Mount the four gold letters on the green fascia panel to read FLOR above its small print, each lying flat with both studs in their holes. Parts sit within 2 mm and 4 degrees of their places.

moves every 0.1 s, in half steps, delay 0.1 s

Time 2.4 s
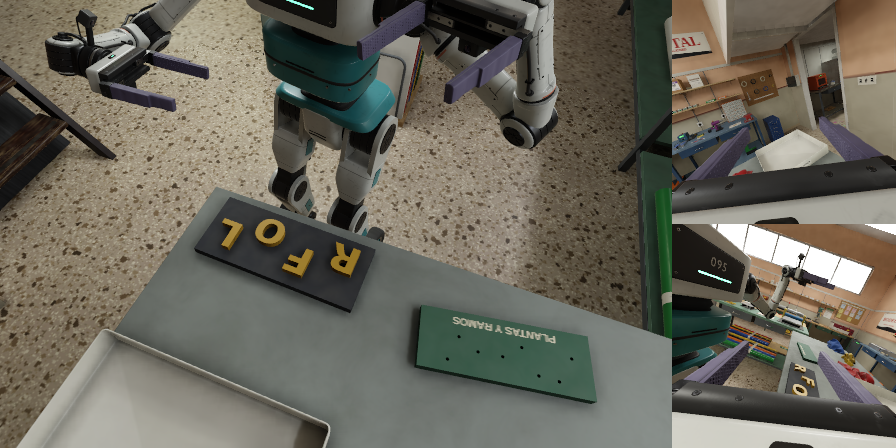C556 R433633415597507475477480405128e382657500 L521576354427507432433512573128e600640405

hold
B500500505
B500500519
L502500500 B500500537
R502500499 L504500499 B500500552
B500500559
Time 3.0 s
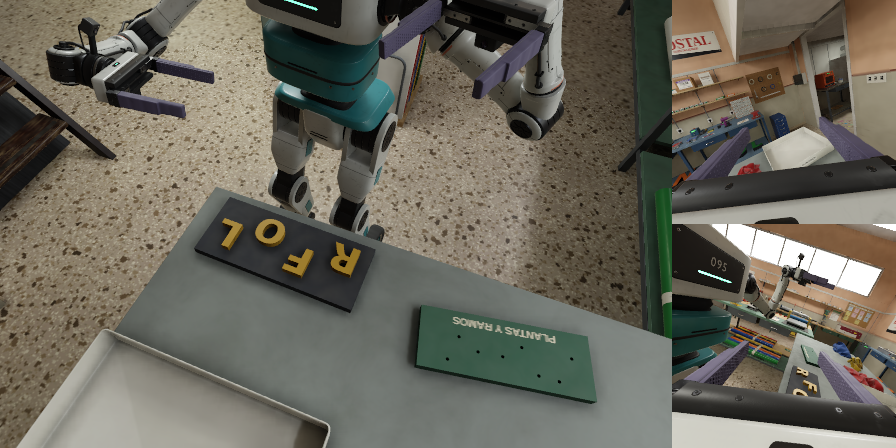C556 R441633409599507485487480403128e382657488 L535576356434507425426513566128e608641415

R503500499 L502500501 B500500560
B500500555
B500500544
B500500527
R497500501 L496500498
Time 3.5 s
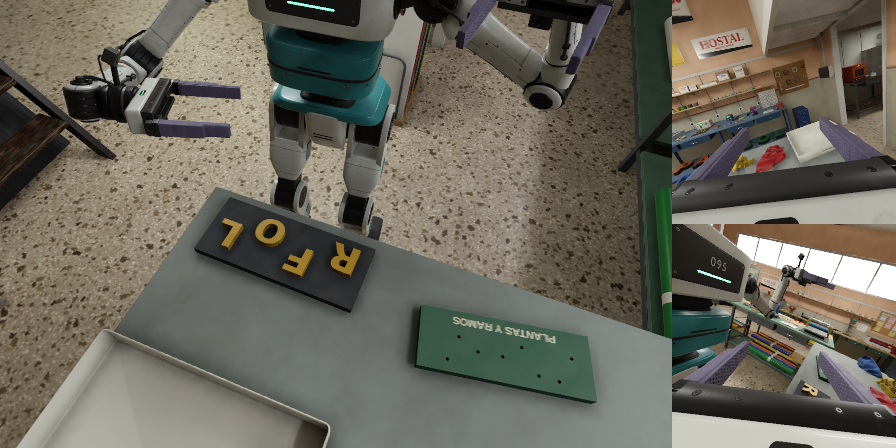C556 R457633399600507503504480402128e385657468 L559576365448507415416512552128e619641434

R495500502
hold
R500500500 L500500500
L500500500
hold
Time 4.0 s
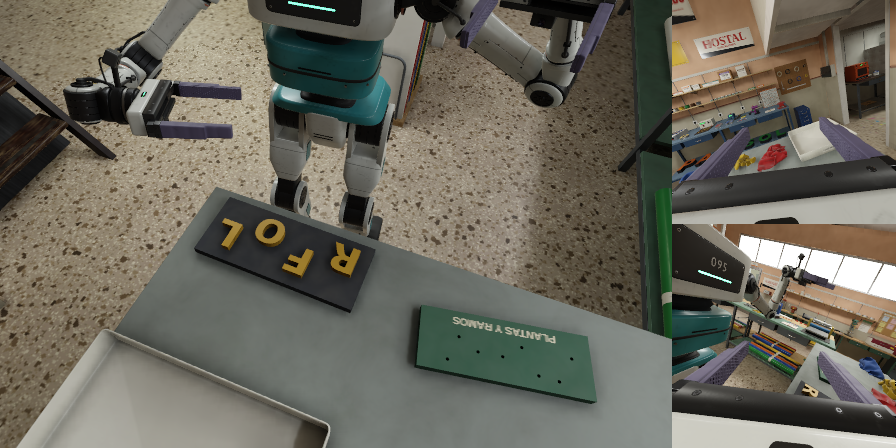C556 R457633399600507503504480402128e385657467 L559576365449507414415512552128e620640436

hold
R500502500 L500502500
R500512500e500512500 L500512500e500512500
R500528500e500530500 L500528500e500528500
R500544500e500542500 L500542500e498544499
R500550500e501546503 L500552500e495552502
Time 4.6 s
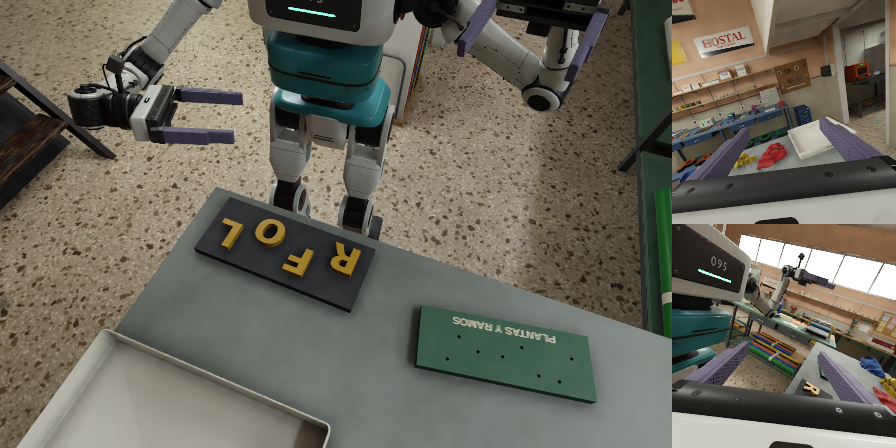C556 R457637399600507503505480402128e385660467 L559581365449507414415512552128e620644436

R500550500e501544503 L500550500e496550503
R500544500e500542500 L500542500e499542502
R500540500e500540500 L500540500e500538500
R500532500e499538497 L500534500e504530497
R500516500e497526496 L500518500e506514497
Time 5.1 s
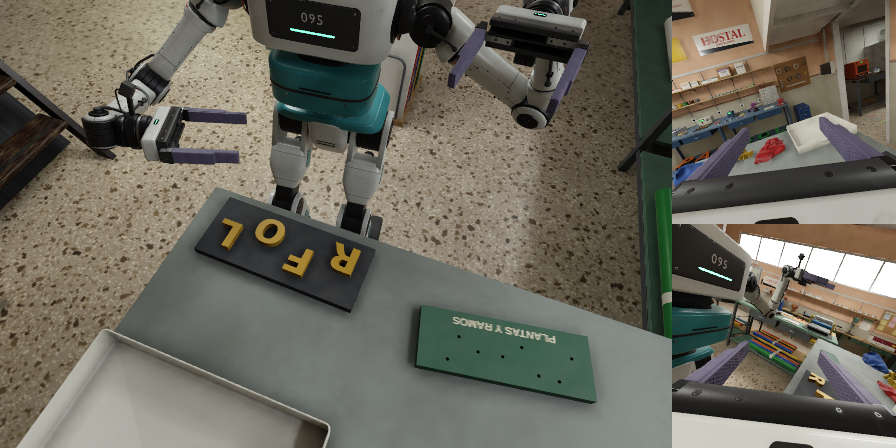C556 R457650399600507503505480402128e385672467 L559593365449507414415512552128e619657436

hold
hold
R500502500
hold
hold
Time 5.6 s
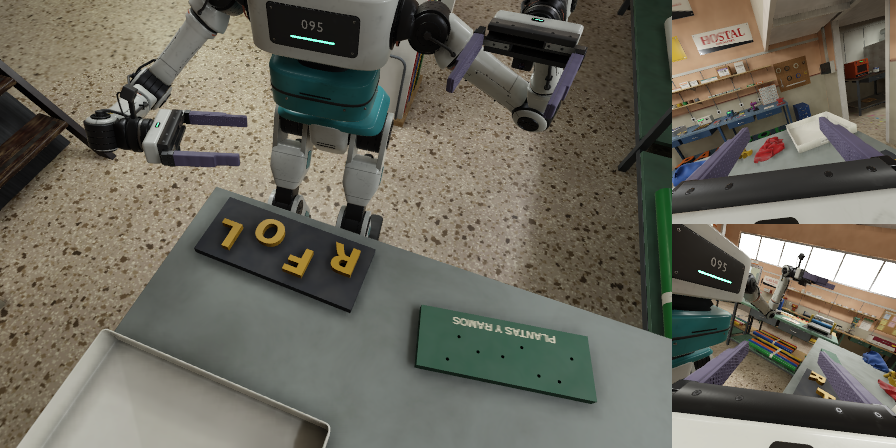C556 R457651399600507503504480402128e385675467 L559595365449507414415512552128e620659436

E488509
E463527
E435547
E419558
E424554
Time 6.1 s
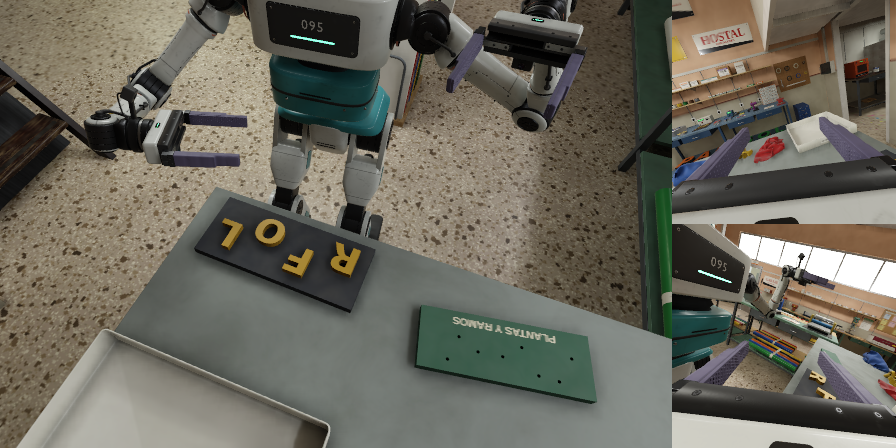C556 R457651399600507503505480402128e385675467 L559595365449507414415512552128e620659436

E449536
hold
hold
hold
hold
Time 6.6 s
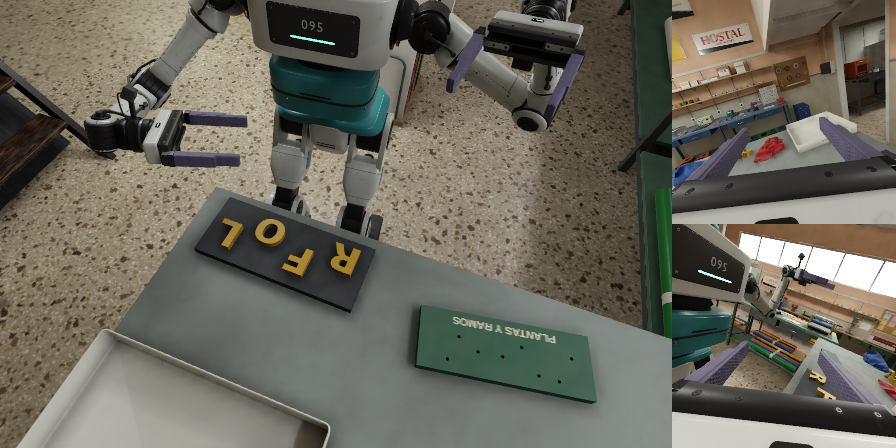C556 R457651399600507503505480402128e385675467 L559595365449507414415512552128e620659436

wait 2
R486502498502508502500 L491514495502500500460
R468506494506516505500 L479532488504498498460
R451510492509522507500 L466552480506498499460
R441512491511528509500 L457570473508496497500
R435514491513532510500 L449580470510496497460
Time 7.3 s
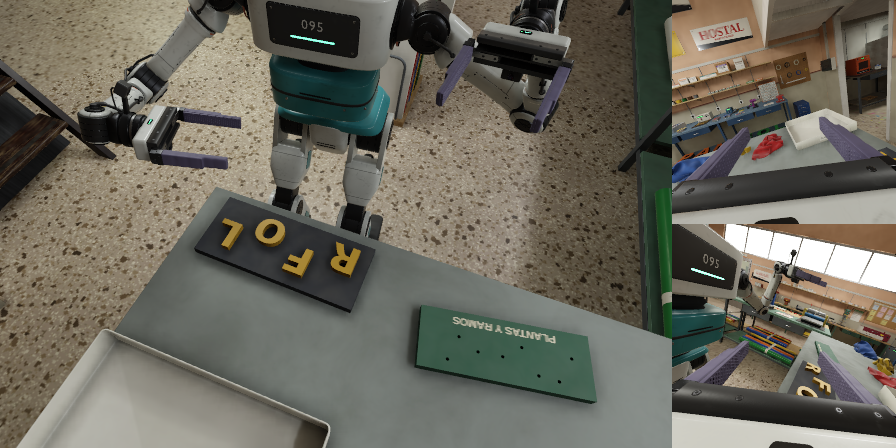C556 R449653398599511490492485401128e379673476 L554603361450511414415511551111e619662438

R431514490513534510500 L445584472510496497463
R429514490513534510500 L443586471510496497500
R431514490513534510500 L441586471512496497500
R431514490513532510500 L439586471513496495500
R429514490513532510500 L438584475513496495500
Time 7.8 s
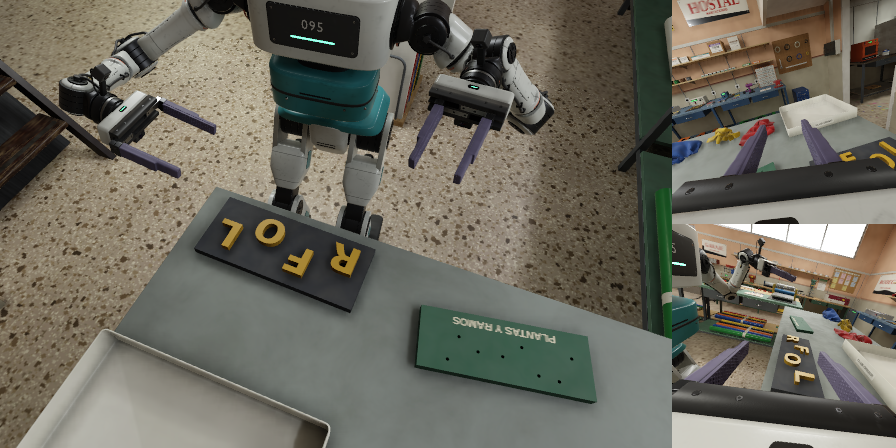C556 R430656395589524461461495408128e371665493 L538627353454521414413508548064e619661436

R426514492513534510500 L438586477514496498500
R426514492513534511500 L436584479514494498500
R428516492513532511500 L432582480517494496500
R426516494513532510500 L429580486517494494500
R426514494513534510500 L426578492517494494500
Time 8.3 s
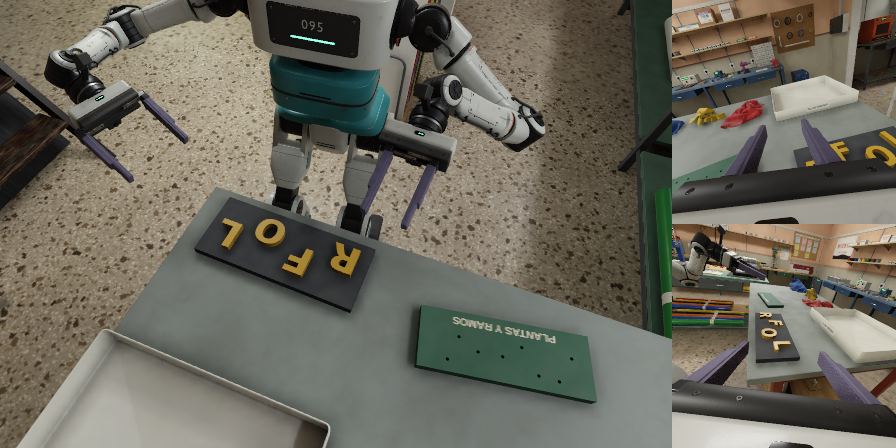C556 R410661392570538440435500424128e366653507 L520650347460534415411505545064e605670422

R426514494513534510500 L422574497519494496500
R428514496513532510500 L417570505521494494500e402530455
R432512496511530509500 L414562513523492494500e422488439
R448510496507524509500 L421548521521492494500e431468436
R464506498505516507500 L431534526519494494500e427476450
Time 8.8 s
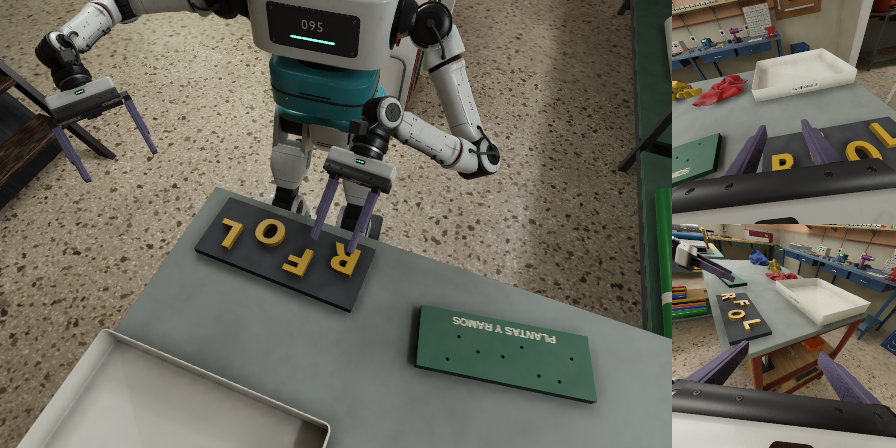C556 R390664390546550427415500447128e365644514 L498669347468551420408502539064e581673407

R482502500504508502500 L447522526517496496500e444478464
L466512518512496497500e465476474
R500502500 L485506510e483486486
R500502500
L500500500
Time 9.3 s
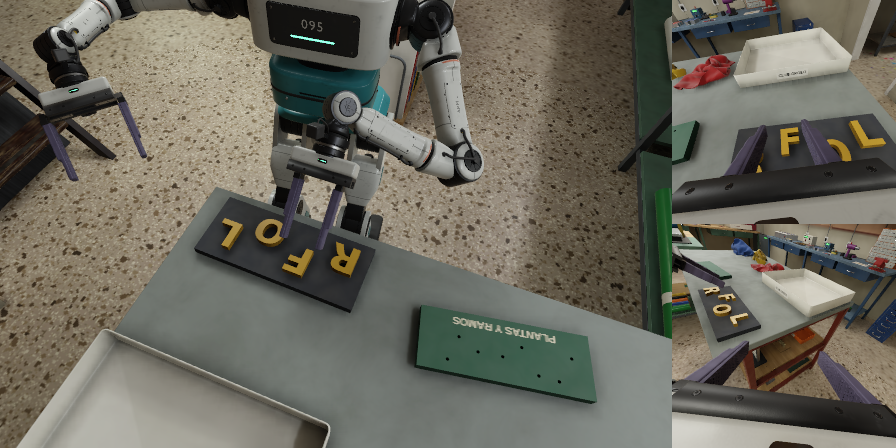C556 R387665390541553425412500452128e365643514 L487673352472560425406501535064e572668401

hold
L500502498
L498514498e508494499
L494528495500502500500e518488498
L491540491e518496502
L489548491500502500500e518502504
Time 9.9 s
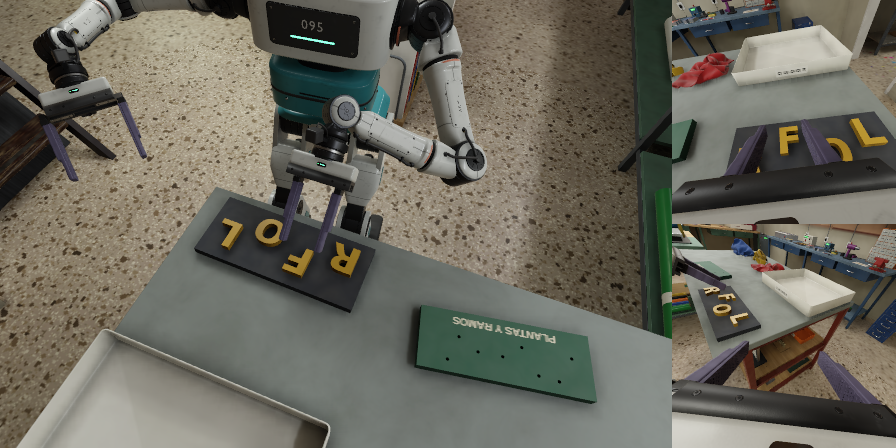C556 R387665390541553425412500452128e365643514 L486677351472560425407501536064e574667401

L491546491e516494500
L495536493500502500500e517482494
L496528496e513482493
L498520498e509484493
hold
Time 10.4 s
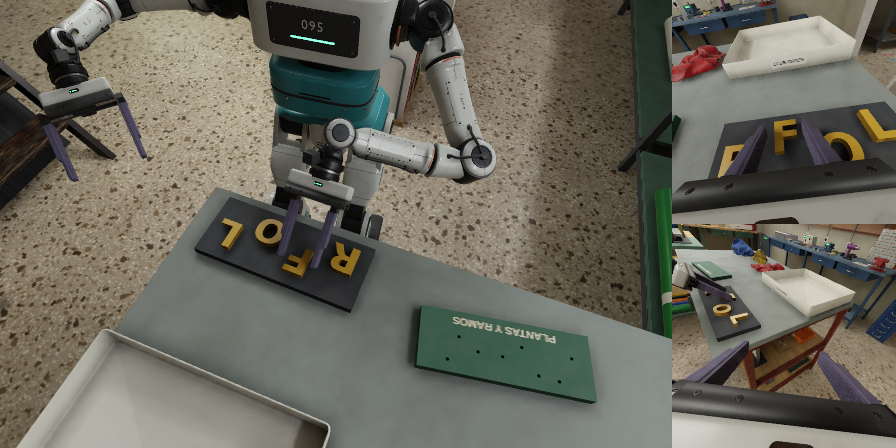C556 R387665390541553425412500452128e365643514 L485688349471560426407501537064e578664399

L500502498
hold
L500500500
L500500502500500500460
L500500502500500500460
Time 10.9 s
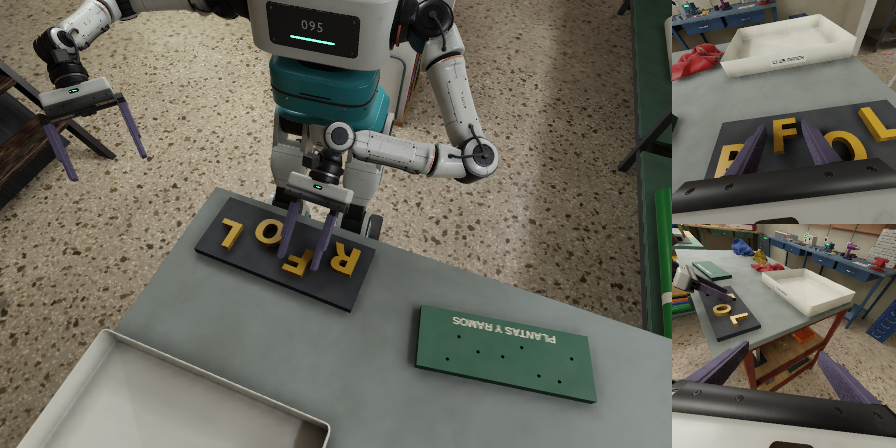C556 R387665390541553425412500452128e365643514 L485688349471560426407501537064e578664399

L500500500500500500460
hold
hold
L500500500500500500460
L500498500500500500490
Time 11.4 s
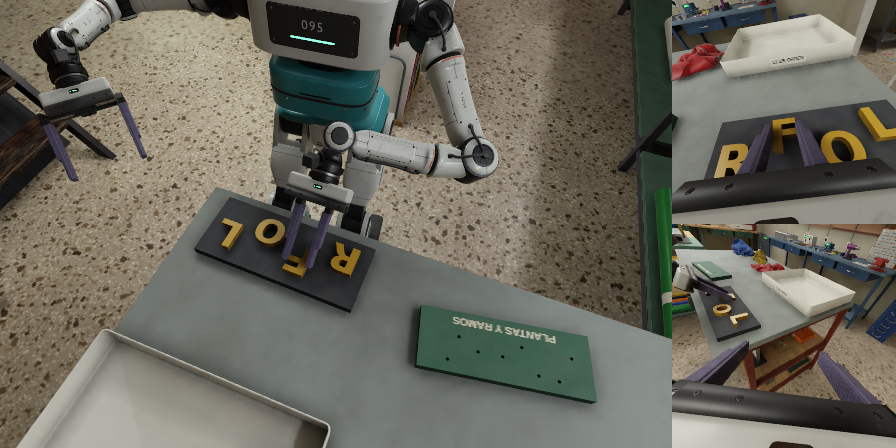C556 R387665390541553425412500452128e365643514 L485688349471560426407501537042e578664399

L500484500500500500490
L502466500500500500490
L508454497
L523446489500498500500
L551452478
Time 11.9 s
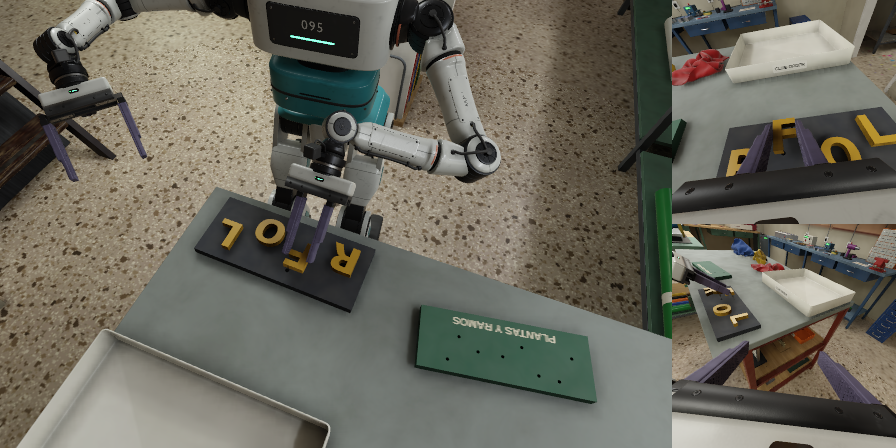C556 R387665390541553425412500452128e365643514 L487679348471561426407501537041e579660398

L574460466500498500500
L589474460500494500500
L595486456500492500500
L595494456498494500500e580470539
L597498457498494500500
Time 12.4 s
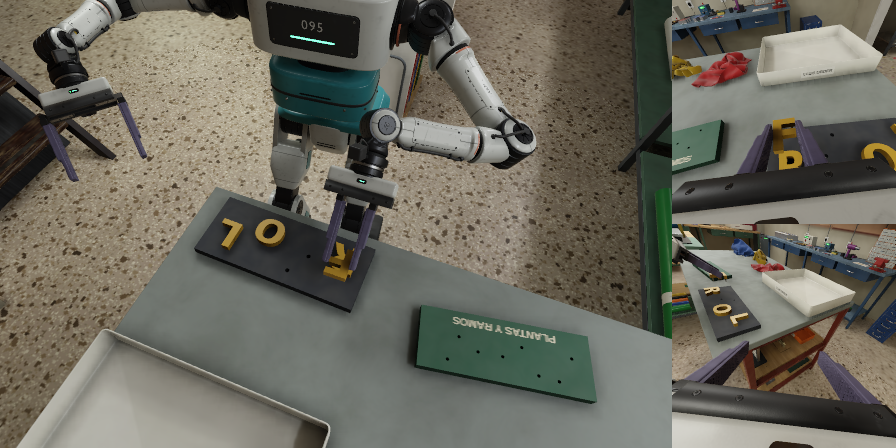C556 R387665390541553425412500452128e365643514 L511673338474560424405501532041e599652405

L597500457500494500500
L595500456500496500500
L595498456500496500500
L597500457500494500500
L597498457
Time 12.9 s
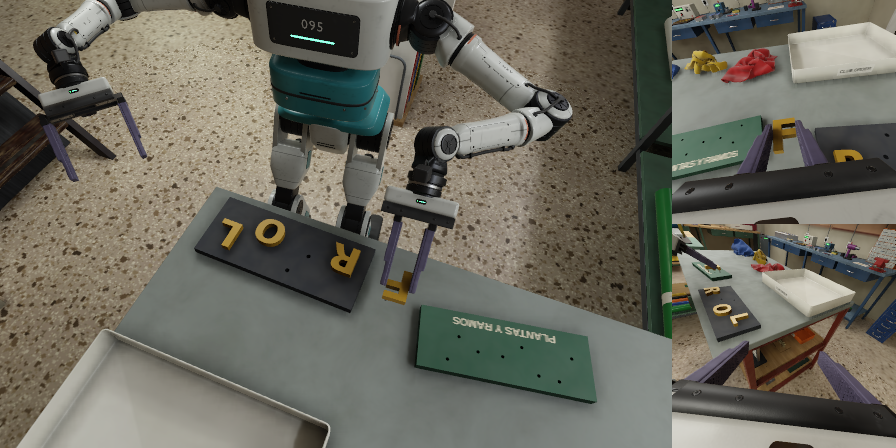C556 R387665390541553425412500452128e365643514 L538673326478560423404500528041e615644418

L595500458498496500500
L595498456498494500500
L595500456500494498500
L595498456500496498500
L595498458500496500500
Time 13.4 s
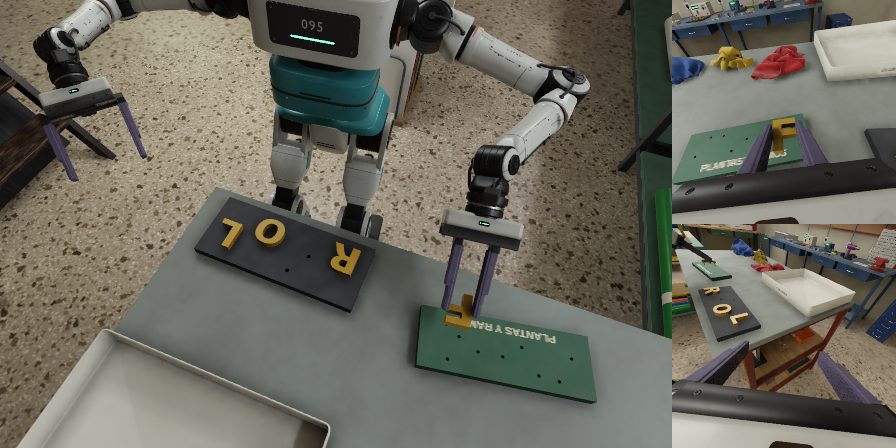C556 R387665390541553425412500452128e365643514 L565673314481560423403501524041e622637427

L597498459500494500500
L597500457
L597500457498494500500
L595500456498494500500
L591504460500494500500
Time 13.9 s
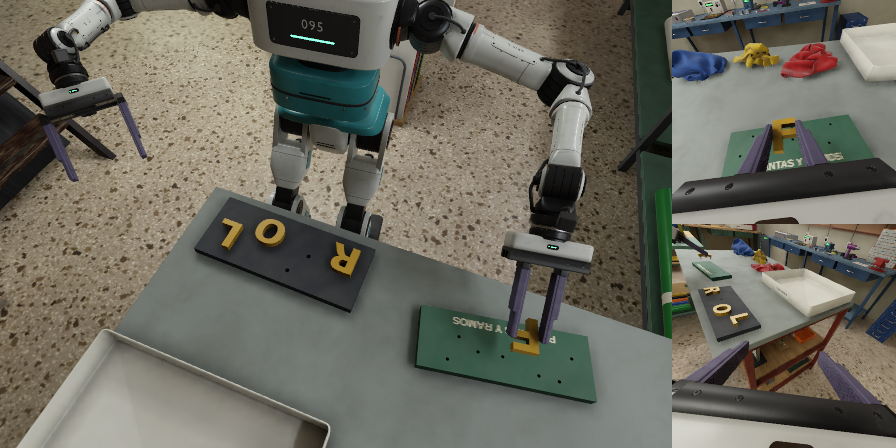C556 R387665390541553425412500452128e365643514 L592673303484560422402500520041e623636428

L585510461500494500500e490504483
L576518466
L563524473498498498500
L538530484
L515530494
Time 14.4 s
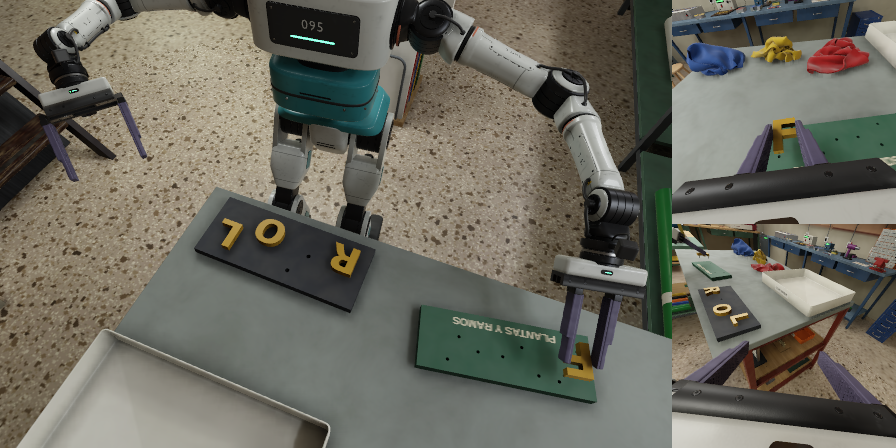C556 R387665390541553425412500452128e365643514 L611678295486560421402501518041e620639424

L504518498
L500506500
hold
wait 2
L500502502
L498506502500502500500
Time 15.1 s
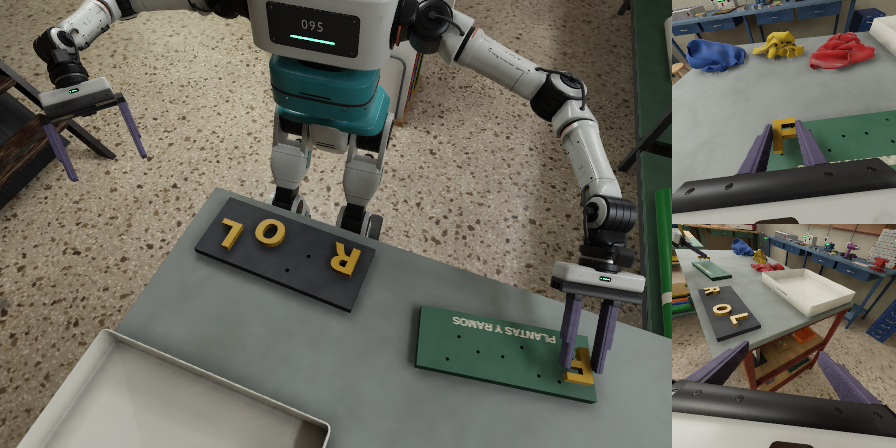C556 R387665390541553425412500452128e365643514 L611681295487560421401501517041e620640424

L498510500
L500510500
L500510500
L500508500
L500508500
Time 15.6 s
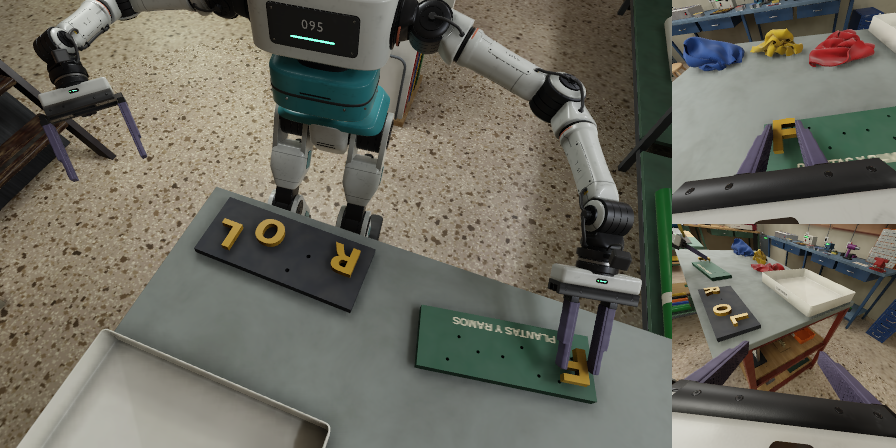C556 R387665390541553425412500452128e365643514 L611684295486560421402501518041e620640424

L500510500
L500510500
L500510502
L500508502
L500508500
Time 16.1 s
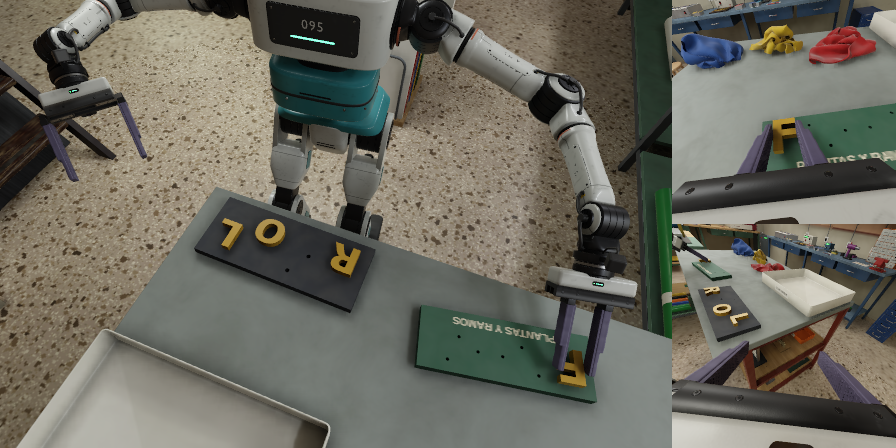C556 R387665390541553425412500452128e365643514 L611686295486560421402501518041e620641424

L500510500
L500510500
hold
hold
L500502500500500500524
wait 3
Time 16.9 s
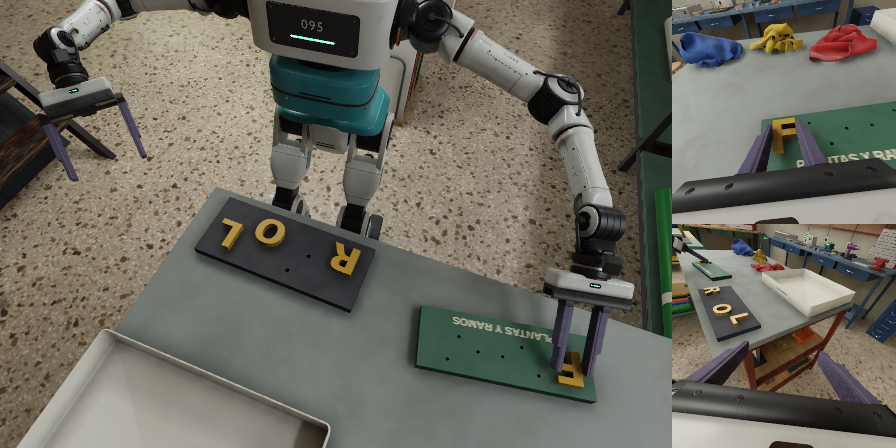C556 R387665390541553425412500452128e365643514 L611688295486560421402501518041e620642424

hold
hold
hold
hold
L500490500
L500474500
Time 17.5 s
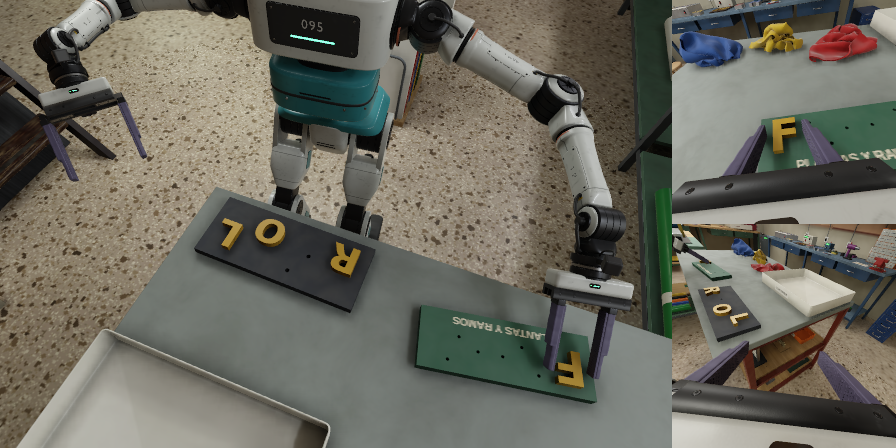C556 R387665390541553425412500452128e365643514 L611688295486560421402501518065e620642424

L494460503
L481452510
L457454521500502500500
L430464534
L411480544502504500500
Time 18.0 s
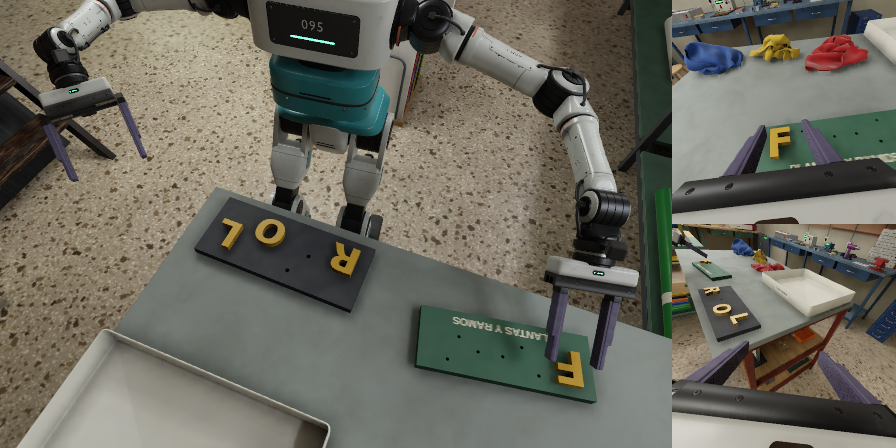C556 R387665390541553425412500452128e365643514 L604677299486560421402501519065e623637427

L404490548502506500500
L404496548
L404502550502504502500
L402502547502506502500
L402502547
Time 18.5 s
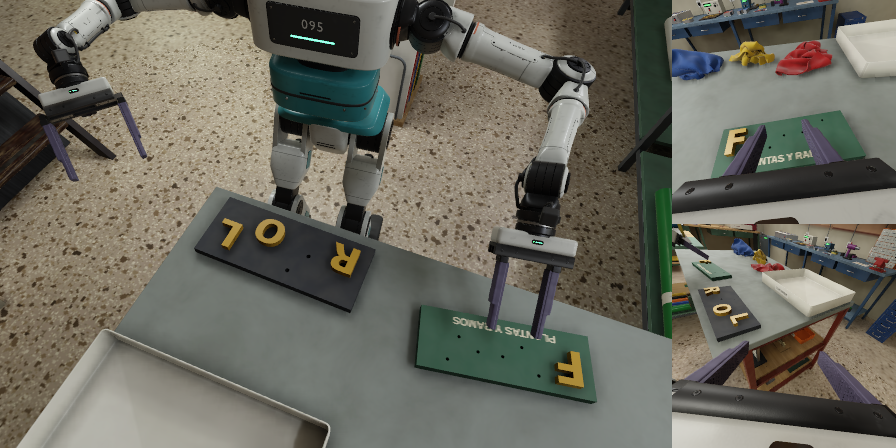C556 R387665390541553425412500452128e365643514 L577675312483560422402501522065e624635430

L402502547500504500500
L404500548500504500500
L404500548502504500500e481516472
L404500548502504500500
L402500547500504500500
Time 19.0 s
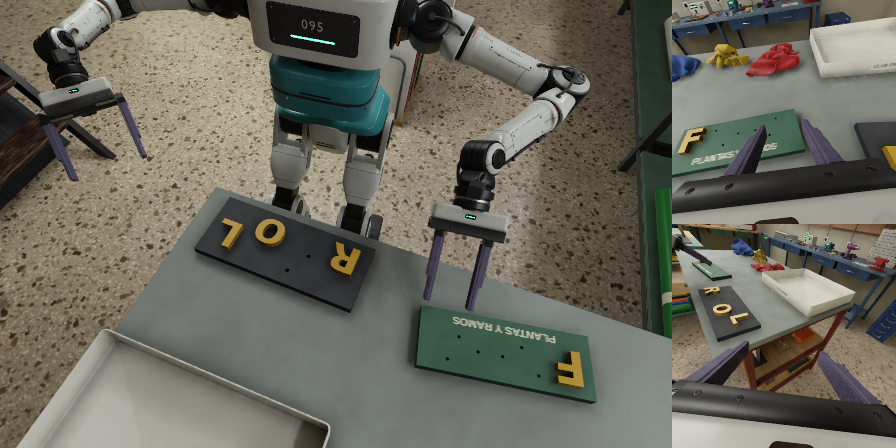C556 R387665390541553425412500452128e365643514 L550675324480561423403501525065e620640424

L402502547500504500500
L404502548500504500500
L404500548500504500500
L404500548502504500500
L404502548502504500500e429530450
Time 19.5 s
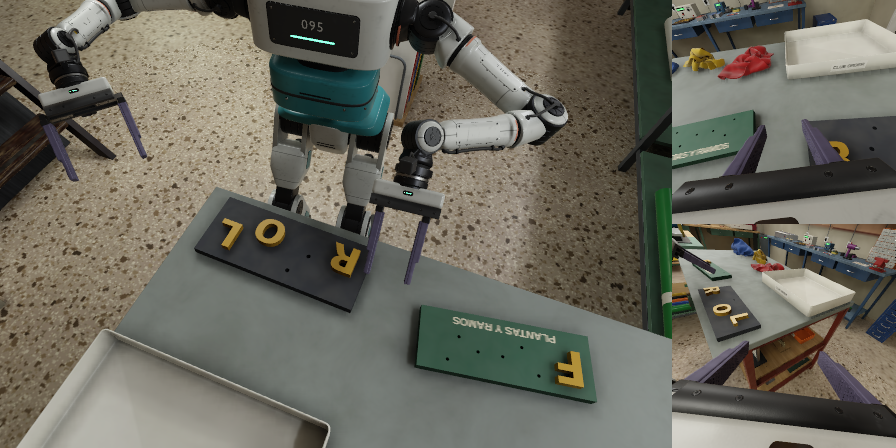C556 R387665390541553425412500452128e365643514 L523675337478561424404501529065e606651410

L404502550e421524449
L404500550500504500500
L402500547
L402502547500504500500
L404502548502504500500e403504467
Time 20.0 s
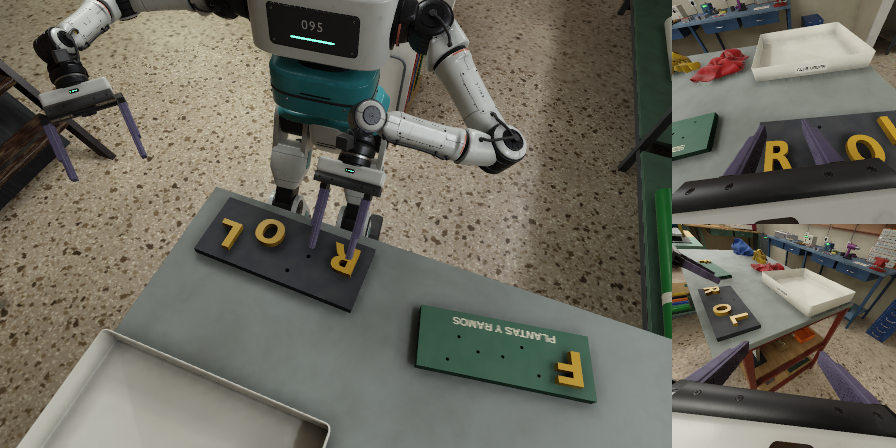C556 R387665390541553425412500452128e365643514 L496675350475561425405501532065e581658398

L404502550502504500500e407472463
L404500550500504500500e407450463
L404500548500504500500e407442469
L404502548502504500500e406438477
L408502548502506500500e409436488
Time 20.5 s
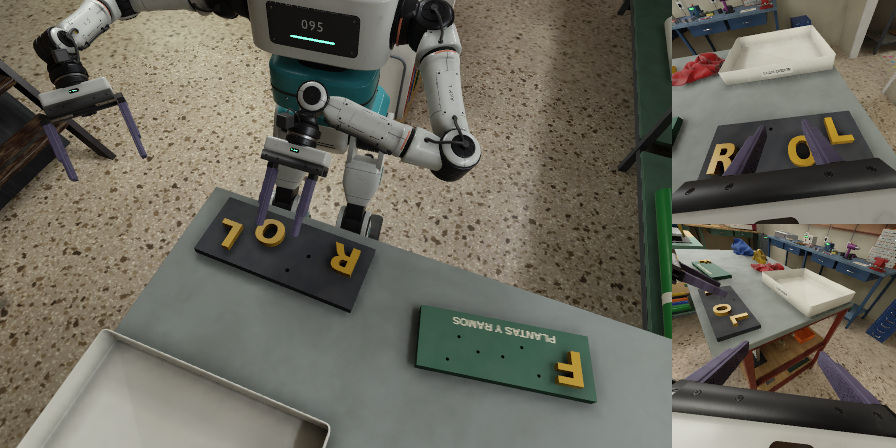C556 R387665390541553425412500452128e365643514 L469675363473561425406501535065e554645389

L414504545e414438496
L423508540e419446505
L442514530e437458509
L468520517e467480506
L487520507e492498501
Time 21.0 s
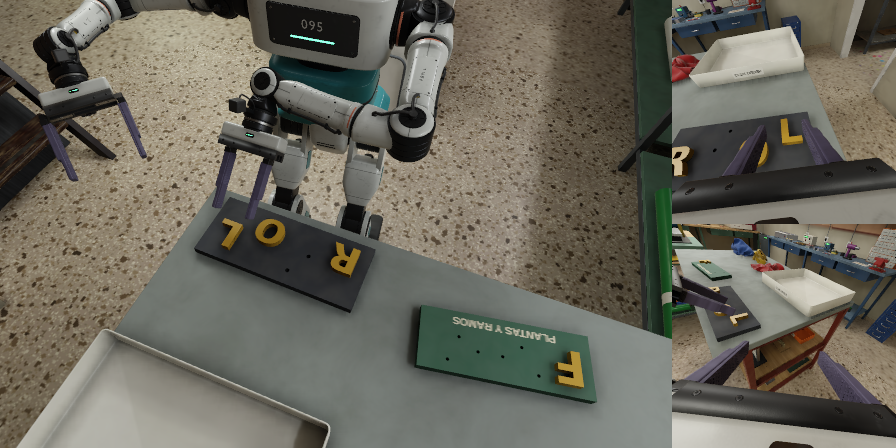C556 R387665390541553425412500452128e365643514 L449678372472561426407501536065e535633389

hold
hold
hold
hold
L498512498
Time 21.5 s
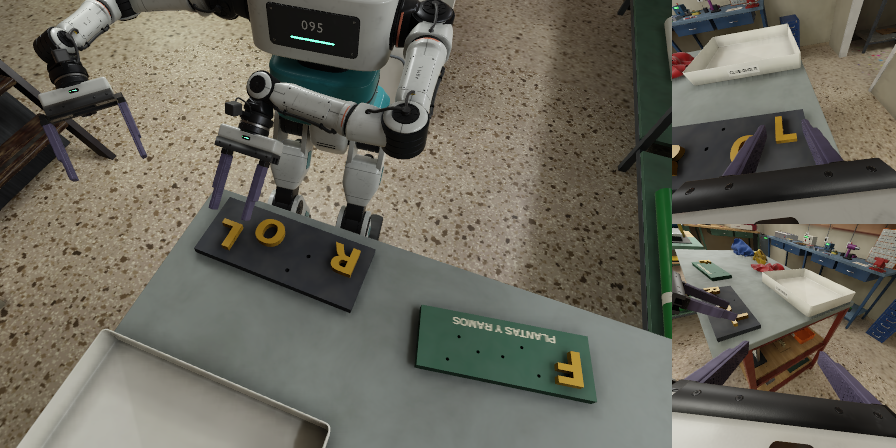C556 R387665390541553425412500452128e365643514 L448680373471561427407501537065e535633389

L498524496500502500500
L497532494
L499534494
L498528496
L498520498
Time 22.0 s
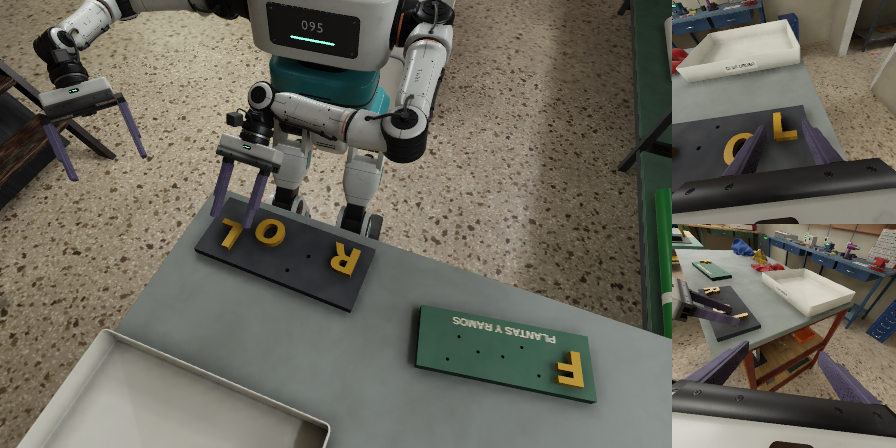C556 R387665390541553425412500452128e365643514 L448686371471562427407501537065e535637390

L498510498
hold
L500500500
hold
L500500500500500500460
L500500500500500500460
L500500500500500500460
hold
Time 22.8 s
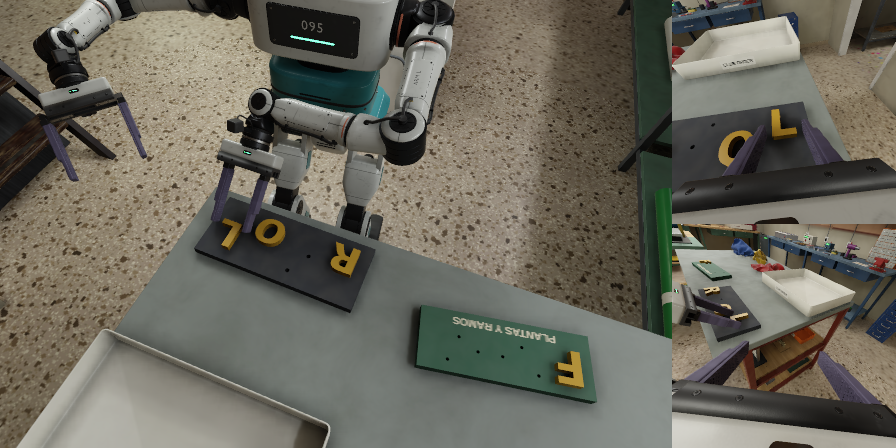C556 R387665390541553425412500452128e365643514 L447689371471561427407501538057e535638390

L500500500500500500460
L500500500500500500490
L500498500500500500490
L500484500500500500490
L502466498
L511452495500498500500
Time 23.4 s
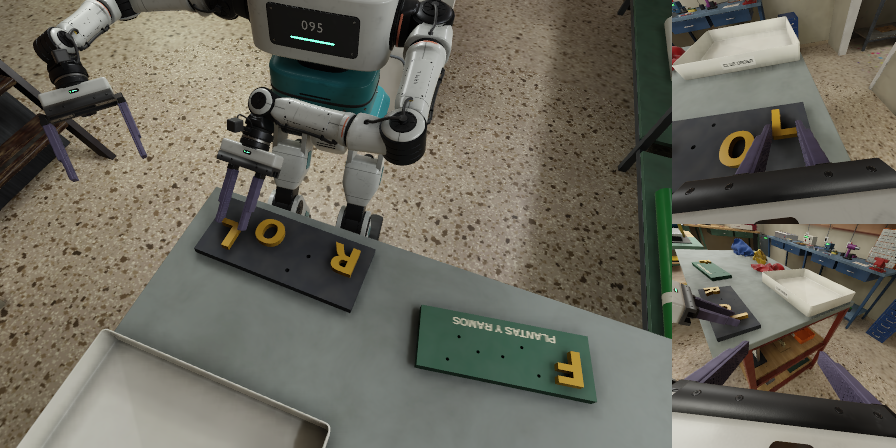C556 R387665390541553425412500452128e365643514 L447686371471562427407500538044e536636389

L523446489
L549450477
L574460464500498500500e578468485
L591474456500496500500
L596486454500494500500
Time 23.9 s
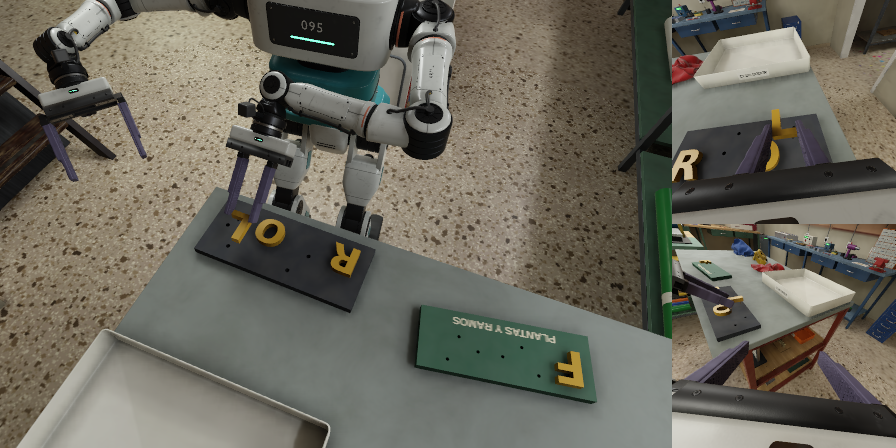C556 R387664390541553425412500452128e365643514 L461674365472561426407500536044e553629387

L596496454500492500500
L596498454
L596500454498496498500
L596500454500496498500e602492525
L596500454500496500500e601488533
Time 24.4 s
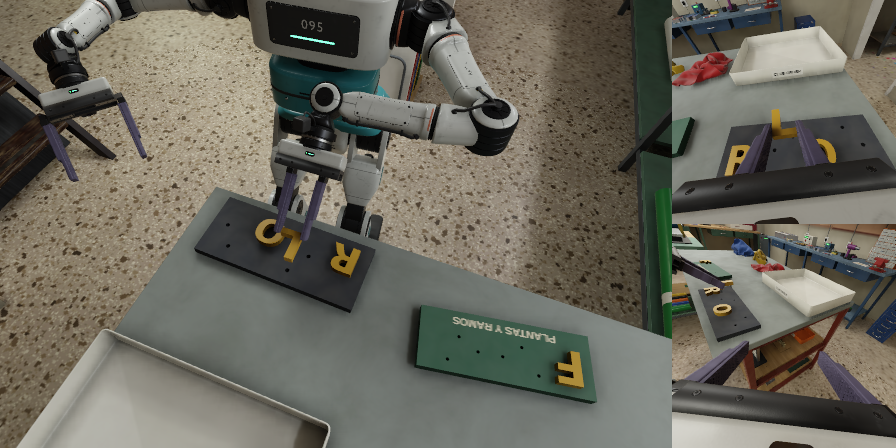C556 R387665390541553425412500452128e365643514 L487673353475561425405501532044e581628391

L596498454500496500500
L595498456500496500500
L598500455500494500500
L598500455
L596498454498496498500e570494556
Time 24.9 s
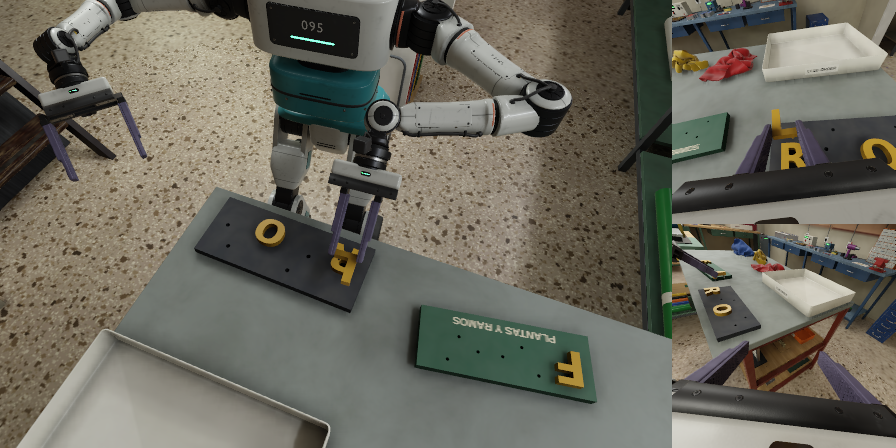C556 R387665390541553425412500452128e365644514 L515673341478562424404500528044e606628405

L596498454e560492557
L596498454500496500500e554498556
L598500455500494500500e548502556
L596500454e539500549
L595500456500496500500e533498544
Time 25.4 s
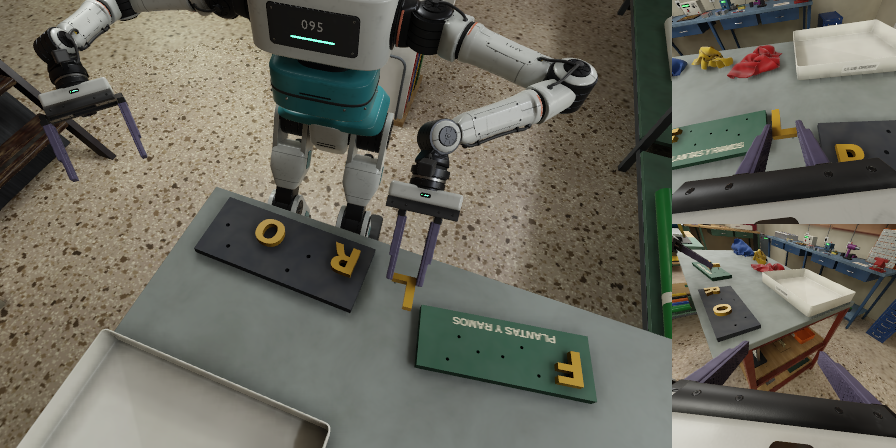C556 R387665390541553425412500452128e365643514 L541672329481561423403501525044e620627421

L595498456500496500500e528498541
L596498454498496500500
L598500455498496500500
L598500455500496500500
L595500456500494500500
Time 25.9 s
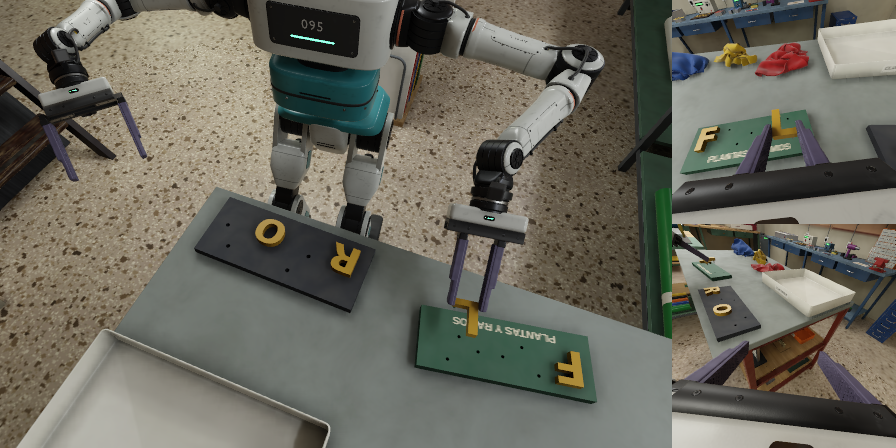C556 R387665390541553425412500452128e365643514 L568673317483561423402501522044e625627430

L591502458
L587506459500496498500
L581512463500496498500
L566520469
L540526482
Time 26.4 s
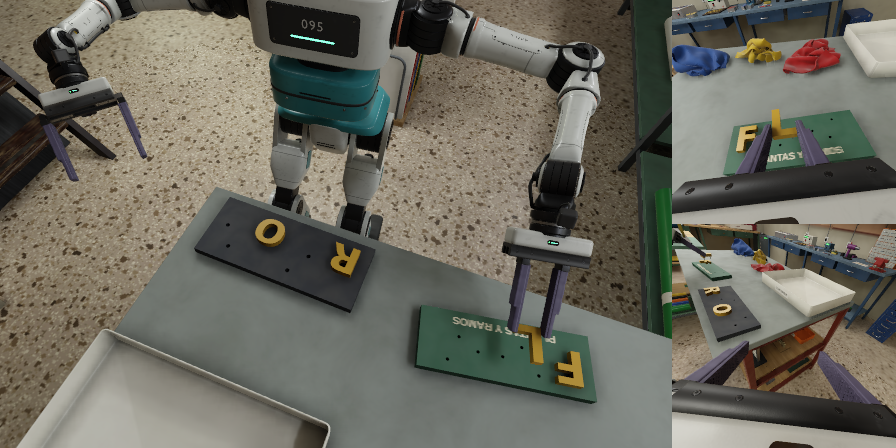C556 R387665390541553425412500452128e365643514 L592675306486562422402501518044e625628430

L517528494
L504516498
hold
L500500500
hold
L500500500
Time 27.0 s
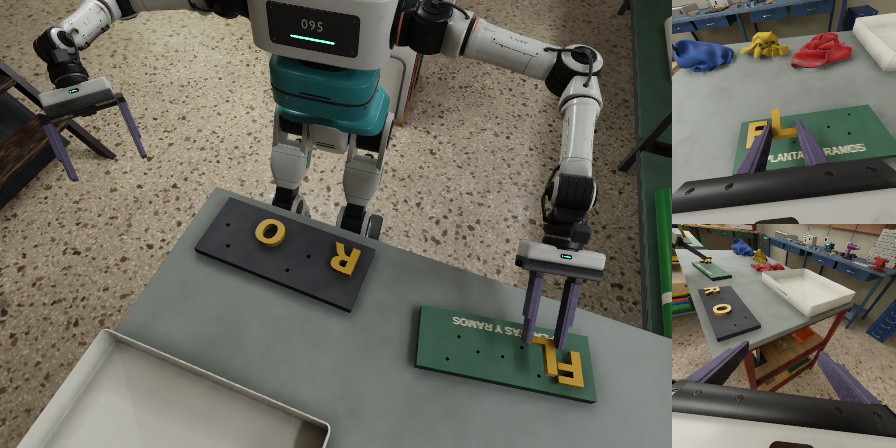C556 R387665390541553425412500452128e365643514 L596679305486561422402501518044e624629429

L500504500
L500508500
L500510500
L500510500498502502500
L498510500
L500512502500500500500
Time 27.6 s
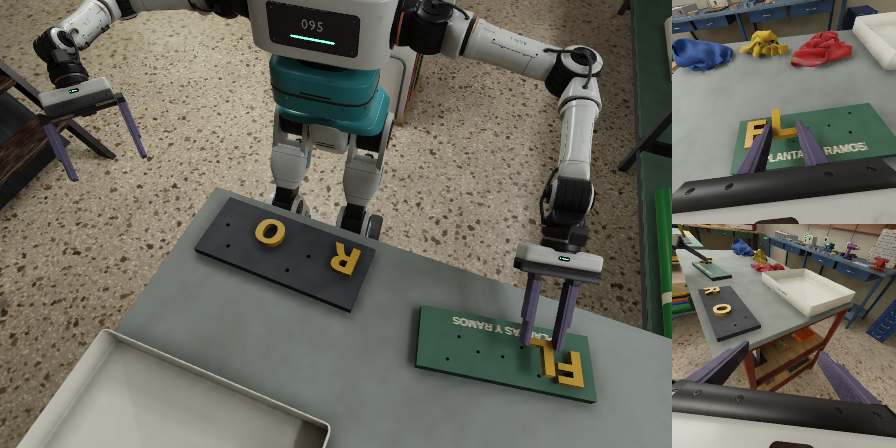C556 R387665390541553425412500452128e365643514 L596682305485561422402501519044e624629429

L500512502
L500510500
L500510500
L500510500
L500510500
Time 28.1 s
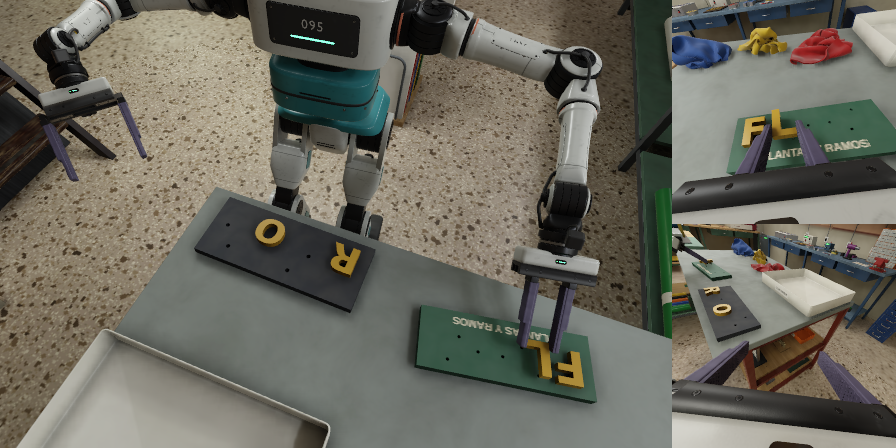C556 R387665390541553425412500452128e365643514 L596685305486561422402501519044e624630429

L500510500
L500510500
L500510500
L500510500
L500508500
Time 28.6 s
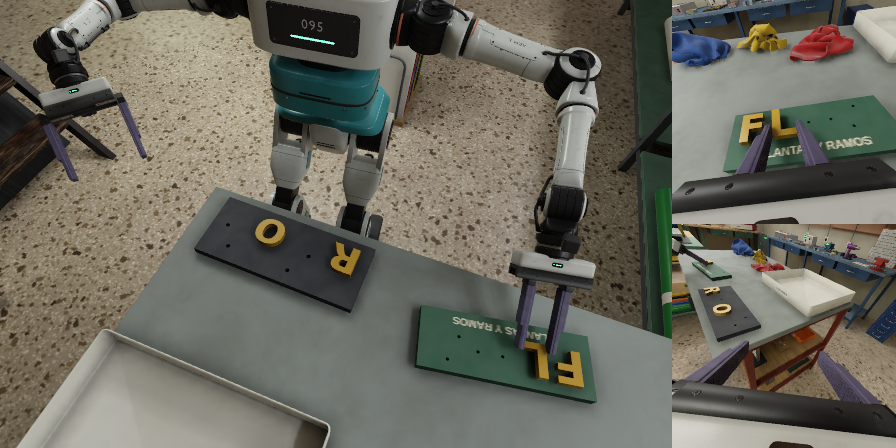C556 R387665390541553425412500452128e365643514 L596688305486561422402501519044e624630429

L500504500
L500502500
hold
hold
L500502500500500500539
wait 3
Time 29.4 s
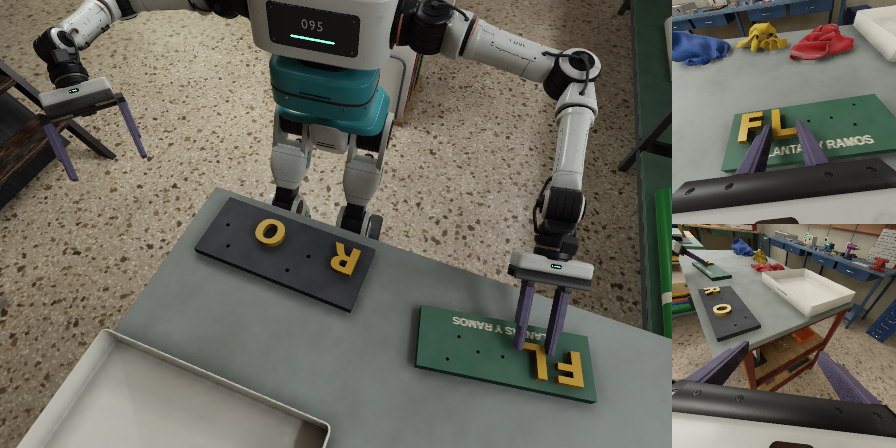C556 R387665390541553425412500452128e365643514 L596688305485561422402501519054e624630429

hold
hold
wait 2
L500492500
L500476500
L494460503
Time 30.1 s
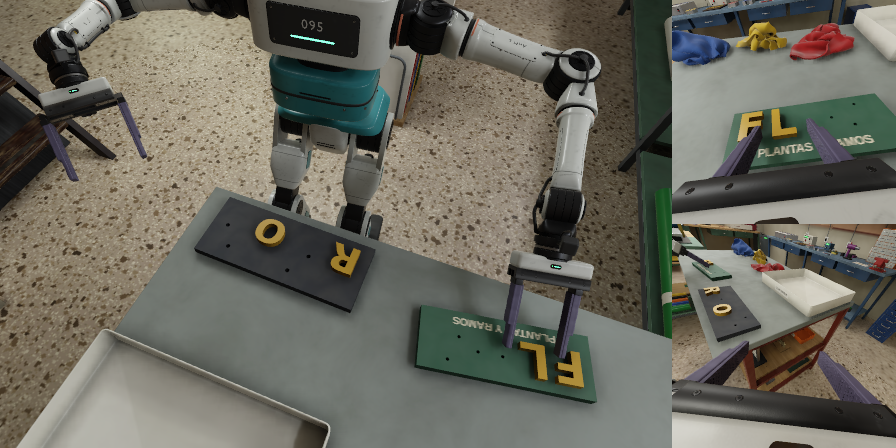C556 R387665390541553425412500452128e365643514 L596687305486561422402501519083e624630429

L481450508500502500500
L458454517
L430464530500504500500
L413478539502504500500
L407488540502506500500
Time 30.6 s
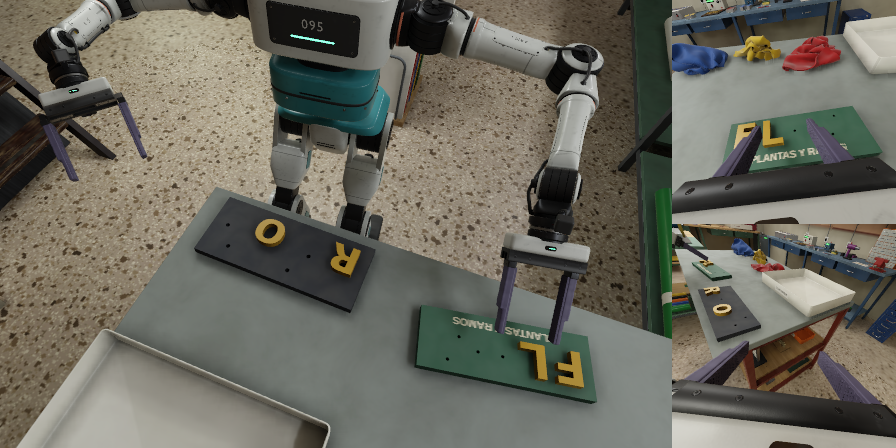C556 R387665390541553425412500452128e365643514 L584676310484561422402501521083e625628431

Re500500502 L403496541500506500500e495494489
L401500543500504500500e492494483
L403500543500504500500e487498476
L405504544502504500500e483500472
L404502546502506500500e479500468
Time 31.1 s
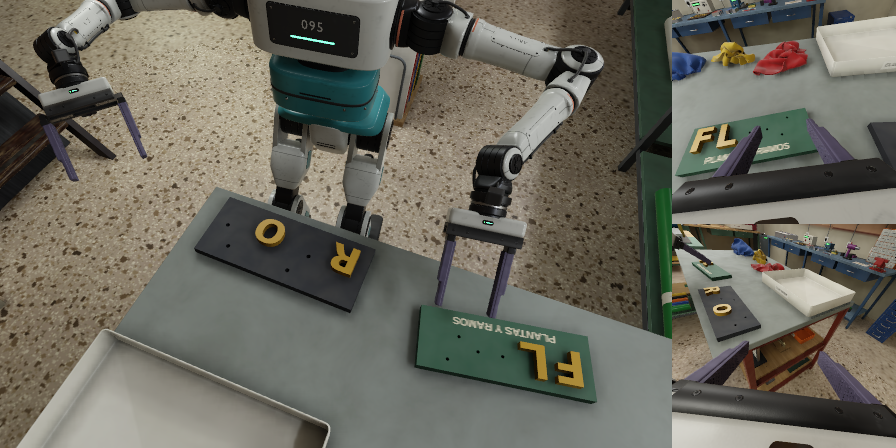C556 R387665390541553425412500452128e365643514 L557675321481561423403501525083e622628425

L404500548e476502463
L404500548500504500500e472502459
L406502546500504500500e465502454
L406502548500506500500e455500449
L406502550
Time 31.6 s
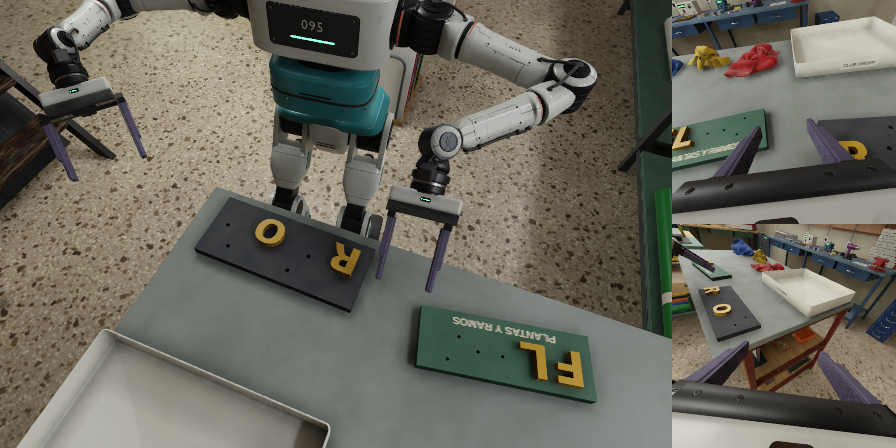C556 R387665390541553425412500452128e365643514 L531675334478561424404501529083e613628413

L408500552502504500500
L408500552502504500500
L408502552500504500500
L408502552500506500500e421504449
L409502554e413500452
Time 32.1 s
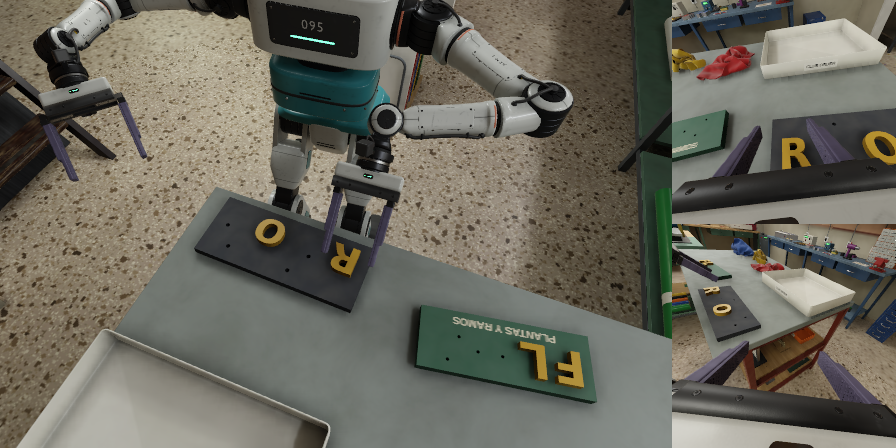C556 R387665390541553425412500452128e365643514 L505675348475562425405501532083e594630397

L409500554500504500500e404502457
Re500506498 L409502554500506500500e403502465
L411504554502506500500e405502471
L416506553
L424506546500504502500
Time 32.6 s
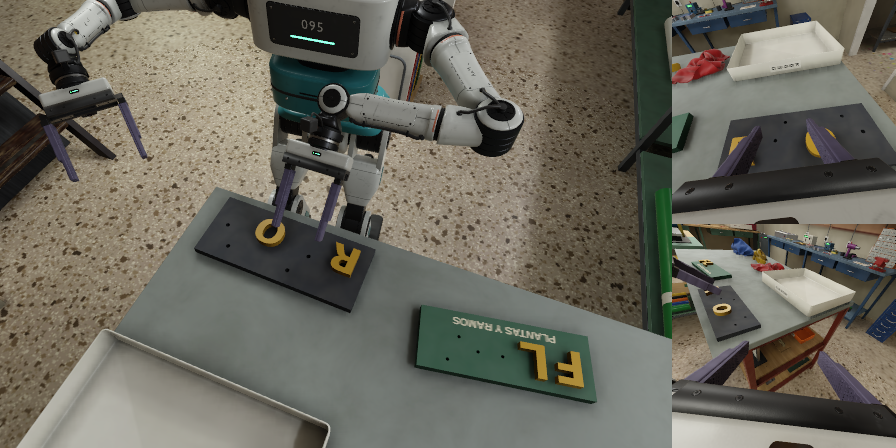C556 R387665390541553425412500452128e365644514 L480676362472562427407501536083e567631388

L446514534
L472522519
L487520507500500500500
hold
hold
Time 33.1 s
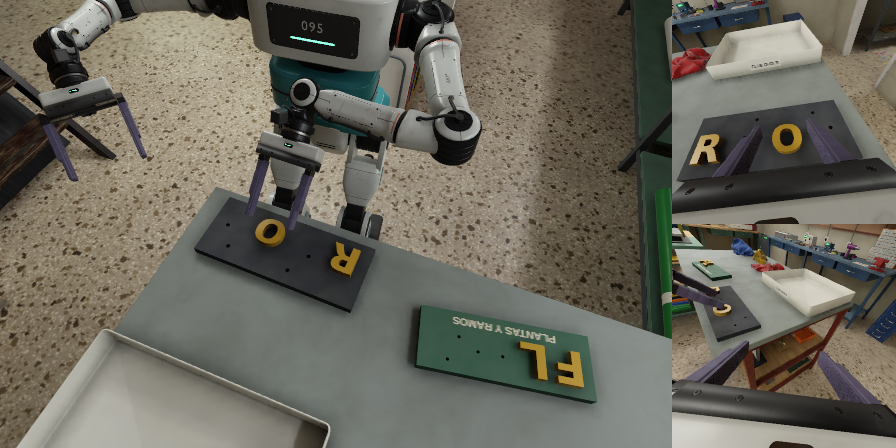C556 R387665390541553425412500452128e365644514 L469680368471562427407501537083e557634387

hold
L500510498
L498522496
L497532494
L497532494500498500500
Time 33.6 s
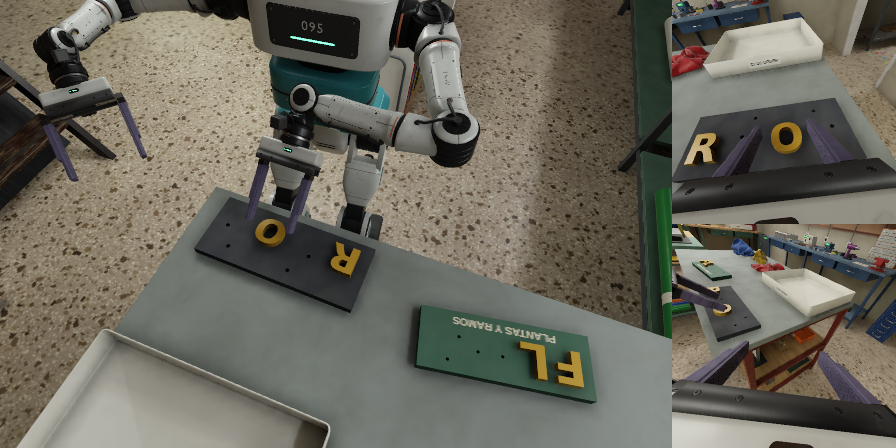C556 R387665390541553425412500452128e365644514 L469684367471562427407500537083e558637387

L498526496
L498520498
hold
hold
hold
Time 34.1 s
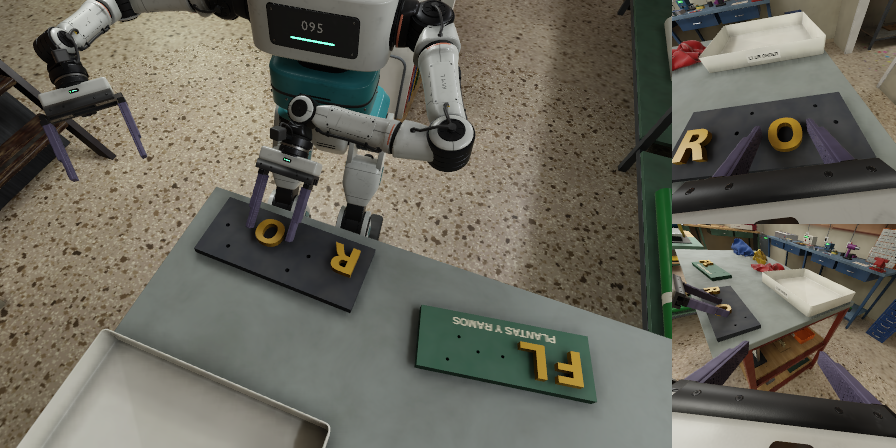C556 R387665390541553425412500452128e365644514 L469689366472562427407500537083e557639387

L500500500500500500460
L500500500500500500460
L500500500500500500460
hold
L500500500500500500460
L500500500500500500490
L500492500500500500490
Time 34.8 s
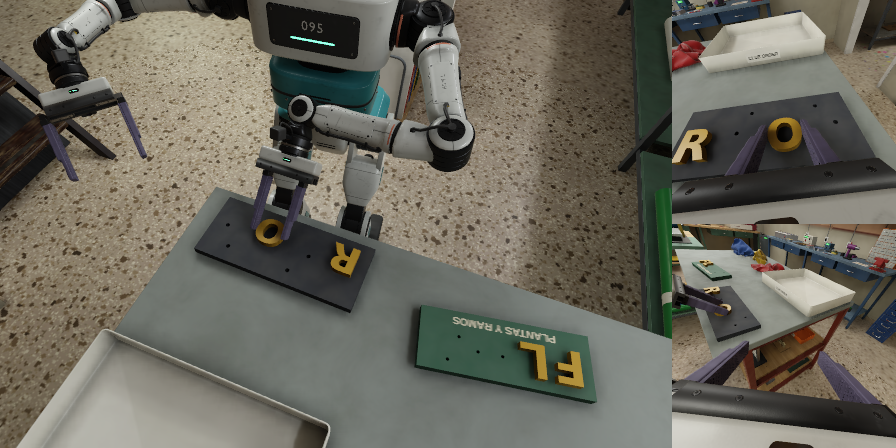C556 R387665390541553425412500452128e365644514 L469689366472562427407501537061e557639387

L500476500500500500490e500480498
L504460496
L513448491
L534448480500498500500
L561454463
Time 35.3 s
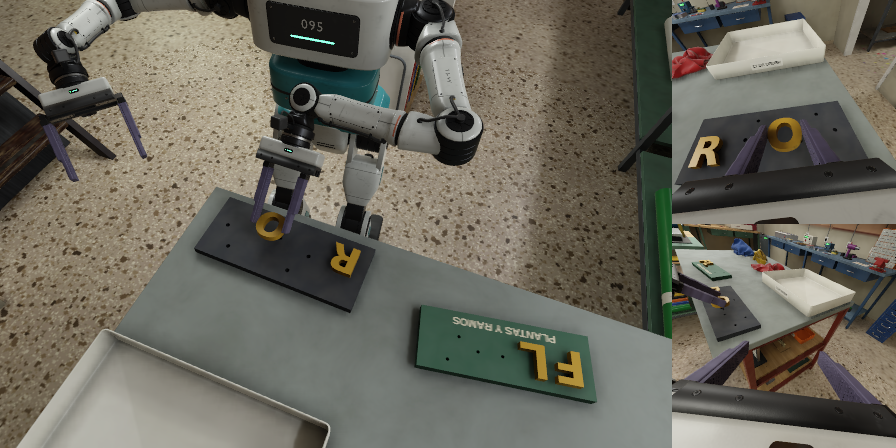C556 R387665390541553425412500452128e365643514 L471679365472562427407500537061e559634387

L578468450500496500500
L586480447500492500500e591484518
L589490446500492500500e594484525
L589496444498494500500e593490535
L591500444498494500500
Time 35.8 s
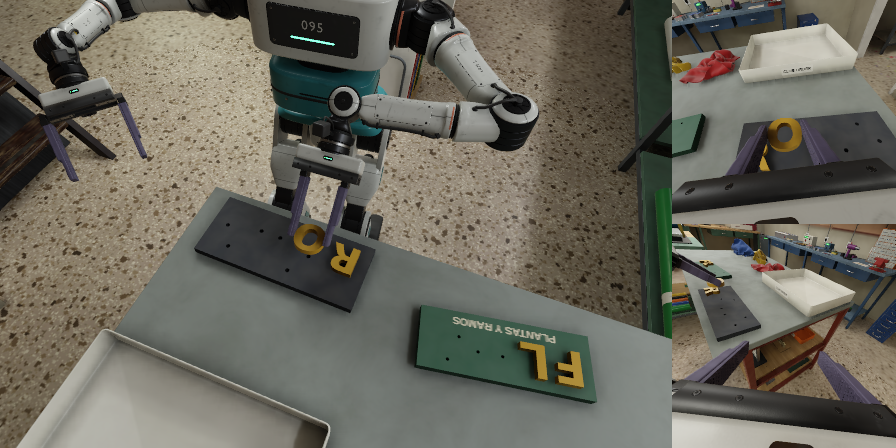C556 R387665390541553426412500452128e365644514 L496673350476562425405500531061e587629394

L591498444500494500500
L589500446500496498500
L589498446500496498500e569494548
L589498446500494500500e561492547
L591498444e555496548
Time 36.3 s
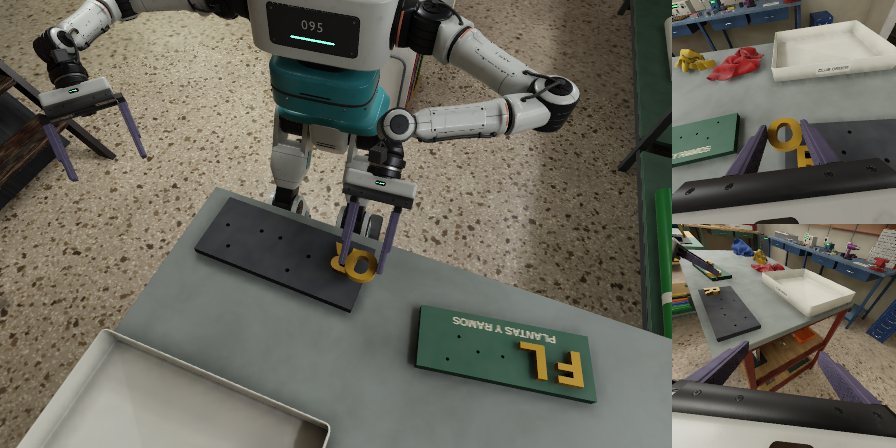C556 R387664390541553425412500452128e365643514 L521673335479562424404501527061e607628407

L591500444498496500500e549500548
L589498446498494500500
L588498448500494500500
L589498446500496500500
L591500444500496500500
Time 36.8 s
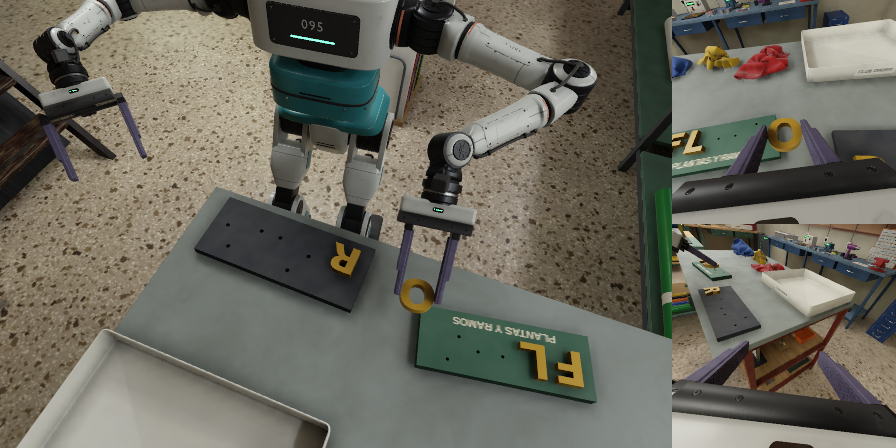C556 R387665390541553425412500452128e365644514 L546673321482562424403501523061e618628418

L591500444498494500500
L586500447498494500500
L584504449500494500500
L578510452500494500500
L569518457e500498498
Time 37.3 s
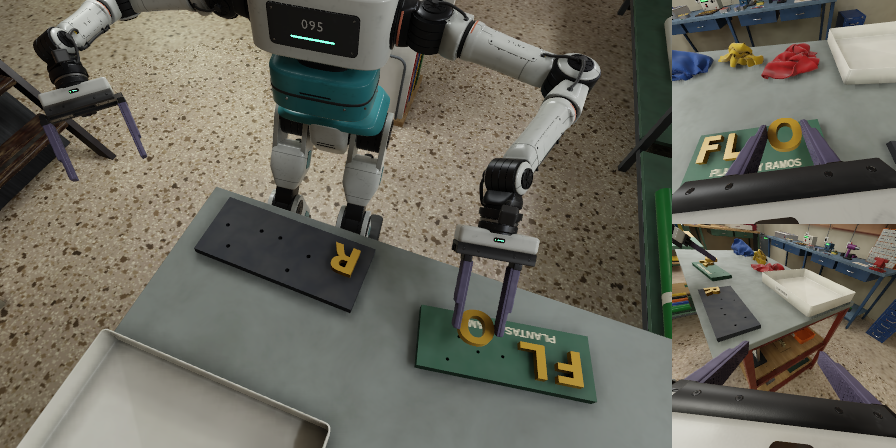C556 R387665390541553425412500452128e365644514 L570674306486562423402500518061e620628422

L549524471e498500496
L524528487e498502496
L507522495
L500508498
L500504502
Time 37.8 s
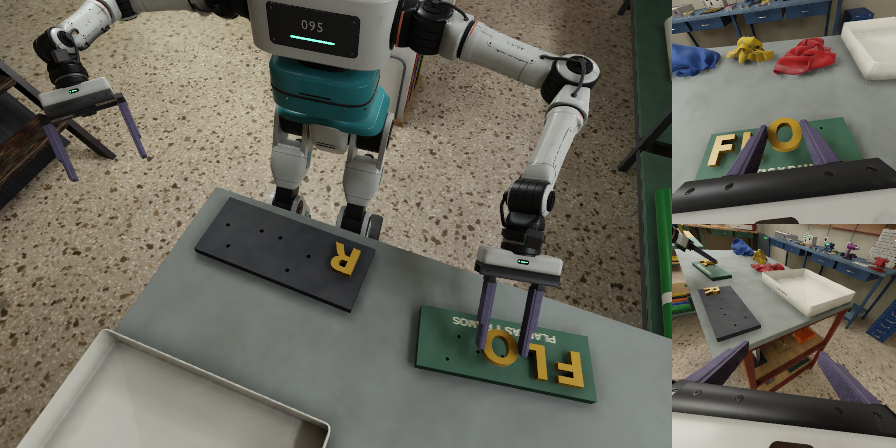C556 R387665390541553425412500452128e365644514 L577680302486561422402501518061e620629421

hold
hold
L501496490
L504496480
L504500480
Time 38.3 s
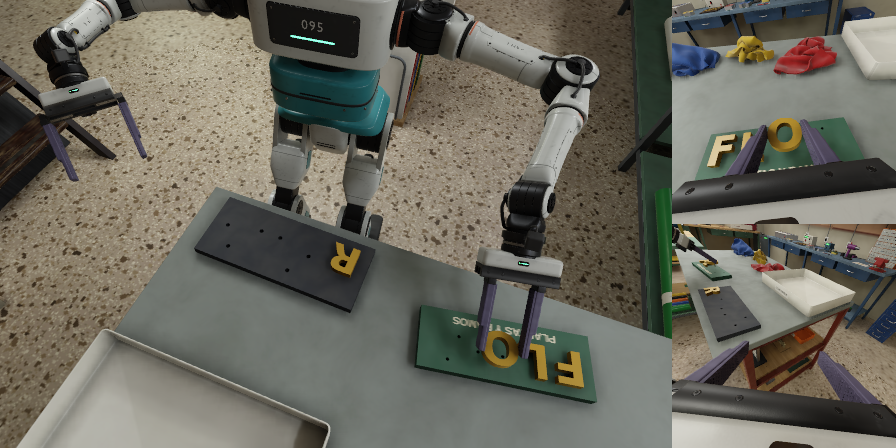C556 R387665390541553425412500452128e365644514 L578680300486562422402501518061e619629420

L504504486
L503504492
hold
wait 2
L500500502
L497500506
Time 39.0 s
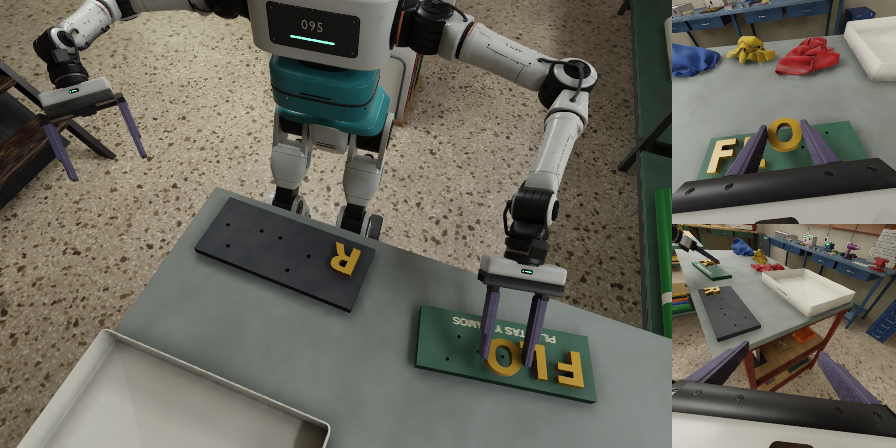C556 R387665390541553425412500452128e365644514 L578680298486562422402501518061e618629419

L497502510
L499502512
L497504512
L497504510
L497504510
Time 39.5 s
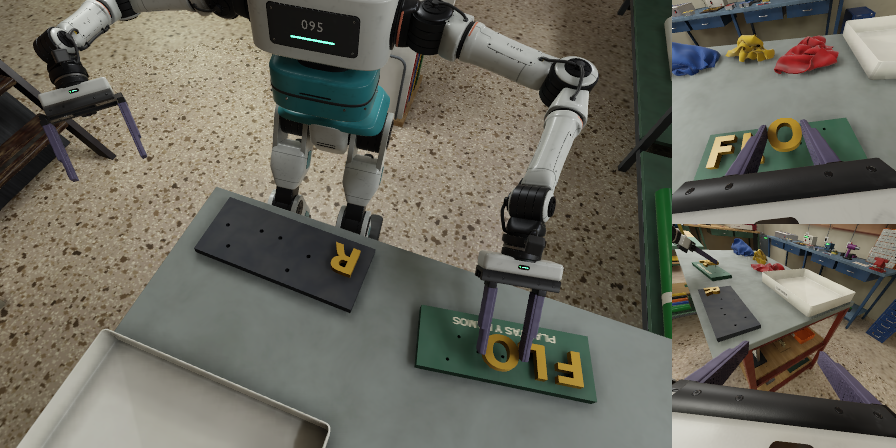C556 R387665390541553425412500452128e365644514 L578681301487561422402501518061e619629420

L497506508
L499508506
L500510504
L500510502
L500510500
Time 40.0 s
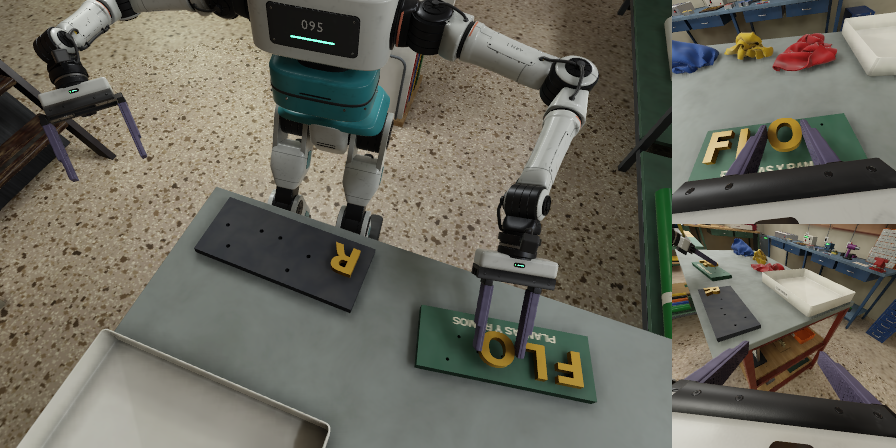C556 R387665390541553425412500452128e365644514 L577683302486562422402501518061e620630421

L500510500
L500510500
L500512500
L500512500
L500510500
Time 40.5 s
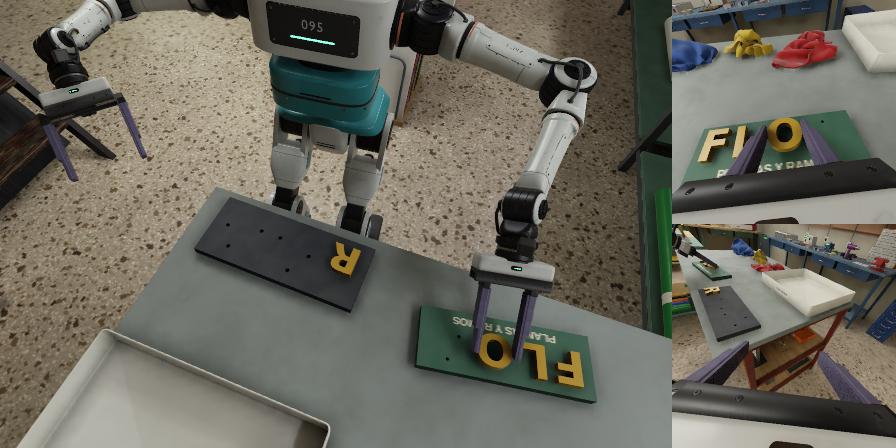C556 R387665390541553425412500452128e365644514 L577687302486561422402501518061e619630421

L500510500
L500508500
hold
hold
L500502502500500500511
hold
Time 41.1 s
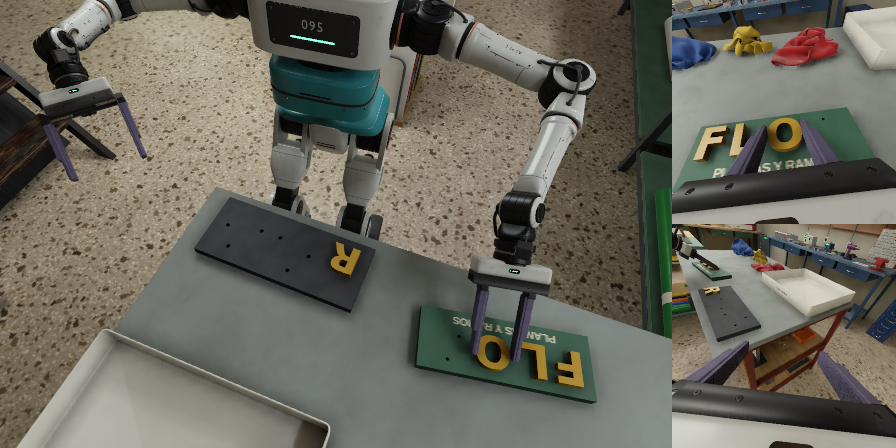C556 R387665390541553425412500452128e365644514 L577688302486561422402501518061e619631420

hold
hold
hold
hold
L500490498
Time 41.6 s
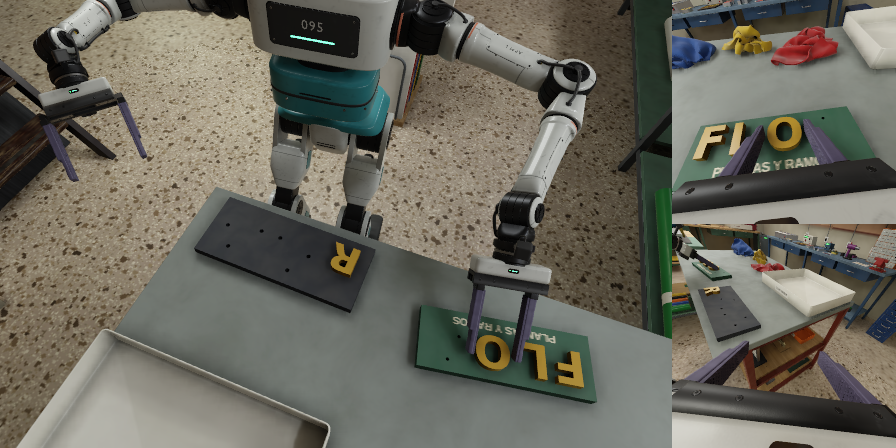C556 R387665390541553425412500452128e365644514 L577689303486562422402501518072e619631421

L500474498
L496460504
L483452512500502500500
L461456528500504500500
L437466545500506500500
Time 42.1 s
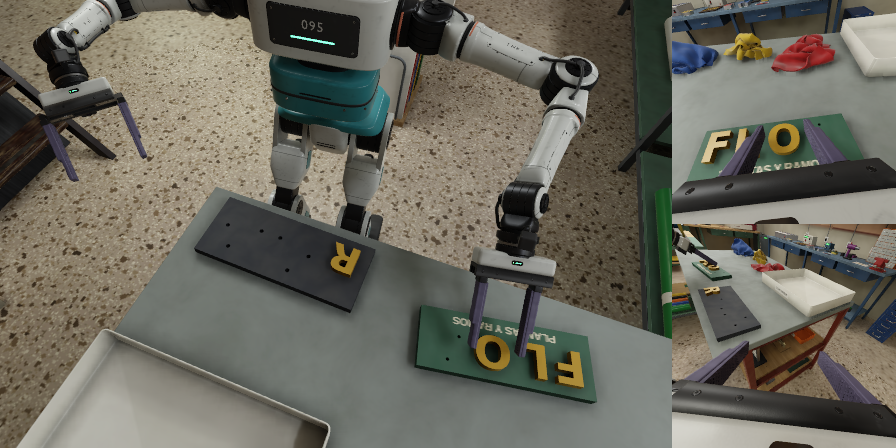C556 R387665390541553425412500452128e365644514 L574680304486561422402501519072e620629422

L421476556500508500500
L417488559500510500500
L413496561500510500500e497494492
L413500561500508500500
L413500561500508500500
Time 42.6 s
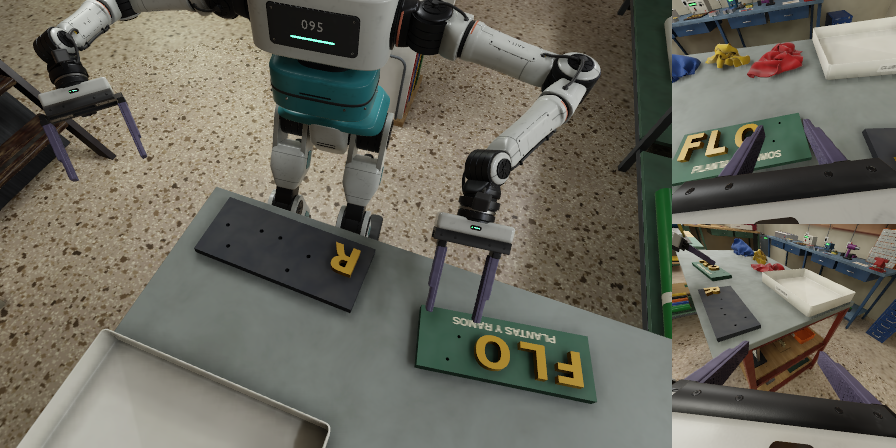C556 R387665390541553425412500452128e365644514 L554675318480561423403501525072e621628423

L413504561500508500500
L413502561500506502500
L412502563502508500500e474498465
L413502561502510500500
L413502559500510500500
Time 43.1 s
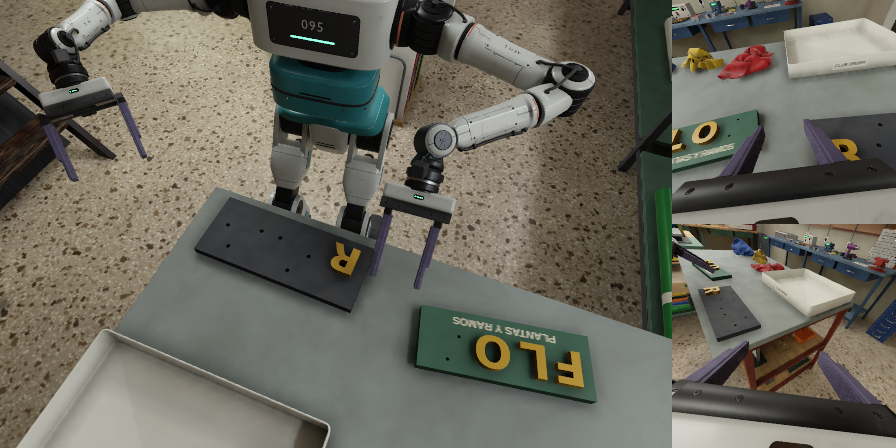C556 R387665390541553425412500452128e365644514 L527675336475561425406501533072e613629413

L419506557500508500500
L430508551
L448514536e462506466
L471522521
L489520509500502500500
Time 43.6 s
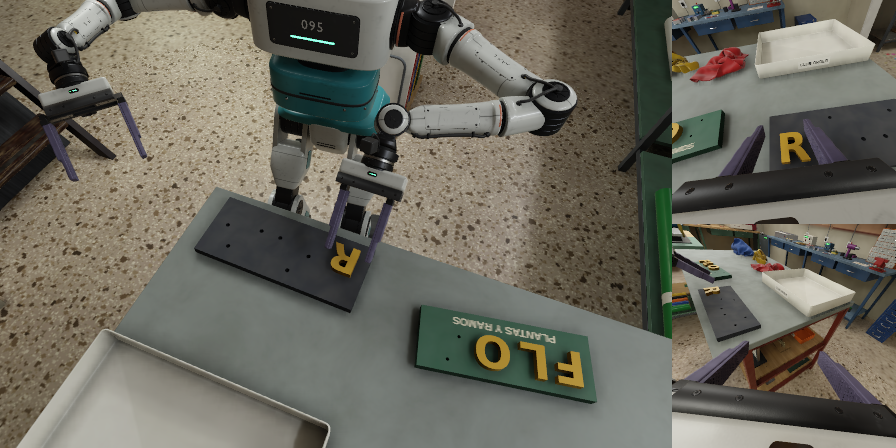C556 R387665390541553425412500452128e365643514 L509678349471561426407501537072e603631403

hold
L500502500
hold
hold
L500512496
L499524492
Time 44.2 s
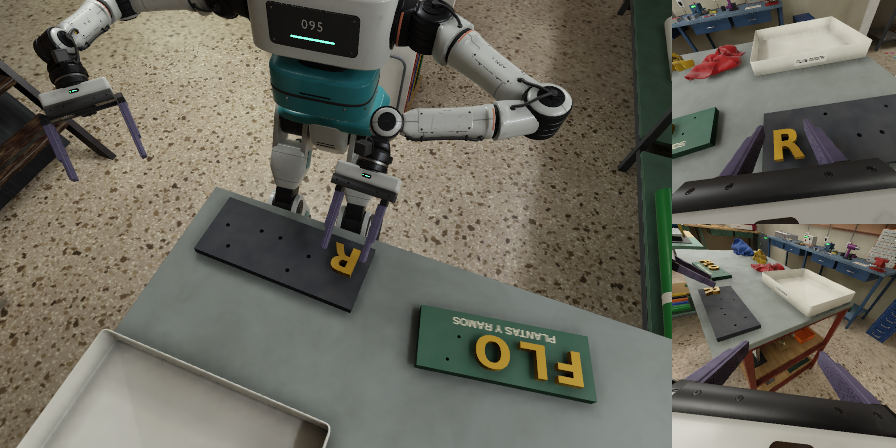C556 R387665390541553425412500452128e365643514 L508680349471561426407501538072e603633403

L497532490
L497534490
L499528494
L500518496
L500508498
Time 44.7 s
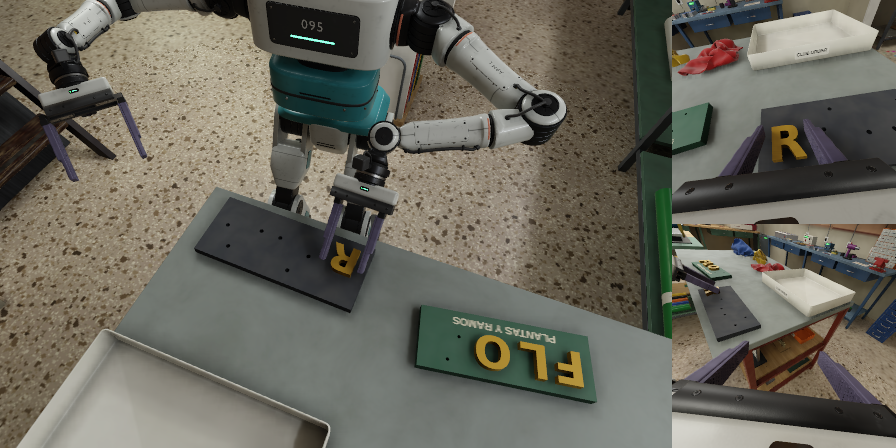C556 R387665390541553425412500452128e365643514 L508688347471561426407501538072e602636403

L498504500
hold
hold
L502500500500500500460
L502500500500500500460
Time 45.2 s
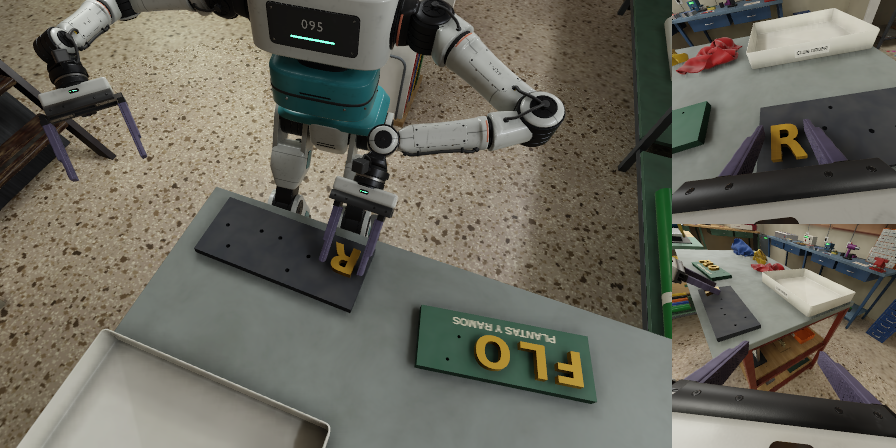C556 R387665390541553425412500452128e365643514 L508689347471561426407501538072e601637403

L500500500500500500460
hold
hold
L500500500500500500460
L500500500500500500490
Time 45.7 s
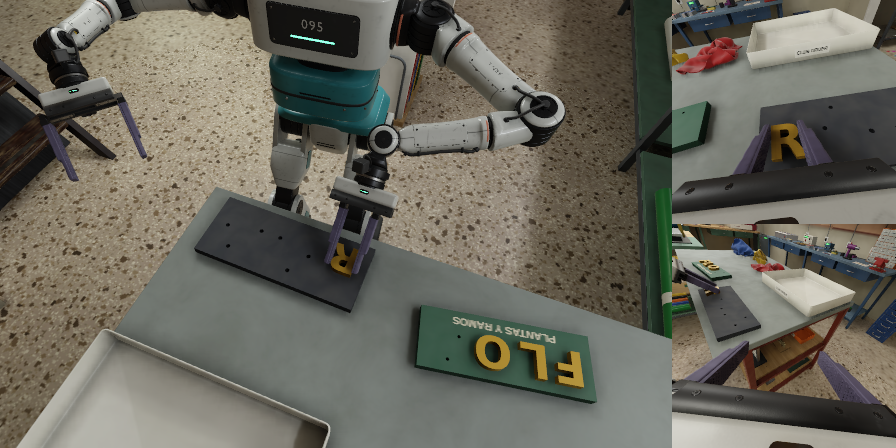C556 R387665390541553425412500452128e365643514 L508689347471561426407501538048e601637403

L500500500500500500490
L500496500500500500490
L500482500
L502466498
L507454493500498500500e506472501
L518446482500496500500
L538450462500494500500
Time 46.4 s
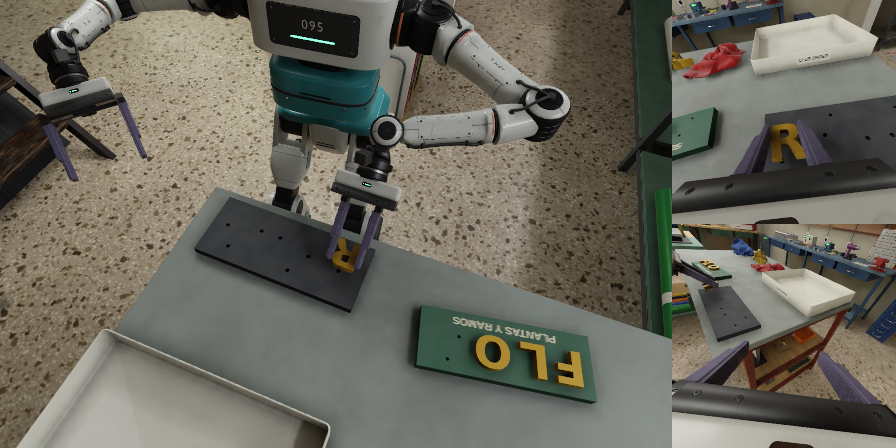C556 R387665390541553425412500452128e365644514 L509680345472561426407501536048e603632403

L559460442500492500500
L570474429500492500500
L577486426498490500500
L577492426498490500500e526490523
L576498428500490500500
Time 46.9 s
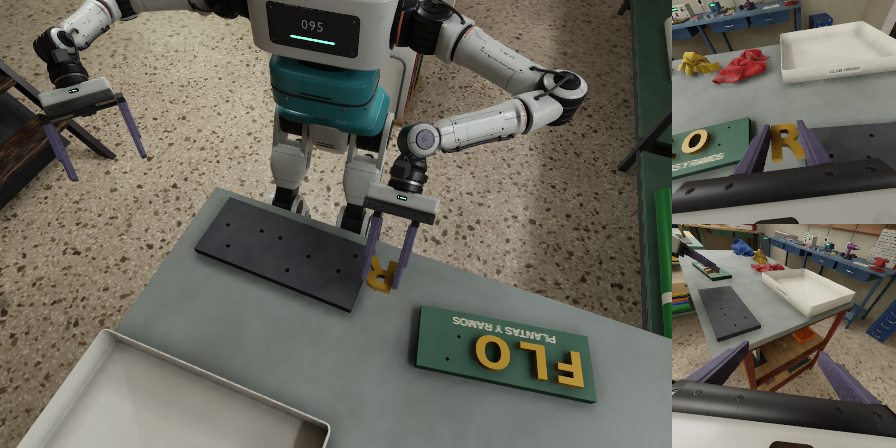C556 R387665390541553425412500452128e365644514 L529673327478561424404501529048e611628411

L577498426498492500500
L577500426498492500500
L574504428500490500500
L572508430500488500500
L563514439
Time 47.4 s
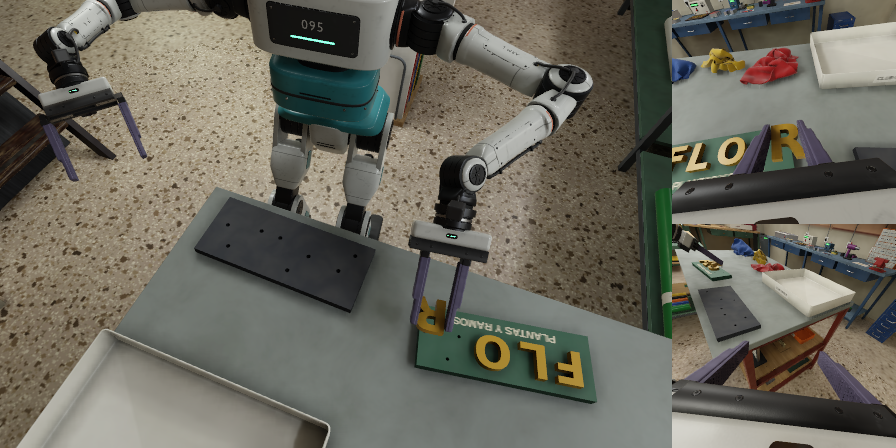C556 R387665390541553425412500452128e365644514 L550674307485561422402501520048e613629413

L552520451e496500496
L531526471
L511526489
L502518498
hold
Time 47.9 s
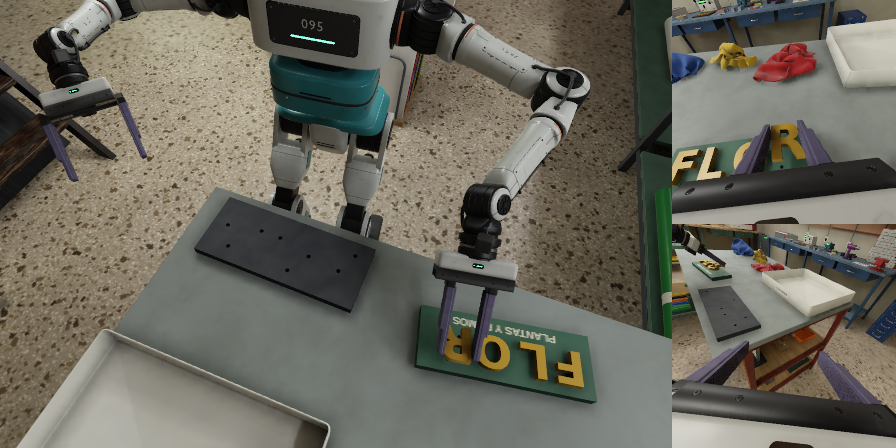C556 R387665390541553425412500452128e365643514 L558680300485561422402501519048e613630412

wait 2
L498500500
hold
L500502504
L501504508
L501506508
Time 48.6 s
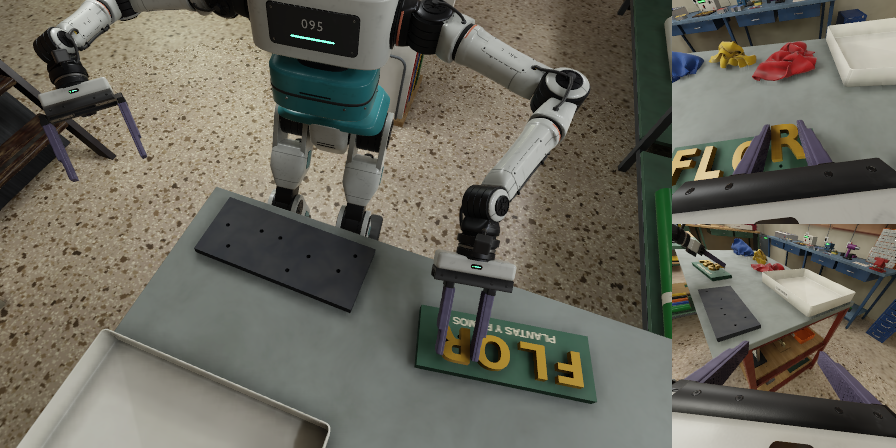C556 R387665390541553425412500452128e365643514 L558681301485561422402501519048e613630412

L501506508
L501508508
L501508506
L502510502
L500510500
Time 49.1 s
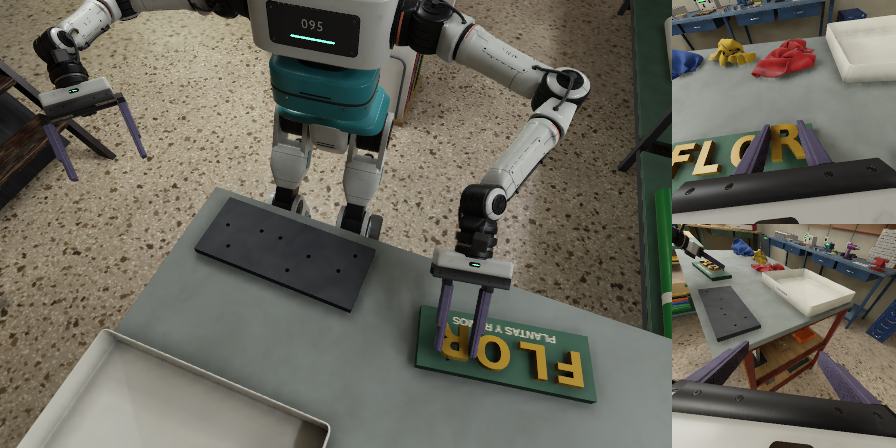C556 R387665390541553425412500452128e365643514 L558683302485561422402501519048e614631413

L500510500
L500510500
L500510500
L500510500
L500510500
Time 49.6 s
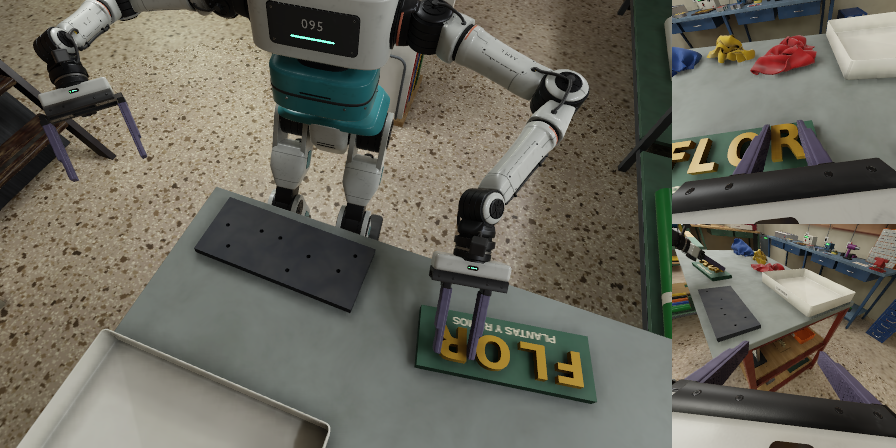C556 R387665390541553425412500452128e365643514 L558686302485561422402501519048e613632413

L500510500
L500510500
L500508500
L500504500
hold
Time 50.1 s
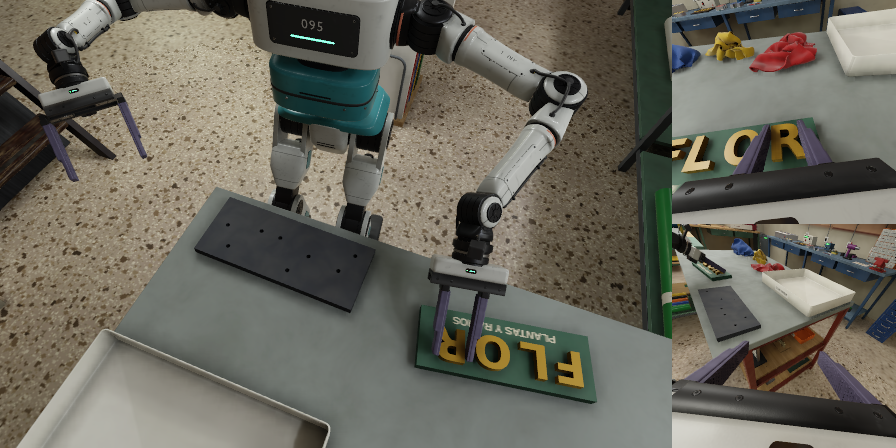C556 R387665390541553425412500452128e365643514 L558688302485561422402501519048e613632413

hold
L500502500500500500512
hold
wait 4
L500490500
L500474500
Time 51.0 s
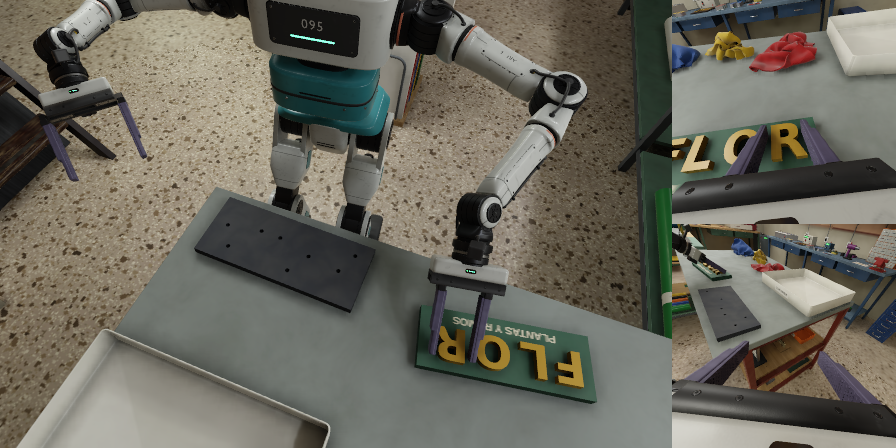C556 R387665390541553425412500452128e365643514 L558689302485561422402501519060e613632413

L502458504
L503450510
L504444519
L505440531
L508438539
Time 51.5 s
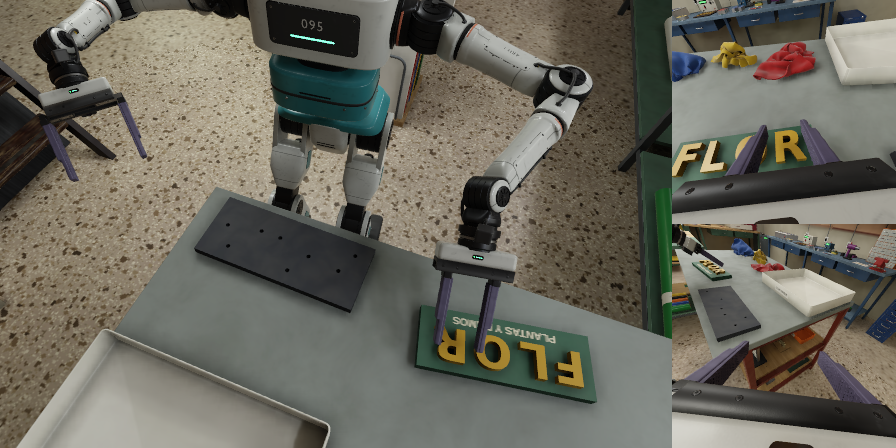C556 R387665390541553425412500452128e365643514 L558676305485561422402501519060e617629417

L509436545
L509446541
L507462531
L502478516
hold
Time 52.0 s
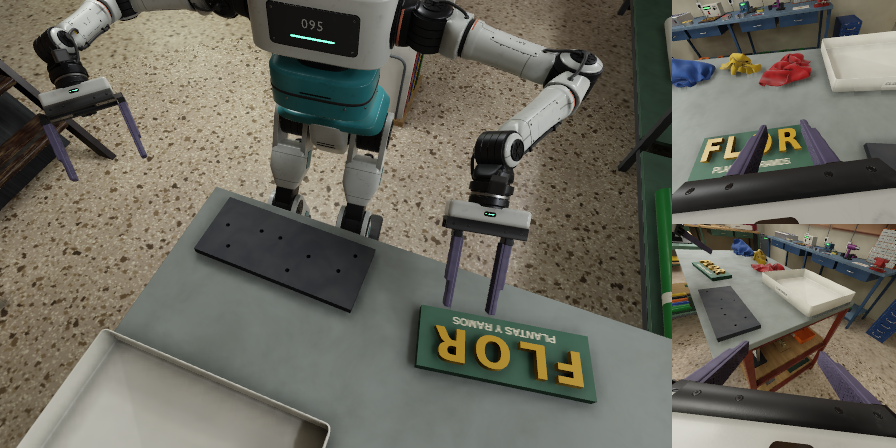C556 R387665390541553425412500452128e365643514 L560662316485561422402501519060e621626423

hold
L500500500
hold
hold
hold
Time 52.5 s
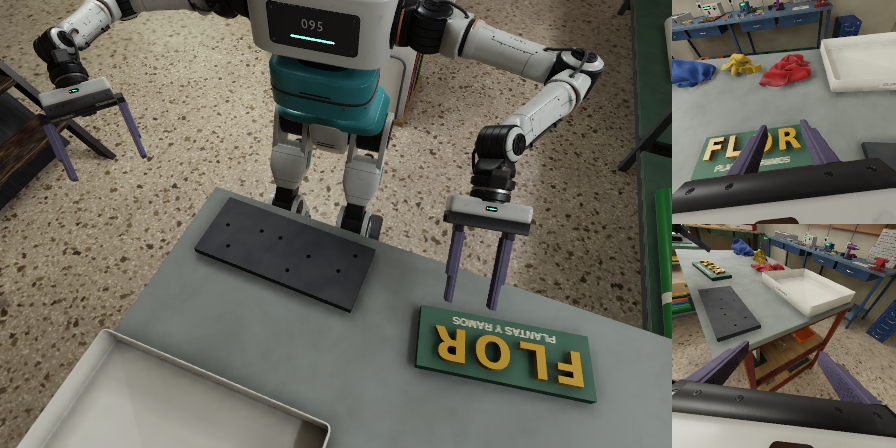C556 R387665390541553425412500452128e365643514 L560661316485561422402501519060e621626424

hold
hold
hold
hold
hold
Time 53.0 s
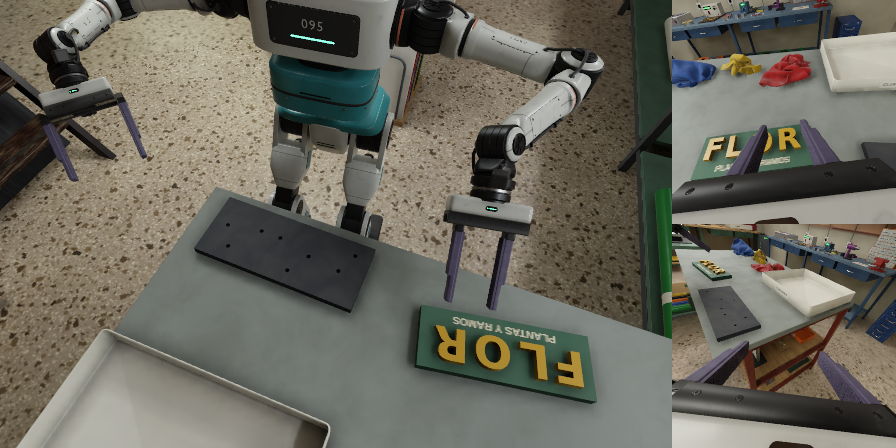C556 R387665390541553425412500452128e365643514 L560661316485561422402501519060e621626424

done
